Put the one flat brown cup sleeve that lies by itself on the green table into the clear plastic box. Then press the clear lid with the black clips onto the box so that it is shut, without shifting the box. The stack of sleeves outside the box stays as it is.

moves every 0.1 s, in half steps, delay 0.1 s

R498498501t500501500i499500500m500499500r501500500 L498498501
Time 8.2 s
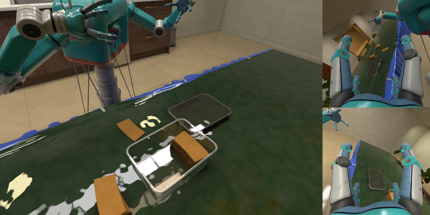C539 R462534403592507539535532412126t500427623i572500623m500572623r428500623e362580389 L527539528459507409409496541126t500573623i573500623m500427623r427500623e502586597

R508508493497502499500t500509500i491500500m500491500r509500500
R524524481492504498500t500512500i488500500m500488500r512500500
R539542468487506498500t500511500i489500500m500489500r511500500
R551558456485508498500t500508499i496500499m500496499r504500499
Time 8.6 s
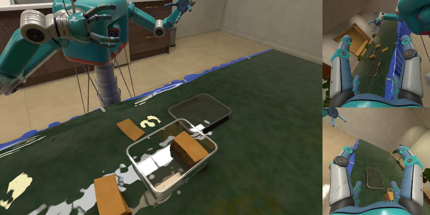C539 R466538400592508537534528410112t500437624i563500624m500563624r437500624e362581389 L527540528459507409409496541126t500573623i573500623m500427623r427500623e502586597

R558568449481510500500t500506502i487500502m500487502r513500502
R559576446478512502500t500497500i497500500m500497500r502500500
R557580447476514507500t500498500r502500500e514498489
R553584448476514514500t500500499e510484482
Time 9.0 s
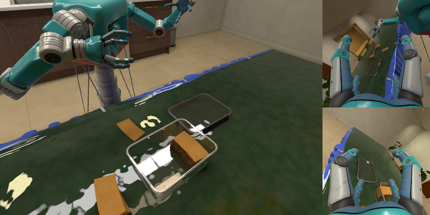C539 R480556387595515527525512404101t500440624i555500624m500555624r444500624e369585387 L527540528459507409409496541126t500573623i573500623m500427623r427500623e502586597

R543588451477514523500t500507500i491500500m500491500r508500500
R533592454476516533500t500522499i468500496m500468496r531500496
R520588460478516541500t500501499i502500499m500502499r498500499
R508582470481514546500t500495499
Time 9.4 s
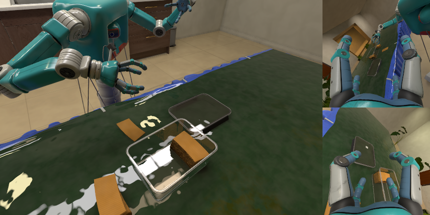C539 R488575378592536514515500401073t500453624i540500623m500540623r459500623e370579383 L527540528459507409409496541126t500573623i573500623m500427623r427500623e502586597

R497572479485514549500
R487562487487514552500
R479554492490514553500
R475550496491514552500
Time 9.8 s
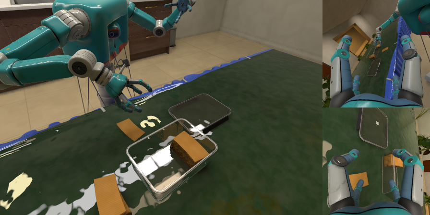C539 R485593373570572499506493400099t500444623i556500623m500556623r444500623e376561374 L527540528459507409409496541126t500573623i573500623m500427623r427500623e502586597

R471548499492514553500
R469544500494512552500
R472542500495512550500
R475540501494510545500
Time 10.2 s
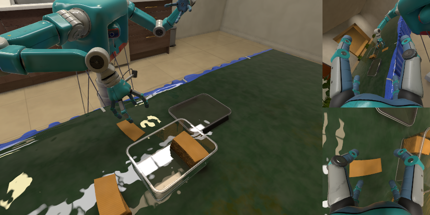C539 R479603373541591490500489401099t500444623i557500623m500557623r443500623e384550370 L527540528459507409409496541126t500573623i573500623m500427623r427500623e502586597

R479532501495508538500
R484522500496506528500
R488510500499504517500
R495502499
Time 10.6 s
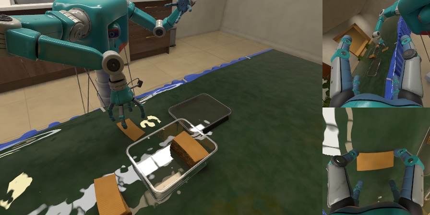C539 R474610373514598485498485401099t500444623i557500623m500557623r443500623e400532369 L527540528459507409409496541126t500573623i573500623m500427623r427500623e502586597

hold
hold
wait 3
R498496501
R498494501
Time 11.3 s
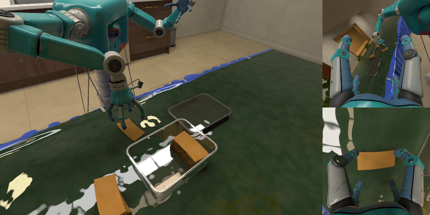C539 R474610372514598485498485401099t500444623i557500623m500557623r443500623e400531369 L527540528459507409409496541126t500573623i573500623m500427623r427500623e502586597

hold
hold
R498500501
R501504497505502504500e517486501
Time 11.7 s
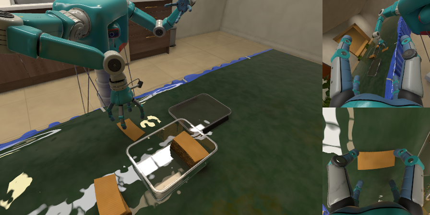C539 R474610373514598485498485401099t500444623i557500623m500557623r443500623e400532369 L527540528459507409409496541126t500573623i573500623m500427623r427500623e502586597

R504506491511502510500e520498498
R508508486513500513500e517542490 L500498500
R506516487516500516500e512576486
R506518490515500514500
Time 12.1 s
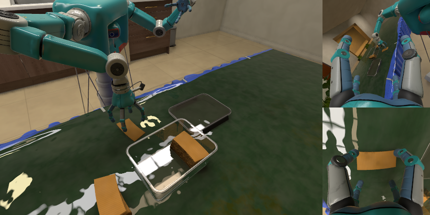C539 R475612371508599491498491400100t500444623i557500623m500557623r443500623e403534368 L527540528459507409409496541126t500573623i573500623m500427623r427500623e502586597

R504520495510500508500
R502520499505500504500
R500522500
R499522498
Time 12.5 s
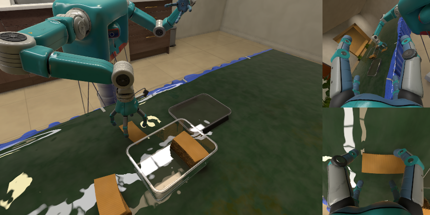C539 R476617370500600500498500400100t500444623i557500623m500557623r443500623e405546366 L527540528459507409409496541126t500573623i573500623m500427623r427500623e502586597

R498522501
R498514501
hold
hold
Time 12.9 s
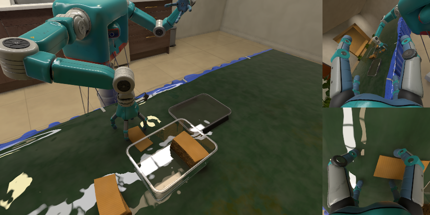C539 R476621370500600500498500400100t500444623i557500623m500557623r443500623e406549366 L527539528459507409409496541126t500573623i573500623m500427623r427500623e502586597

R497484499i500500501r501500501
R501466497500502500500
R515456482500506500500
R528460465500510500500
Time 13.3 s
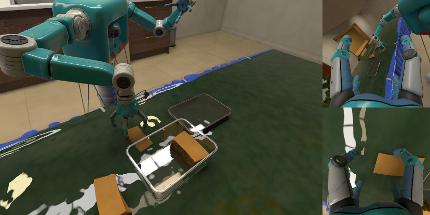C539 R477616369500600500497500400100t500444623i557500623m500557623r443500623e406547366 L527540528459507409409496541126t500573623i573500623m500427623r427500623e502586597

R535480453500514500500
R536498455500514500500
R524512470500510500500
R511520484
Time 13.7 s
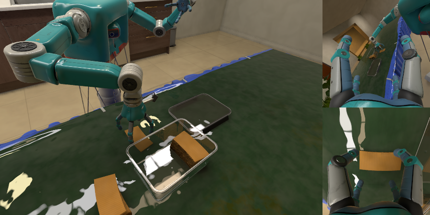C539 R484614360500600500487500401100t500444623i557500624m500557623r444500623e412551366 L527540528459507409409496541126t500573623i573500623m500427623r427500623e502586597

R501522495499502498500
R500522500
R498522501
R498520501
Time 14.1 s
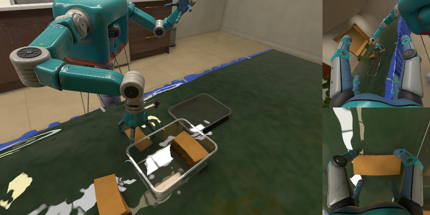C539 R485620359500600500486500401100t500444623i557500624m500557623r444500623e413556367 L527540528459507409409496541126t500573623i573500623m500427623r427500623e502586597

R498512501
hold
Ri500500499
hold
Rt500504500i497500500m500495500r504500500
Rt500512500i488500500m500487500r512500500
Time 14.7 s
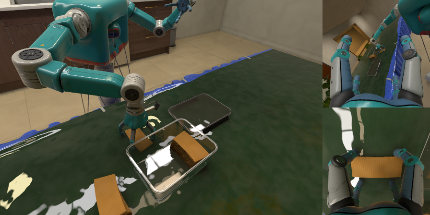C539 R485621359500600500486500401100t500444623i557500623m500557623r443500623e414557367 L527540528459507409409496541126t500573623i573500623m500427623r427500623e502586597

Ri487500500m500487500
Ri487500500m500487500r513500500
Rt500505500i487500500m500487500r513500500
Ri487500500m500500501r513500500
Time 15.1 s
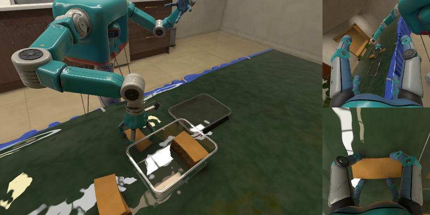C539 R485621359500600500486500401077t500455623i546500623m500545623r452500623e414557367 L527540528459507409409496541126t500573623i573500623m500427623r427500623e502586597

R498504501t500505500i492500500r513500500
Rt500509500i500500501m500502500r508500501
Rt500512500r501500500
Rt500502500i496500500m500496500r504500500
Rt500506498i487500498m500487498r513500498
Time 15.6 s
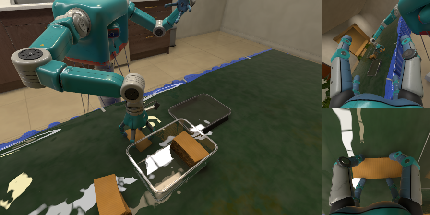C539 R485620359500600500486500401073t500459624i545500624m500545623r454500623e414557367 L527540528459507409409496541126t500573623i573500623m500427623r427500623e502586597

Rt500511497i479500496m500479497r521500497
Rt500514497i477500495m500477496r524500496
hold
Rt500513497
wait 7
R497502499
R497488499
R497468499
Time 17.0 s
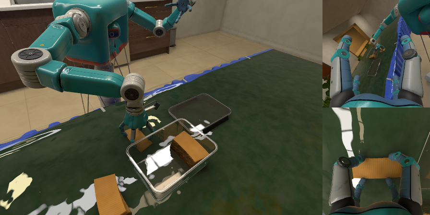C539 R485620359500600500486500401071t500460623i545500623m500544623r454500623e414556367 L527540528459507409409496541126t500573623i573500623m500427623r427500623e502586597

R498442501
R498424501
R498408501
R502400499
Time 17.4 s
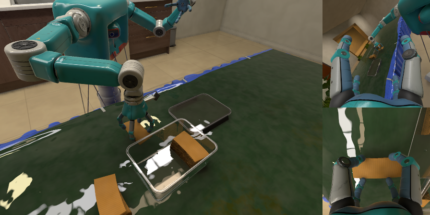C539 R485608359500600500486500401071t500460623i545500623m500544623r454500623e413550366 L527539528459507409409496541126t500573623i573500623m500427623r427500623e502586597

R512402486
R525416469497500499500
R543450447495498496500
R556478430494498494500
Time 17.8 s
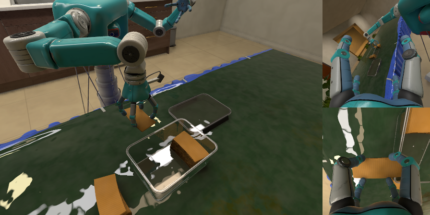C539 R489589354501600498486499401071t500460623i545500623m500544623r454500623e416544366 L527539528459507409409496541126t500573623i573500623m500427623r427500623e502586597

R563494423495498496500
R563498423492498495500
R560502425492500495500
R554508431494500494500
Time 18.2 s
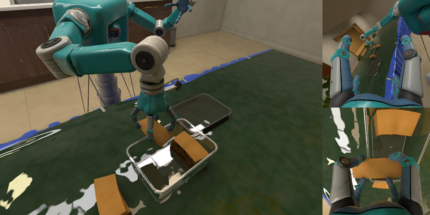C539 R505588335505600495487495401071t500460623i545500623m500544623r454500623e439549371 L527540528459507409409496541126t500573623i573500623m500427623r427500623e502586597

R539518451495498496500
R520526472495498499500
R508518486
hold
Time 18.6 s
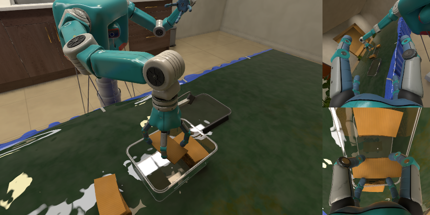C539 R510592328506600493488494401071t500460623i545500623m500544623r454500623e449548375 L527540528459507409409496541126t500573623i573500623m500427623r427500623e502586597

hold
R498498501
R498502501499500498500
R497518499
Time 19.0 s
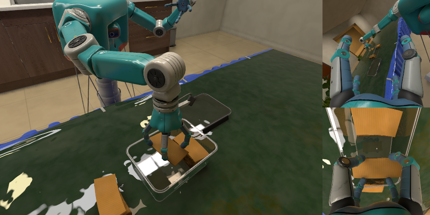C539 R511593328507599492488493401071t500460623i545500623m500544623r454500623e449549375 L527540528459507409409496541126t500573623i573500623m500427623r427500623e502586597

R497536499
R497552499
R500562500
R497564499
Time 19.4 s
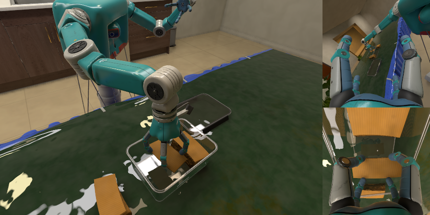C539 R510602328507599492488493401071t500460623i545500623m500544623r454500623e448552375 L527540528459507409409496541126t500573623i573500623m500427623r427500623e502586597

R497558499500502500500
R498548501
R498538501
R500528500
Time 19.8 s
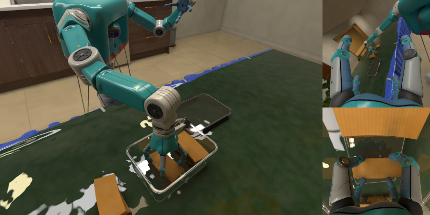C539 R510614328507599492487493401071t500460623i545500623m500544623r454500623e449558376 L527540528459507409409496541126t500573623i573500623m500427623r427500623e502586597

R500522500
R498510501
hold
R497502499
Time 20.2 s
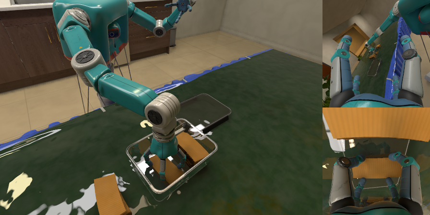C539 R510618328507599492487493401071t500460623i545500623m500544623r454500623e450560377 L527540528459507409409496541126t500573623i573500623m500427623r427500623e502586597

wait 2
Rm500478495
Rt500507499i484500498m500484498r517500498
Rt500497501i496500500m500497500r505500500
Rt500491500i505500500m500505500r496500500
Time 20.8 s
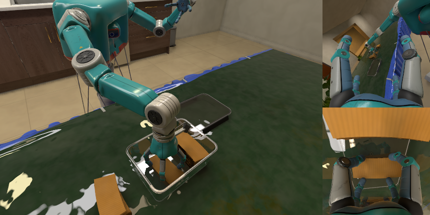C539 R510618328506599492487493401071t500460623i545500623m500544623r454500623e450560377 L527540528459507409409496541126t500573623i573500623m500427623r427500623e502586597

Rt500489500i507500500m500507500r495500500
Rt500490500r494500500
Rt500496500i504500500r495500500
Rr496500500
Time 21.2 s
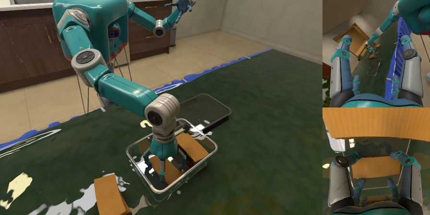C539 R510619328507599492487493401088t500449623i550500624m500550624r451500623e450560377 L527540528459507409409496541126t500573623i573500623m500427623r427500623e502586597

Rt500501500
hold
R498496501
R498486501
R498474501r501500500
R498464501
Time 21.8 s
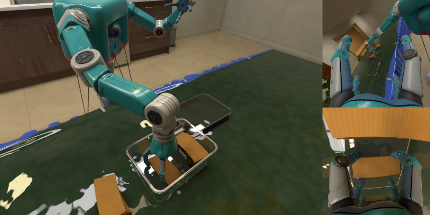C539 R510617328507599492487493401088t500449623i551500624m500551624r448500623e449560376 L527540528459507409409496541126t500573623i573500623m500427623r427500623e502586597

R497460502
R497472502
hold
hold
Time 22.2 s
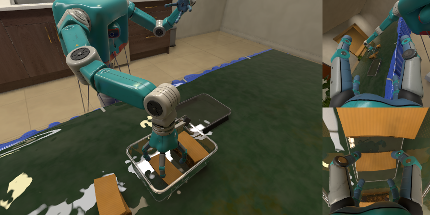C539 R510611328507599492487493401088t500449623i551500624m500551624r449500623e448557375 L527540528459507409409496541126t500573623i573500623m500427623r427500623e502586597

hold
R500492500 L497492499
R500480500e504480502 L497478499e499478510
R498464501e501456502 L497462502e498458515
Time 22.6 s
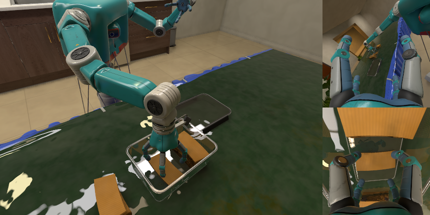C539 R510610328507599492487493401088t500449623i551500624m500551624r449500623e448556375 L527538527458507409409496541126t500573623i573500623m500427623r427500623e502584598

R497448499e498444501 L497450502e497448514
R497448499e501448502 L498452501e498450508
R500454500e502452503 L500454500e499452505
R498462501e502456503 L498460501e496458505
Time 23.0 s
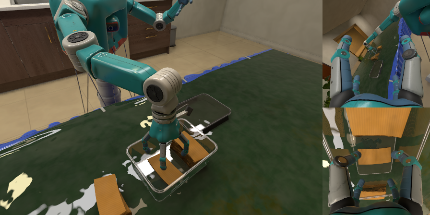C539 R510599328507599491487492401088t500449623i551500624m500551624r449500623e448544376 L527528528458507409409496541126t500573623i573500623m500427623r427500623e502573600

R498460501e502456503 L497460502e496458505
R498460501e503456505 L498460501e497458507
R498464501e505458504 L500464500e497458507
R498474501e506464506 L500474500e492466507
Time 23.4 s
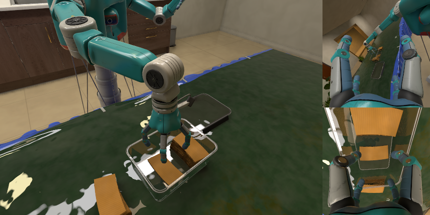C539 R510592328507599492487492401088t500449623i551500624m500551624r449500623e449536377 L527520528458507409409496541126t500573623i573500623m500427623r427500623e502566601

Re506478506 Le493482504
hold
hold
hold
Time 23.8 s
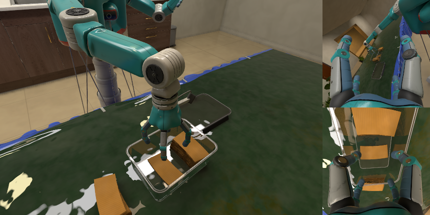C539 R510590328507599492487493401088t500449623i551500624m500551624r449500623e450531378 L527519528458507409409496541126t500573623i573500623m500427623r427500623e501561602

hold
R509488518508494490500t500494500i506500500m500506500r495500500
R523480538519488482500t500489500i511500500m500511500r490500500
R533472555530484473500
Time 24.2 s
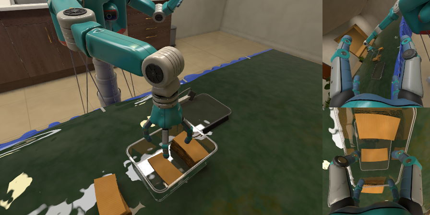C539 R512589331511599496490497401094t500446623i553500624m500554624r447500623e448531377 L527518528458507409409496541126t500573623i573500623m500427623r427500623e501561602

R544468569536480467500
R553468580539478463500
R558474589540478462500
R562486596536482467500r499500500
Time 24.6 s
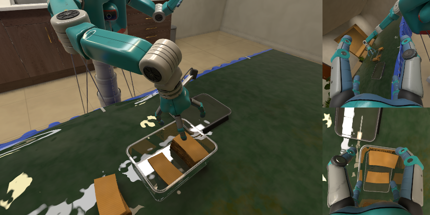C539 R523583347534590526508525403110t500438623i561500624m500562624r439500623e446533375 L527518528458507409409496541126t500573623i573500623m500427623r427500623e501561602

R563500598530486473500
R562512596525492480500
R562524596521496488500
R560536592513502495500
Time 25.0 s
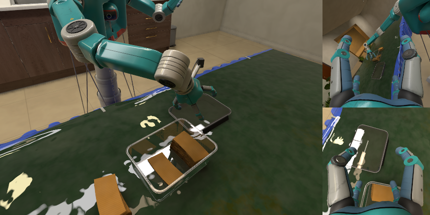C539 R539585372546574549523544413110t500438623i562500624m500562624r438500623e450542380 L527518528458507409409496541126t500573623i573500623m500427623r427500623e501561602

R559546591507506500500
R552550583503506505500
R547546575501506506500
R535536556500506504500
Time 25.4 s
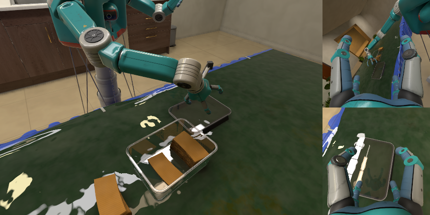C539 R551596390546573550518547414110t500438623i562500624m500562624r438500623e458548387 L527518528458507409409496541126t500573623i573500623m500427623r427500623e501561602

R524524540499504503500
R511510519
R503500505500502500500
hold
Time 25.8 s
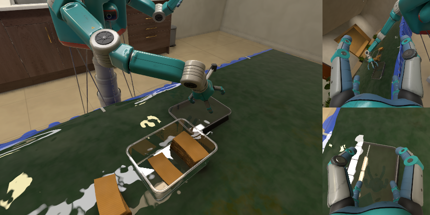C539 R555600395546574549515547413110t500438623i562500624m500562624r438500623e461549391 L527518528458507409409496541126t500573623i573500623m500427623r427500623e501561602

hold
hold
hold
R498516501
R499534503
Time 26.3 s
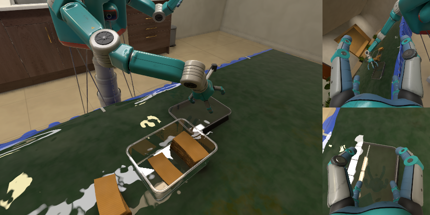C539 R555600395546574549515547413110t500438623i562500624m500562624r438500623e461549390 L527518528458507409409496541126t500573623i573500623m500427623r427500623e501561602

R499536503
R498528501
R498522501
R498520501
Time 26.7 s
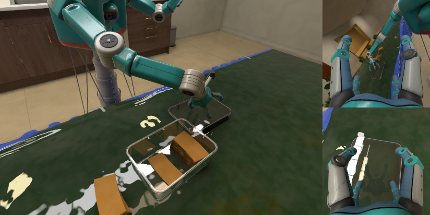C539 R555608396546574549515548413110t500438623i562500624m500561624r438500623e463553394 L527518528458507409409496541126t500573623i573500623m500427623r427500623e501561602

R500520500
R497522499
R485522506498502501500
R473512514500506500500
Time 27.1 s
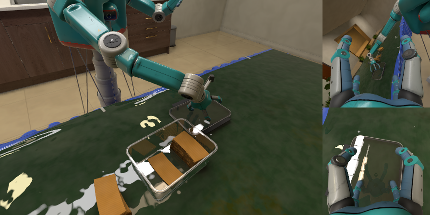C539 R554611396547574548515547413109t500438623i562500624m500561624r441500623e463554395 L527518528458507409409496541126t500573623i573500623m500427623r427500623e501561602

R454510525501508502500m500501499
R442510535501512502500m500502499r496500499
R430510542503514501500r495500499
R423510546503516501500r493500499
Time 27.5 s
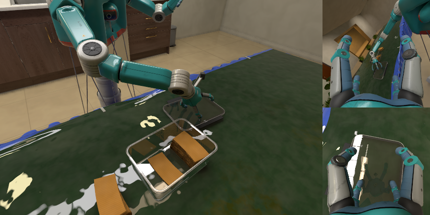C539 R544611402551574543507547412109t500438623i562500624m500561623r442500624e446556383 L527518528458507409409496542126t500573623i573500623m500427623r427500623e501561602

R418510549501516502500e415498460
R416510550501514502500m500502500r492500499e424492466
R414510547503514501500r491500499
R412510541503512501500r489500498
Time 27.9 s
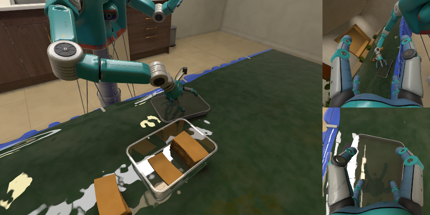C539 R530611411555574538498546411110t500438623i562500624m500561623r445500624e433554376 L527518528458507409409496542126t500573623i573500623m500427623r427500623e501561602

R410512537504510502500m500502500r486500497
R407514535502510503500r482500497
R405516528501508502500r479500496
R407516523501508502500r478500496
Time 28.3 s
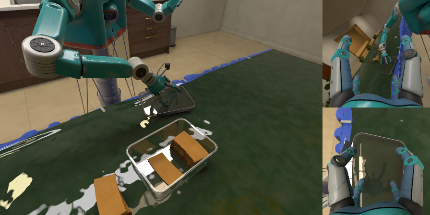C539 R512610418558574534492547412109t500438623i562500624m500561623r447500624e420550371 L527518528458507409409496542126t500573623i573500623m500427623r427500623e501561602

R414516519r477500495
R423516516501504502500m500504500r476500495
R439516511501504502500r476500494
R452516510499504503500r474500493
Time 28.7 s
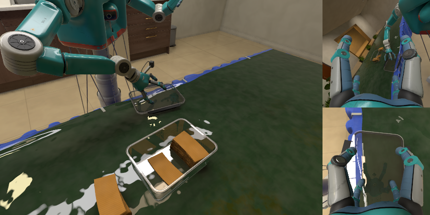C539 R497610421560573532489548413108t500438623i562500624m500560624r446500624e407547369 L527518528458507409409496542126t500573623i573500623m500427623r427500623e501561602

R468516505m500505499r472500492
Rm500507498r474500492
Rm500508498
Rr473500491
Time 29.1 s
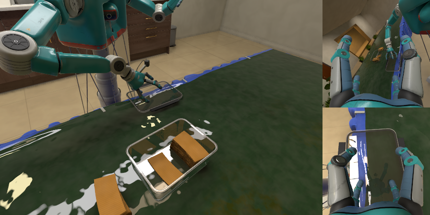C539 R493610423560573532487548413107t500438623i562500624m500558624r443500624e402547369 L527518528458507409409496541126t500573623i573500623m500427623r427500623e501561602

Rm500509498r473500491
R489518497m500509498
R484518505r474500491
R479518512m500510498r473500491
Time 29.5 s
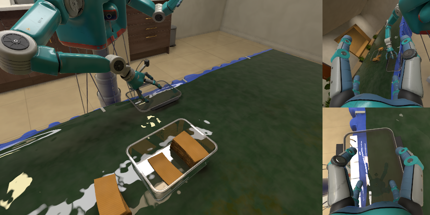C539 R492610423560573532487548413108t500438623i562500624m500560624r440500623e402547369 L527518528458507409409496541126t500573623i573500623m500427623r427500623e501561602

R478518513
R478518513r475500491
R485520506m500510498
R489520502m500513497r482500492
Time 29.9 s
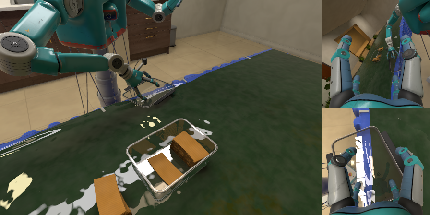C539 R490610426559574532488547413105t500438623i562500624m500557624r430500622e401549370 L527518528458507409409496541126t500573623i573500623m500427623r427500623e501561602

Rm500514497r486500494
Rm500515496r488500494
R493520497501504502500m500517496r490500495
R497520490501512502500r491500496
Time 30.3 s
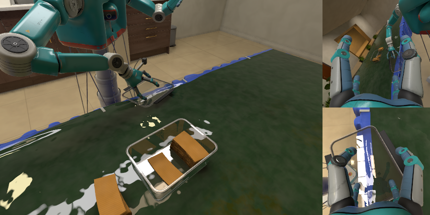C539 R490610427559574531488547413105t500438623i562500624m500557624r429500621e401549370 L527518528458507409409496541126t500573623i573500623m500427623r427500623e501561602

R501520483502518499500m500519495r493500497
R503520477502522499500m500520495r496500499
R507518473500524500500m500523494r500500501
R511518472497524499500m500524494r504500503
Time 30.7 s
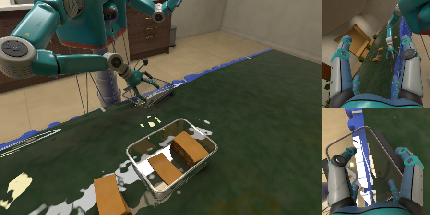C539 R491610424562574525475548416104t500438623i562500624m500555624r422500618e399553372 L527518528458507409409496541126t500573623i573500623m500427623r427500623e501561602

R515518475496524498500m500525493r509500504
R522520482498522497500m500522494r515500506
R528520488498518497500m500517494r519500507
R533520497496516493500m500512496r523500508
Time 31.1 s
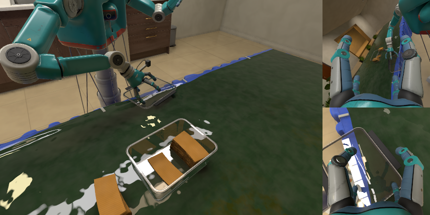C539 R494610421563576516463548420120t500438623i562500624m500571621r423500618e400559374 L527518528458507409409496541126t500573623i573500623m500427623r427500623e501561602

R533520501496516493500m500507497r523500506
R533518501499516494500m500501500r519500505
R536516502499514494500m500496502r516500503
R530514508500512493500m500491504
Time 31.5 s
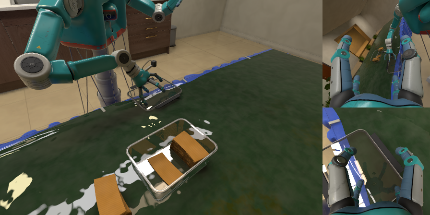C539 R500610421565576508456546423126t500438623i562500624m500580617r444500624e404565377 L527518528458507409409496541126t500573623i573500623m500427623r427500623e501561602

R524510509503510493500m500486506r503500501
R513510506m500482507r498500501
Rm500480507r494500500
Rm500480506r493500499
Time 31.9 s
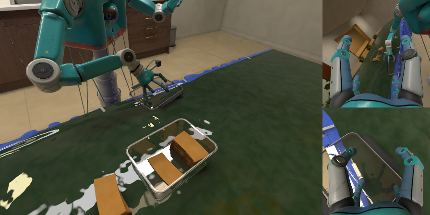C539 R504610422566575503452545425122t500438623i562500624m500574619r449500625e408571380 L527518528458507409409496541126t500573623i573500623m500427623r427500623e501561602

Rm500479505r491500498
Rm500479504r490500498
R502508496503502498500m500486502r487500498
R510506485m500500501r484500498
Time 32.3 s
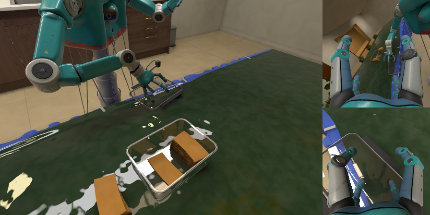C539 R504611422566575505452547426101t500438623i562500624m500553624r448500624e408571380 L527518528458507409409496541126t500573623i573500623m500427623r427500623e501561602

R512508474m500508499r483500498
R516510465r485500498
R516512460m500506498r489500498
R516514456
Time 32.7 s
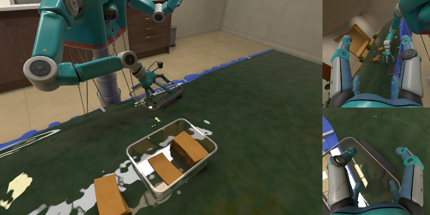C539 R507610418567574506452549427107t500438623i562500624m500559624r434500622e408569379 L527518528458507409409496541126t500573623i573500623m500427623r427500623e501561602

R514516457r497500500 L501498497
R512516458m500501500r501500501
R510514466m500501500r504500502
R506514478r506500503
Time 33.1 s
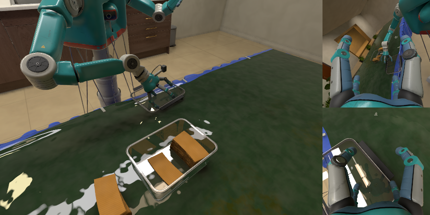C539 R510610410566574507452550428110t500438623i562500624m500561623r429500620e409565377 L527518528458507409409496541126t500573623i573500623m500427623r427500623e501561602

Rr507500503
Rr509500503
Rr511500503
R499508491r513500504
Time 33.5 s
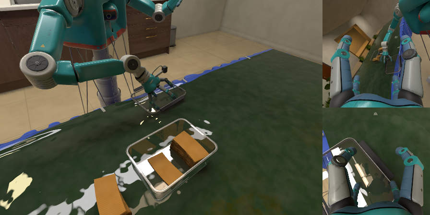C539 R511610409566575507452549428110t500438623i562500624m500562623r430500621e410564376 L527518528458507409409496541126t500573623i573500623m500427623r427500623e501561602

R500494493r511500503
R500480496496498498500r507500502
R500470496503494501500r501500500e504468484
R498472492512490509500r497500499
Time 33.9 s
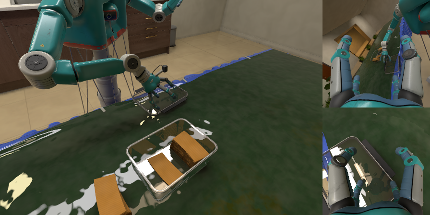C539 R511608408566575507453548427110t500438623i562500624m500562623r443500625e409563376 L527518528458507409409496541126t500573623i573500623m500427623r427500623e501561602

R499482487524484516500r495500499
R501486478532478523500e515464486
R502486476539474526500e522490498
R501486478539474523500e531506505
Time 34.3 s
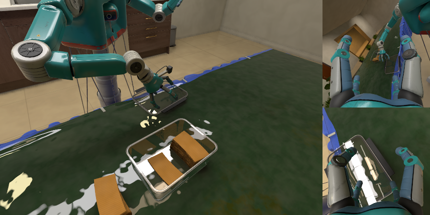C539 R511605404550580534455557431110t500438623i562500624m500562623r439500624e414553371 L527518528458507409409496541126t500573623i573500623m500427623r427500623e501561602

R501486486532480518500
R499490491522486513500
R500494496511492507500
hold
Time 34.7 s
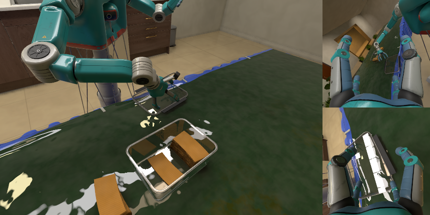C539 R511603402537577553456564437110t500438623i562500624m500562623r438500624e419555373 L527518528458507409409496541126t500573623i573500623m500427623r427500623e501561602

hold
R504512495
R512526488
R510530489
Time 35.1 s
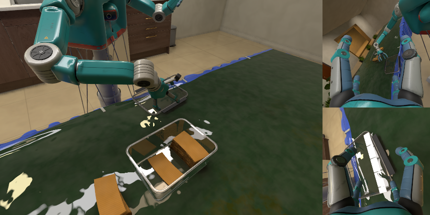C539 R512606401537577553456564437110t500438623i562500624m500562623r438500624e420557374 L527518528458507409409496541126t500573623i573500623m500427623r427500623e501561602

R504528495
R492518507
R481508516502500499500
R474500515503500498500
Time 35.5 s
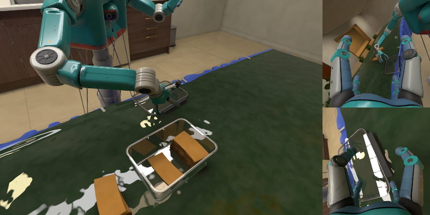C539 R511611402537576553456564437110t500438623i562500624m500562623r438500624e420559374 L527518528458507409409496541126t500573623i573500623m500427623r427500623e501561602

R471496515502500496500
R471496515502500496500
R471496515505500497500
R471496515505500497500
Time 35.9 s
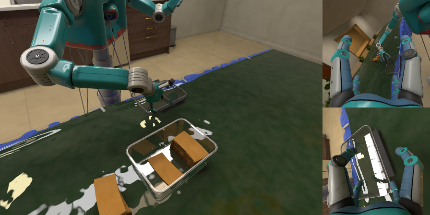C539 R505610405539574555458567439110t500438623i562500624m500562623r438500624e413559374 L527518528458507409409496541126t500573623i573500623m500427623r427500623e501561602

R471496515505500497500
R473496516505500497500
R474496515505500497500
R476496514505500497500
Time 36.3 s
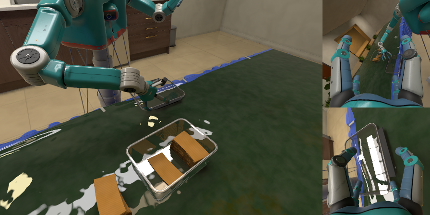C539 R500610408540571558459570442110t500438623i562500624m500562623r438500624e407558373 L527518528458507409409496541126t500573623i573500623m500427623r427500623e501561602

R479496515
R487496510502500499500
hold
R498498501
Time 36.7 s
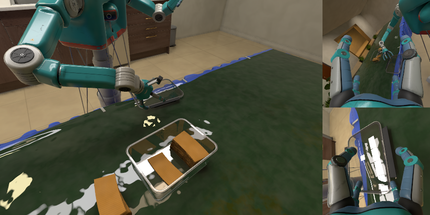C539 R497609410541570559460572443110t500438623i562500624m500562623r438500624e404558373 L527518528458507409409496541126t500573623i573500623m500427623r427500623e501561602

hold
R497498499t500505500i497500500m500496500r503500500
R498496492t500513500i489500500m500488500r511500500
R498490485m500488500
R497472488i489500500m500488500r511500500
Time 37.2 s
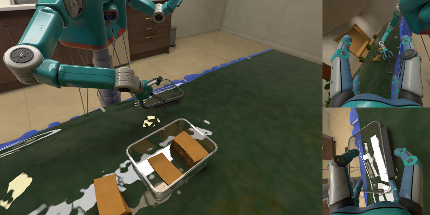C539 R497609409541570559460572443091t500448623i554500624m500553623r446500624e404557373 L527518528458507409409496541126t500573623i573500623m500427623r427500623e501561602

R491458493504496500500t500504500i489500500m500488500r511500500
R469460491518490499500t500503500i489500500m500488500r511500500
R440472485533484497500t500504500i489500500m500488500r511500500
R414480488547484493500t500507500i489500500m500495500r511500500
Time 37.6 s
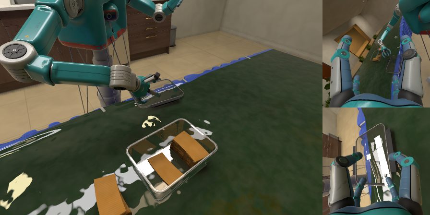C539 R492602407538564567463577448076t500453623i544500624m500542623r457500624e401555372 L527518528458507409409496541126t500573623i573500623m500427623r427500623e501561602

R402484500555490491500t500508500i495500500m500495500r505500500
R398494524557506490500t500508500m500499500
R401502545555524491500t500504499i492500498m500491498r508500498
R400506555556532492500t500503500i497500500m500498500r502500500
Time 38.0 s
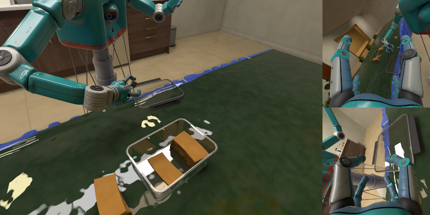C539 R468599411545525586470595488060t500462623i536500623m500536623r464500623e377564382 L527518528458507409409496542126t500573623i573500623m500427623r427500623e501561602

R406508554554536496500t500503500i495500499m500496500r505500499
R422514544548542502500t500509498i489500497m500490498r511500497
R440520536543546509500t500501500i499500500m500499500r501500500
R459524529539548514500t500500501i504500501m500503501r496500501
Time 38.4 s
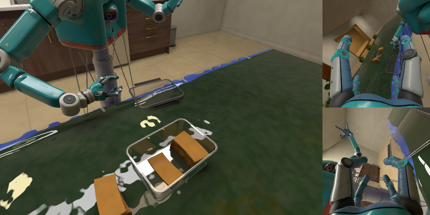C539 R453601420567499574472592526048t500467622i528500622m500529622r472500622e358570399 L527518528458507409409496542126t500573623i573500623m500427623r427500623e501561602

R471528526536552521500t500498501
R485534530530554519500
R499540538526556517500m500502500
R520546549521558511500
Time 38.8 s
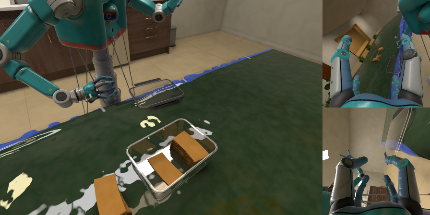C539 R449608425591494541479578559054t500466623i534500623m500534623r466500623e344572423 L527518528458507409409496542126t500573623i573500623m500427623r427500623e501561602

R538550556514558508500
R540542551508548505500
R530530538505532504500
R516516519502518503500
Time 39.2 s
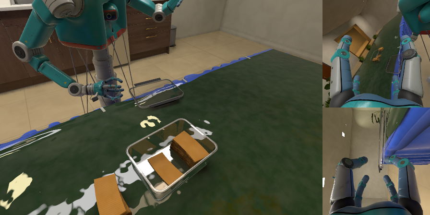C539 R457619436600498501501571571055t500466623i534500623m500534623r466500623e348580459 L527518528458507409409496541126t500573623i573500623m500427623r427500623e501561602

R503504505
R498498501500500500500
hold
R503498501
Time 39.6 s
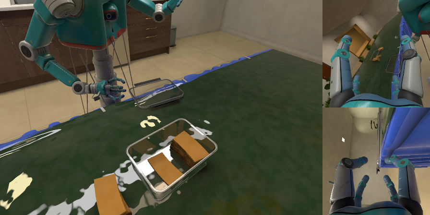C539 R457620437600498498503571571055t500466623i534500623m500534623r466500623e349580461 L527518528458507409409496541126t500573623i573500623m500427623r427500623e501561602

R516502500
R531506500
R537506499
R538502501
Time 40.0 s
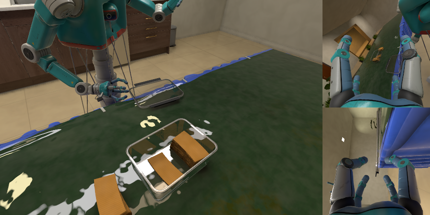C539 R462621437600498498503571571055t500466623i534500623m500534623r466500623e351582460 L527518528458507409409496541126t500573623i573500623m500427623r427500623e501561602

R535500500
R530498499
R518498499
hold
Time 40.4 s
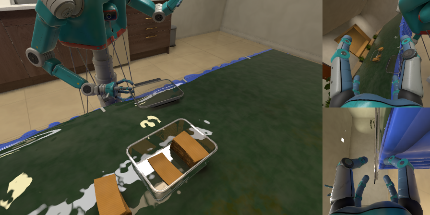C539 R469621437600499498502571571055t500466623i530500622m500534623r466500623e355587458 L527518528458507409409496541126t500573623i573500623m500427623r427500623e501561602

Ri506500501
Ri507500502
Rt500504500i500500502m500496500r505500500
Rt500505500i498500502m500495500
Ri498500501m500495500r505500500
Rt500505500i496500501m500495500r505500500
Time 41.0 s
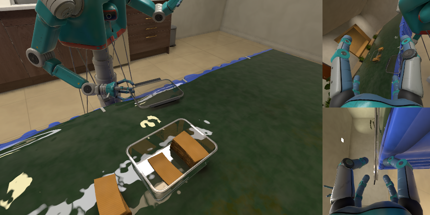C539 R469621437600499498502570571050t500469623i528500623m500532623r469500623e356587458 L527518528458507409409496541126t500573623i573500623m500427623r427500623e501561602

Rt500505500i496500500m500495500r505500500
Rt500505500i495500500m500495500r505500500
Rt500505500i495500500m500495500r505500500
Rt500505500i495500500m500495500r505500500
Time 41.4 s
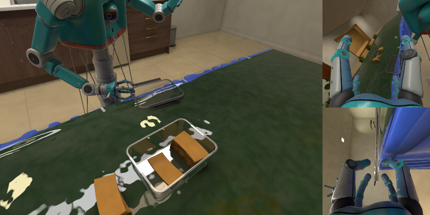C539 R469621437600498498503571571038t500475623i524500623m500526623r474500623e356587458 L527518528458507409409496541126t500573623i573500623m500427623r427500623e501561602

Rt500505500i495500500m500495500r506500500
Rt500505500i495500500m500495500r506500500
Rt500505500i495500500m500495500r506500500
Rt500505500i495500500m500495500r506500500
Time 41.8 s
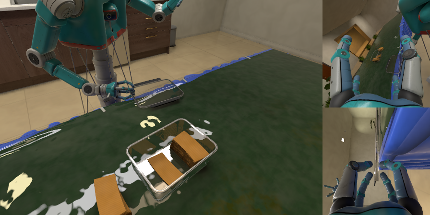C539 R469621437600498498503571571027t500480623i518500623m500521623r480500623e356587458 L527518528458507409409496541126t500573623i573500623m500427623r427500623e501561602

Rt500505500i495500500m500495500r506500500
Rt500505500i495500500m500494500r506500500
Rt500505500i495500500m500494500r506500500
Rt500505500i494500500m500494500r506500500
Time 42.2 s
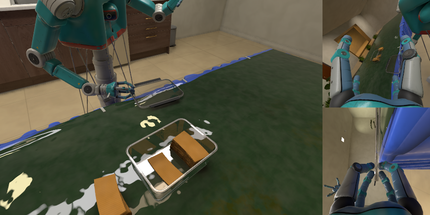C539 R469621437600498498503571571014t500487623i512500623m500515624r487500624e356587458 L527518528458507409409496541126t500573623i573500623m500427623r427500623e501561602

Rt500505500i494500500m500494500r507500499
Ri498500499m500494499r507500499
Rt500500499i499500499m500494500r502500499
Rt500513492i480500487m500482488r519500487
Rt500524482i465500471m500468472r534500471
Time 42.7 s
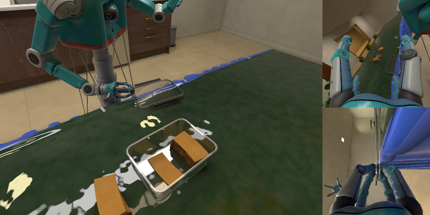C539 R469621437600498498503571571006t500490624i510500624m500509625r491500625e356587458 L527518528458507409409496541126t500573623i573500623m500427623r427500623e501561602

Rt500531473i459500456m500461456r541500455
Rt500529475i460500458m500462459r540500457
hold
hold
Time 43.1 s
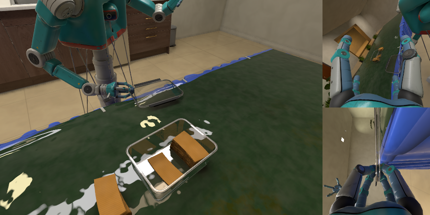C539 R469621437600498498502571571001t500493622i507500623m500507623r493500623e356587458 L527518528458507409409496541126t500573623i573500623m500427623r427500623e501561602

hold
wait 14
R500494500
R498484501
R498472501
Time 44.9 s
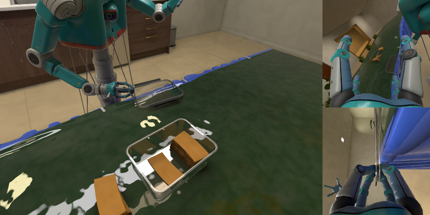C539 R469621437600499498502571571001t500493622i507500623m500507623r493500623e356587458 L527518528458507409409496541126t500573623i573500623m500427623r427500623e501561602

R498458501
R500452500t500527477i461500459m500462458
R500454500
R500462500
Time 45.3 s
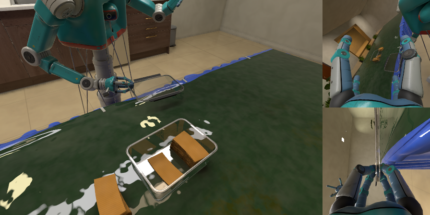C539 R469612437600499498502571571001t500493622i507500623m500507623r493500623e352584456 L527518528458507409409496541126t500573623i573500623m500427623r427500623e501561602

R498478501
hold
R500496500501500497500
hold
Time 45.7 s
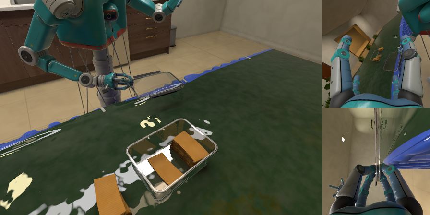C539 R469609437600499498502571571001t500493622i507500623m500507623r493500623e350583455 L527518528458507409409496541126t500573623i573500623m500427623r427500623e501561602

hold
R498490485
R497484467
R493478449500498500500
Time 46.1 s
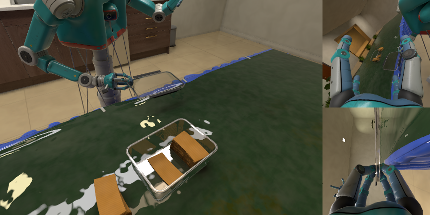C539 R469608434600498498503571571001t500493622i507500623m500507623r493500623e350583454 L527518528458507409409496541126t500573623i573500623m500427623r427500623e501561602

R492472435500496500500
R491466419500496500500
R491462410500496500500
R489460407500496500500
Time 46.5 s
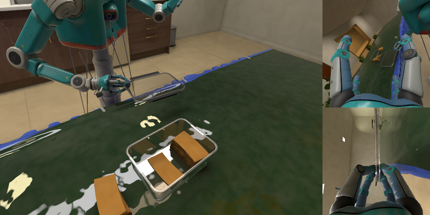C539 R467602419600499501500571571001t500493622i507500623m500507623r493500623e348581440 L527518528458507409409496541126t500573623i573500623m500427623r427500623e501561602

R490460406502496499500
R490460406500496500500e499466419
R492458405500496500500
R495458405500496500500
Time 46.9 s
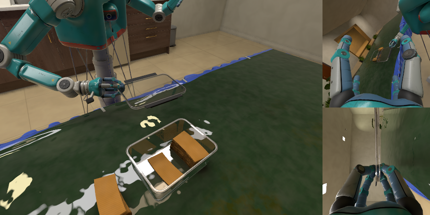C539 R465592395600500505497570571001t500493622i507500623m500507623r493500623e347572417 L527518528458507409409496541126t500573623i573500623m500427623r427500623e501561602

R498458406499496498500
R502458406501496497500
R506456408502496499500
R510454408500496500500
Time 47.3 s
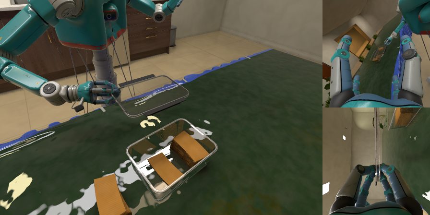C539 R466584375600499509494570571001t500493622i507500623m500507623r493500623e351565403 L527518528458507409409496541126t500573623i573500623m500427623r427500623e501561602

R513454408500496500500
R516452409
R518452410500498500500
R520452412500496500500
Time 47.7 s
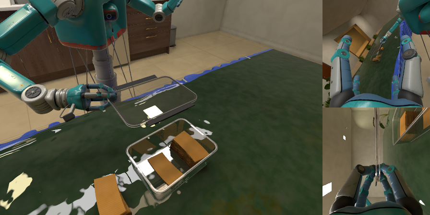C539 R469574355599500511492570571001t500493622i507500623m500507623r493500623e359558390 L527518528458507409409496541126t500573623i573500623m500427623r427500623e501561602

R521452411500496500500e554458442
R521452411500496500500e559460446
R521452413500496500500e564470455
R519458423
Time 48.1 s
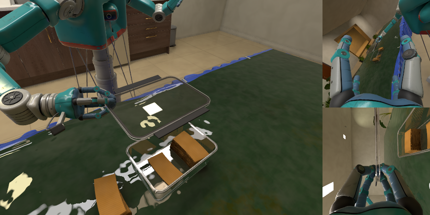C539 R474564335599501515489570571001t500493622i507500623m500507623r493500623e372550378 L527518528458507409409496541126t500573623i573500623m500427623r427500623e501561602

R516464432500498500500
R510472447
R508476463500498500500t500527478i461499460m500462457r540499456
R503486482
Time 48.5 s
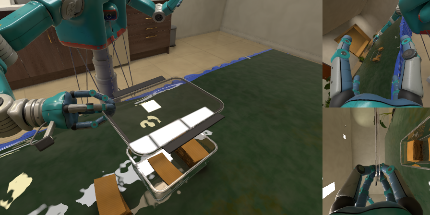C539 R477558323599501517487569571001t500493622i507500623m500507623r493500623e383546373 L527518528458507409409496541126t500573623i573500623m500427623r427500623e501561602

hold
R497498499
hold
hold
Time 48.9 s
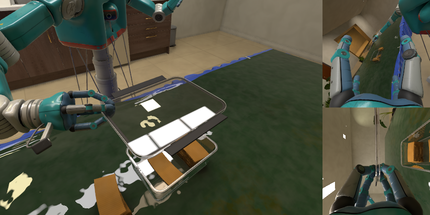C539 R477557322599501517487569571001t500493622i507500623m500507623r493500623e384546372 L527518528458507409409496541126t500573623i573500623m500427623r427500623e501561602

R500506500e498512501 L498506501e499508503
R500520500e501530502 L498518501e500522504
R498532501e500546504 L500532500e502536503
R498542501e502554503 L500542500e500544504
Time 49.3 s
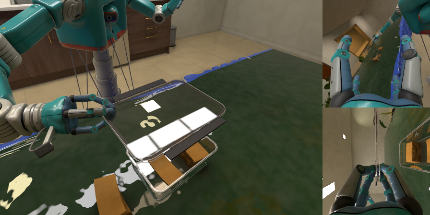C539 R477562322599501517487569571001t500493622i507500623m500507623r493500623e384551373 L527523528458507409409496541126t500573623i573500623m500427623r427500623e501565602

R500550500e505558504 L500552500e499550505
R500550500e505558504 L500552500e498552504
R500542500e502552503 L498542501e501548502
R498534501500500500500e499546503 L498534501e504544502
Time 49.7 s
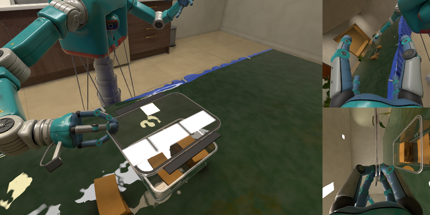C539 R477573322599501517487569571001t500493622i507500623m500507623r493500623e385563373 L528534528458507409409496541126t500573623i573500623m500427623r427500623e501576603

R498538501e499548503 L498538501e504544502
R498542501e501548502 L498542501e502546503
R498540501i461499460m500462456r540499456e502548503 L500540500e502546503
R498534501i461499460r540499456e501546502 L498534501e503544501
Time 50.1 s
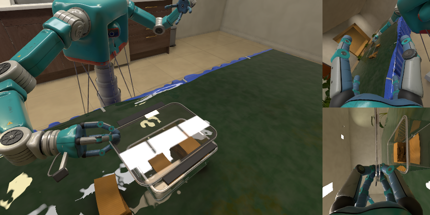C539 R477583322599502517487569571001t500493622i507500623m500507623r493500623e385573374 L528544528458507409409496541126t500573623i573500623m500427623r427500623e502586604

R498534501i461499460r540499456e503546501 L498534501e504544502
R498532501i461499460r540499456e501546502 L497532499e505542501
R498522501i461499460r540499456e501542502 L497524499e508536502
R498508501501500497500i461499460r540499456e501526502 L497508502e505520501
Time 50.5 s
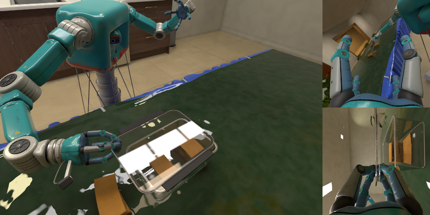C539 R477590322599502517487569571001t500493622i507500623m500507623r493500623e385583374 L527551528458507409409496541126t500573623i573500623m500427623r427500623e503594604

Ri461499461r540499456e501512502 L497498502
Ri461499461r540499456
Ri461499461r540499456
Ri461499460r540499455
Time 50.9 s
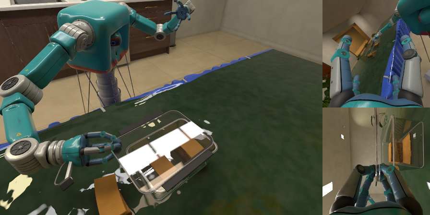C539 R477590322599501517487569571001t500493622i507500623m500507623r493500623e385584374 L527550528458507409409496541126t500573623i573500623m500427623r427500623e504595604

Ri461499460r540499455
Ri461499460r540499455
Ri461499460r540499455
Ri461499460r540499455
Ri461499460r540499455
Ri461499460r540499455
Ri461498460r540499455
R499508498i461498460r540499455
R500524496501502497500i461498460m500462455r540499455
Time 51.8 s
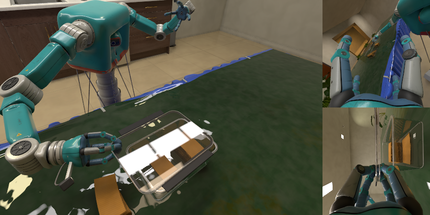C539 R477591322599501517487569571001t500493622i507500623m500507623r493500623e386584374 L527551528458507409409496541126t500573623i573500623m500427623r427500623e503595604

R501530495i461498460r540499455
R501528497501502497500i461498460r540499455
R499520498i461498460r540499455
R499516498i461498460r540499455
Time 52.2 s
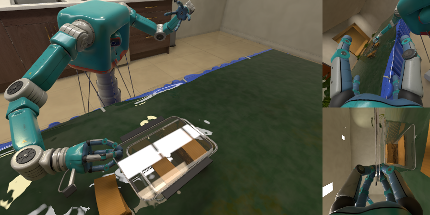C539 R477597321599499516489569572001t500493622i507500623m500507623r493500623e388588375 L527551528458507409409496541126t500573623i573500623m500427623r427500623e503595604

R500514500i461498460r540499455
R498512501i461498460r540499455
R498506501i461498460r540499455
Rt500526479i461498460r540499455
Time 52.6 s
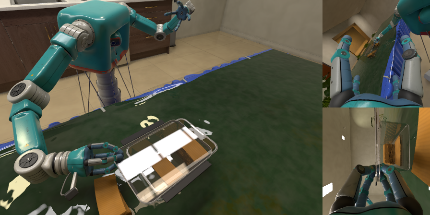C539 R477600321599499516489569572001t500493622i507500623m500507623r493500623e389590375 L527551528458507409409496541126t500573623i573500623m500427623r427500623e503595604

Ri461498460r540499455
Ri461498460r540498455
Rt500524482i464498466m500463461r538499461
Rt500512493i481499488m500479486r521499486
Rt500499500i500500501m500501500r499500500
Rt500498500i502500500m500502500r498500500
Rt500497500i503500500m500503500r497500500
Rt500497499i503500499m500503499r497500499
Rt500490500i511500500m500510500r489500500
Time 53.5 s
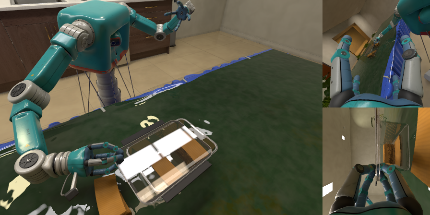C539 R478600321599499516489569572006t500490623i509500623m500510623r490500623e389590375 L527551528458507409409496541126t500573623i573500623m500427623r427500623e503595604

Rt500479500i521500499m500521499r479500499
Rt500478501i525500499m500524500r476500500
Rt500485500i517500500m500517500r483500500
Rt500494500r491500500
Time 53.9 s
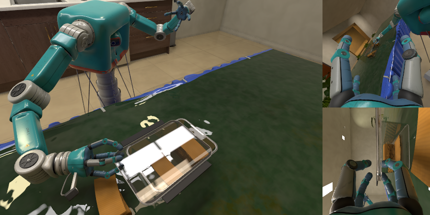C539 R478600321599499516489569572046t500469623i529500622m500529623r471500623e389590375 L527551528458507409409496541126t500573623i573500623m500427623r427500623e503595604

hold
hold
hold
R499500498
hold
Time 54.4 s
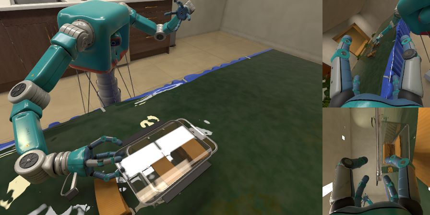C539 R478600321599499516489569572055t500466623i534500623m500534623r465500623e389590375 L527551528458507409409496541126t500573623i573500623m500427623r427500623e503595604

R498500501
R498500501
R498500501
R487500498
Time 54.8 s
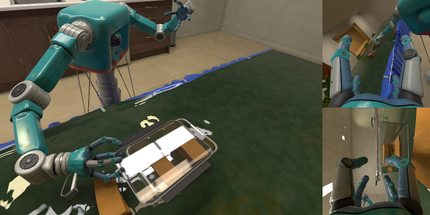C539 R477601321599499516489569572055t500466623i534500623m500534623r465500623e389590375 L527551528458507409409496541126t500573623i573500623m500427623r427500623e503595604

R469498495
R455496492499500503500
R452492486498500508500
R469482475494500522500
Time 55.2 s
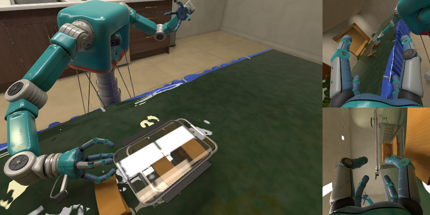C539 R470601320599501516488569571055t500466623i534500623m500535623r465500623e387589376 L527551528458507409409496541126t500573623i573500623m500427623r427500623e503595604

R487474463492500537500
R511472456490500546500
R531474454490500546500
R540478458492500537500
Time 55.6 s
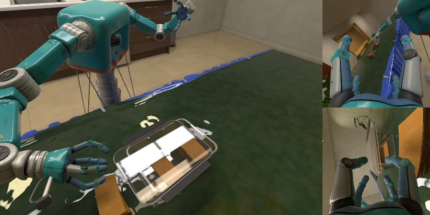C539 R470597312595529515469568567055t500466623i534500623m500535623r465500623e389575371 L527551528458507409409496541126t500573623i573500623m500427623r427500623e503595604

R538484466496500528500
R524492481498502515500
hold
R499498498498500501500
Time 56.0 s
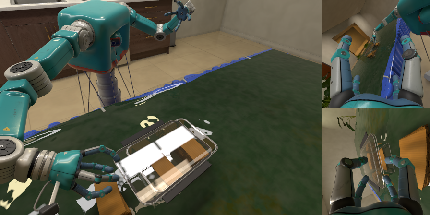C539 R476595306588545513458563565055t500466623i534500623m500535623r465500623e405567367 L527551528458507409409496541126t500573623i573500623m500427623r427500623e503595604

hold
hold
R506498506
R513500511
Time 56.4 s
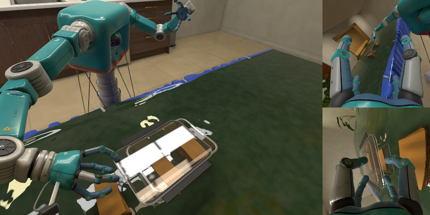C539 R476595305588546513457563565055t500466623i534500623m500535623r465500623e405566366 L527551528458507409409496541126t500573623i573500623m500427623r427500623e503595604

R517500513
R517498513
R515496514
R515496514
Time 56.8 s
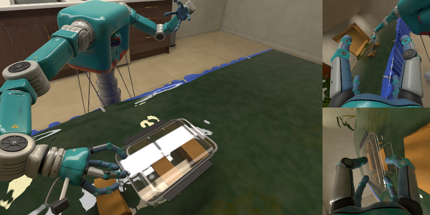C539 R480595308588545513457563565055t500466623i534500623m500534623r465500623e403567367 L527551528458507409409496541126t500573623i573500623m500427623r427500623e504595604

R515498514
R517498513
R514498512
R513496511
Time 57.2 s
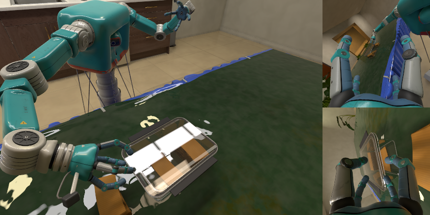C539 R484595311588545513457563565055t500466623i534500623m500534623r465500623e401566367 L527551528458507409409496541126t500573623i573500623m500427623r427500623e503595604

R507496508
R501498502
R493498497
R489498493
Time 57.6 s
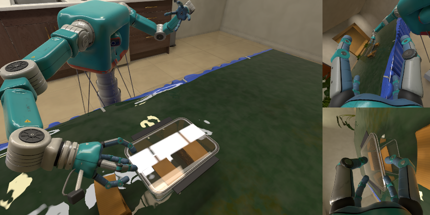C539 R485595312588545513457563565055t500466623i534500623m500534623r465500623e401566367 L527551528458507409409496541126t500573623i573500623m500427623r427500623e503595604

R484496489
R483498487
R489498493
hold
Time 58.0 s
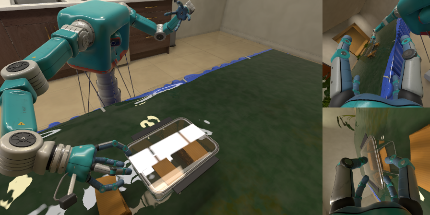C539 R482595310588545513458563565055t500466623i534500623m500534623r465500623e402566367 L527551528458507409409496541126t500573623i573500623m500427623r427500623e503595604

hold
hold
R497480499
R499460498
R504450502501500502500
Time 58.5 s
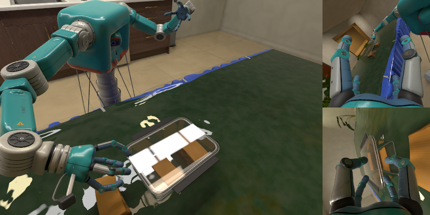C539 R482593310588545513458563565055t500466623i534500623m500534623r465500623e402564367 L527551528458507409409496541126t500573623i573500623m500427623r427500623e503595604

R515452510500502504500
R539466523499504510500
R564482537499508517500
R579492546499514522500
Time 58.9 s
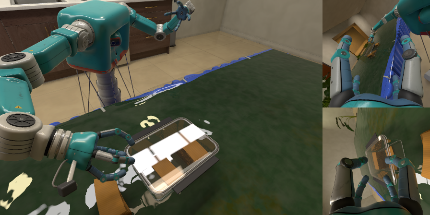C539 R487585312586549512456562565055t500466623i534500623m500534623r465500623e402559367 L527551528458507409409496541126t500573623i573500623m500427623r427500623e503595604

R584496548497518523500
R579500546500524523500
R571502541502530522500e538470501
R564504537502530520500e540498497
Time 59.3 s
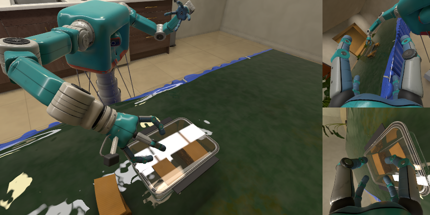C539 R506585323576565499456553572055t500466623i534500623m500534623r465500623e409546367 L527551528458507409409496541126t500573623i573500623m500427623r427500623e504595604

R560506534501530518500e542518496
R548510525501526513500e542518496
R529518518500516507500e528518497
R511522507500508504500e513512499
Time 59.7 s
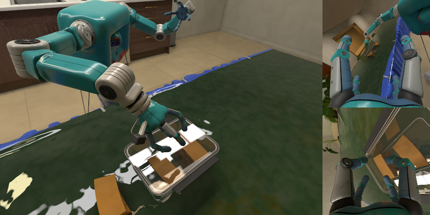C539 R518588329566573485465548580055t500466623i534500623m500534623r465500623e416550367 L527551528458507409409496541126t500573623i573500623m500427623r427500623e503595604

R501526502e506512499
R500522500
R498520501
R497514499
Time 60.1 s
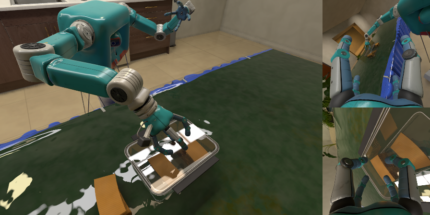C539 R519593330565574484466547581055t500466623i534500623m500534623r465500623e417552366 L527551528458507409409496541126t500573623i573500623m500427623r427500623e504595604

R497520499m500500501
R497524499m500501501
R499528498i502500501
R499528498
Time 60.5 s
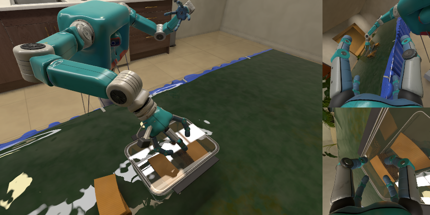C539 R519594330566573483467548581052t500466623i532500622m500532622r465500623e417552366 L527551528458507409409496541126t500573623i573500623m500427623r427500623e504595604

Ri503500502m500504502
R499522498i504500502
R499512498m500505502
R499494498i505500502
R499474498i506500502m500506502
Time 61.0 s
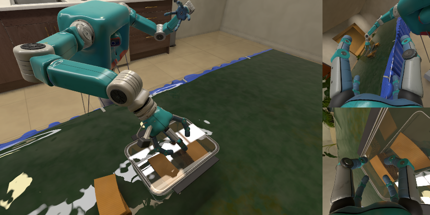C539 R519594330565574484466548581052t500466623i532500623m500532623r465500623e417552366 L527551528458507409409496541126t500573623i573500623m500427623r427500623e504595604

R496452500493500500500
R491438505485500502500i500500499m500501500
R484440512472500507500i498500499m500498499
R478448518458502511500
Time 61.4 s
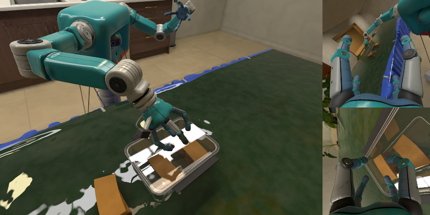C539 R518584330563574478465553577057t500466623i536500624m500537624r465500623e415545367 L527551528458507409409496541126t500573623i573500623m500427623r427500623e504595604

R474450523449502512500
R473456521449502512500i499500500
R477462516458502511500
R484470512468502509500
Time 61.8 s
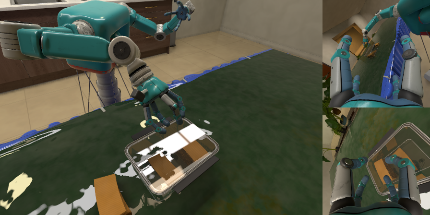C539 R512574334557566451460574554055t500466623i535500623m500535623r465500623e410535370 L527551528458507409409496542126t500573623i573500623m500427623r427500623e504595604

R491480508480500505500
R495490503
R497496499498500501500
R498498501
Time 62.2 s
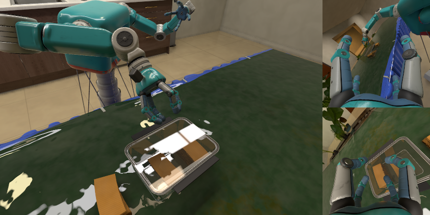C539 R511571335554561443458579545055t500466623i535500623m500535623r465500623e409534370 L527551528458507409409496541126t500573623i573500623m500427623r427500623e504595604

hold
R498498501t500495502i505500501m500504501r495500502
Rt500474502i525500502m500525502r475500502
Rt500448492i551500492m500551492r449500492
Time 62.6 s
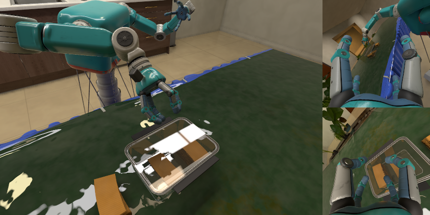C539 R511571335554562443457579544068t500459625i541500625m500541625r459500625e409534370 L527551528458507409409496541126t500573623i573500623m500427623r427500623e504595604

Rt500440478i559500480m500559480r442500480
Rt500454474i548500475m500547475r453500476
Ri528500478m500528478r472500478
hold
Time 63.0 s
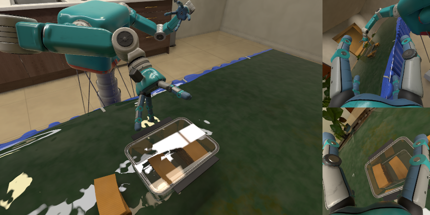C539 R511571335554562443457579544126t500400605i597500608m500598607r403500608e409534370 L527551528458507409409496541126t500573623i573500623m500427623r427500623e504595604

Rr495500494
Rm500503496
R498510501
R498530501
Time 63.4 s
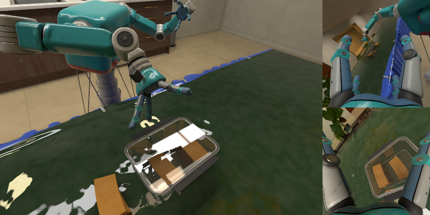C539 R511571335554562443458579544126t500395599i603500601m500603602r397500602e409534370 L527551528458507409409496541126t500573623i573500623m500427623r427500623e504595604

R498540501
R498540501
R498532501
R498524504
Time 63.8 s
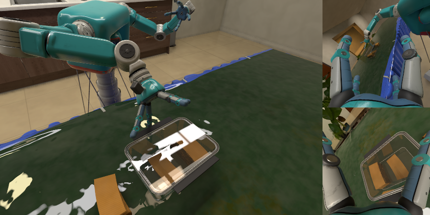C539 R511580335554562443457579544126t500395599i603500601m500602602r397500601e410537369 L527551528458507409409496541126t500573623i573500623m500427623r427500623e504595604

R498518504
R498514501m500504495
R499510498
R500510496m500505494
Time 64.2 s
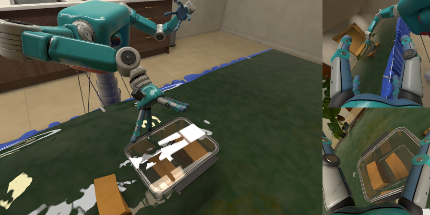C539 R510584336554562443457579545126t500395599i603500601m500603601r397500601e410538369 L527551528458507409409496541126t500573623i573500623m500427623r427500623e504595604

R501508495
R503506493
R502502496m500504494
hold
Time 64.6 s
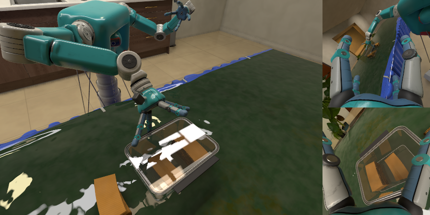C539 R511586334554562443457579545126t500395599i603500601m500604600r397500601e411540368 L527551528458507409409496541126t500573623i573500623m500427623r427500623e504595604

R495494503m500502497
R490490511m500501499
R489474513
R493454509
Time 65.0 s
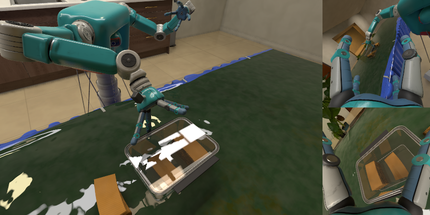C539 R510584336554562443457579544126t500395599i603500601m500604601r397500601e410537369 L527551528458507409409496541126t500573623i573500623m500427623r427500623e504595604

R497442502
R501440497
R510454485
R521478469499502498500
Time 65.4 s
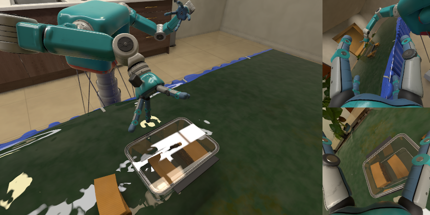C539 R511573335554562443457579544126t500395599i603500601m500604600r397500601e409535370 L527551528458507409409496541126t500573623i573500623m500427623r427500623e504595604

R534494452498502497500
R544498437495504496500
R549496426495504496500
R552496423495504496500
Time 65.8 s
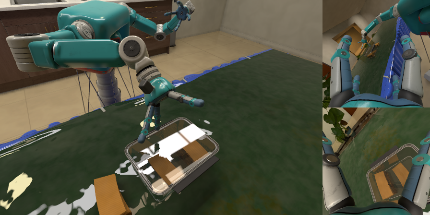C539 R518572324554559440460580544126t500395599i604500601m500604600r396500601e416545367 L527551528458507409409496541126t500573623i573500623m500427623r427500623e504595604

R552496423494504494500
R552496423494504494500
R549496426493504497500
R547494430493502497500
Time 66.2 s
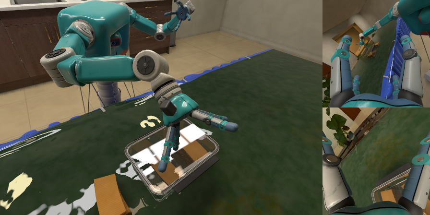C539 R531572305554556437463583542126t500395599i604500601m500604600r396500601e439557370 L527551528458507409409496541126t500573623i573500623m500427623r427500623e504595604

R539498440495502496500
R529506455495504496500
R518516471
R505524485
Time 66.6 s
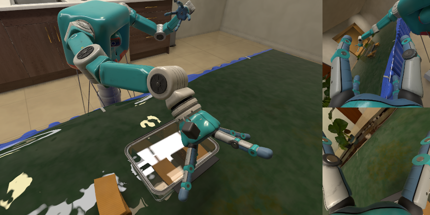C539 R539574295554554435465584541126t500395599i604500601m500604600r396500601e456556378 L527551528458507409409496541126t500573623i573500623m500427623r427500623e504595604

R500526493
R500524496
R501518497
R501516497
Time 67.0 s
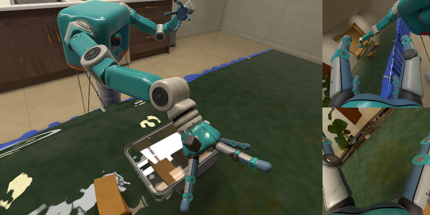C539 R539580294554553435466585540126t500395599i604500600m500604600r396500600e458558379 L527551528458507409409496541126t500573623i573500623m500427623r427500623e504595604

R499514498
R497510502
R495508503m500502497
R496510505503500501500
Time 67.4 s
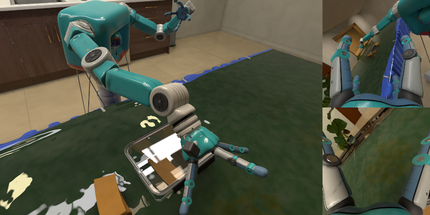C539 R539583294554553435466585540126t500395599i604500600m500604600r396500600e457559379 L527551528458507409409496541126t500573623i573500623m500427623r427500623e504595604

R498508504504500502500m500503496
Rm500502497
R499494498499500498500m500503496
R501486495495500496500
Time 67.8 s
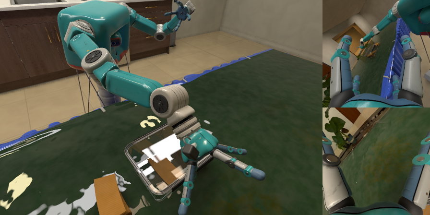C539 R539584295553554435465584542126t500395599i604500600m500603601r396500600e457560378 L527551528458507409409496541126t500573623i573500623m500427623r427500623e504595604

R503472493494500494500
R502454496m500502497
R499442498
R497438502
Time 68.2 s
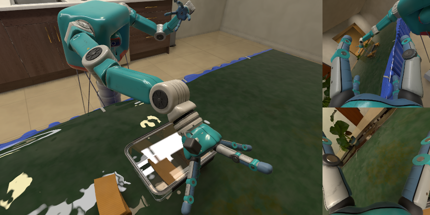C539 R540576293555551434467586539126t500395599i604500600m500603602r396500600e459556379 L527551528458507409409496541126t500573623i573500623m500427623r427500623e504595604

R495450503
R497474502
hold
hold
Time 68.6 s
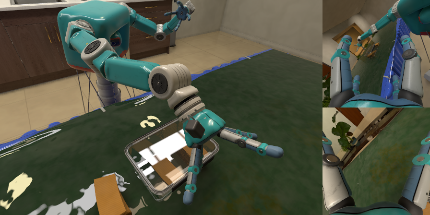C539 R539570294555551434467586539126t500395599i604500600m500602602r396500600e459553379 L527551528458507409409496541126t500573623i573500623m500427623r427500623e504595604

R490474511
R478450522
R461444540504500502500
R449448558509500507500
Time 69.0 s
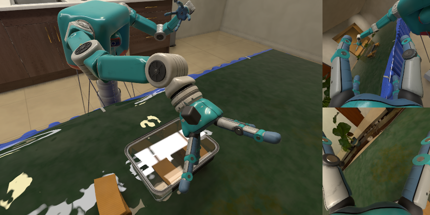C539 R535562299554552434467585540126t500395599i604500600m500602602r396500600e448553374 L527551528458507409409496542126t500573623i573500623m500427623r427500623e504595604

R437460575513500511500
R427470585515500514500
R426476583518500515500
R430478579517500513500
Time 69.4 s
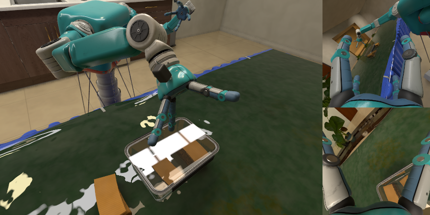C539 R520556316549563440460578549126t500395599i604500600m500602602r396500600e429547368 L527551528458507409409496542126t500573623i573500623m500427623r427500623e504595604

R446484562513500511500
R459488545511500507500
R478492525508500505500
R492494510
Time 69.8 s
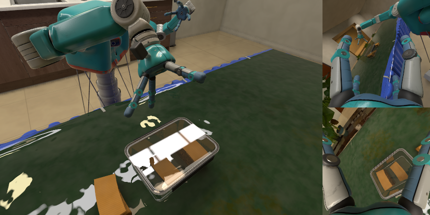C539 R512554326545570444456572554126t500395599i604500600m500602602r396500600e421542368 L527551528458507409409496542126t500573623i573500623m500427623r427500623e504595604

hold
hold
hold
hold
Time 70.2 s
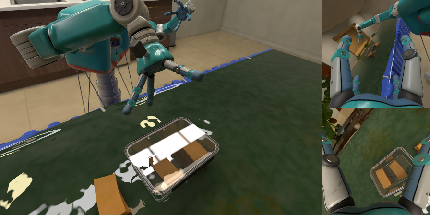C539 R512554326545570445455571555126t500395599i604500600m500602602r396500600e421541368 L527551528458507409409496541126t500573623i573500623m500427623r427500623e504595604

hold
hold
hold
hold
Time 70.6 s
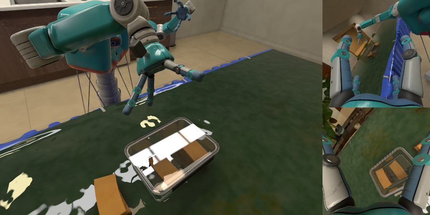C539 R512554326545570445455571555126t500395599i604500600m500602602r396500600e421541368 L527551528458507409409496541126t500573623i573500623m500427623r427500623e504595604

done
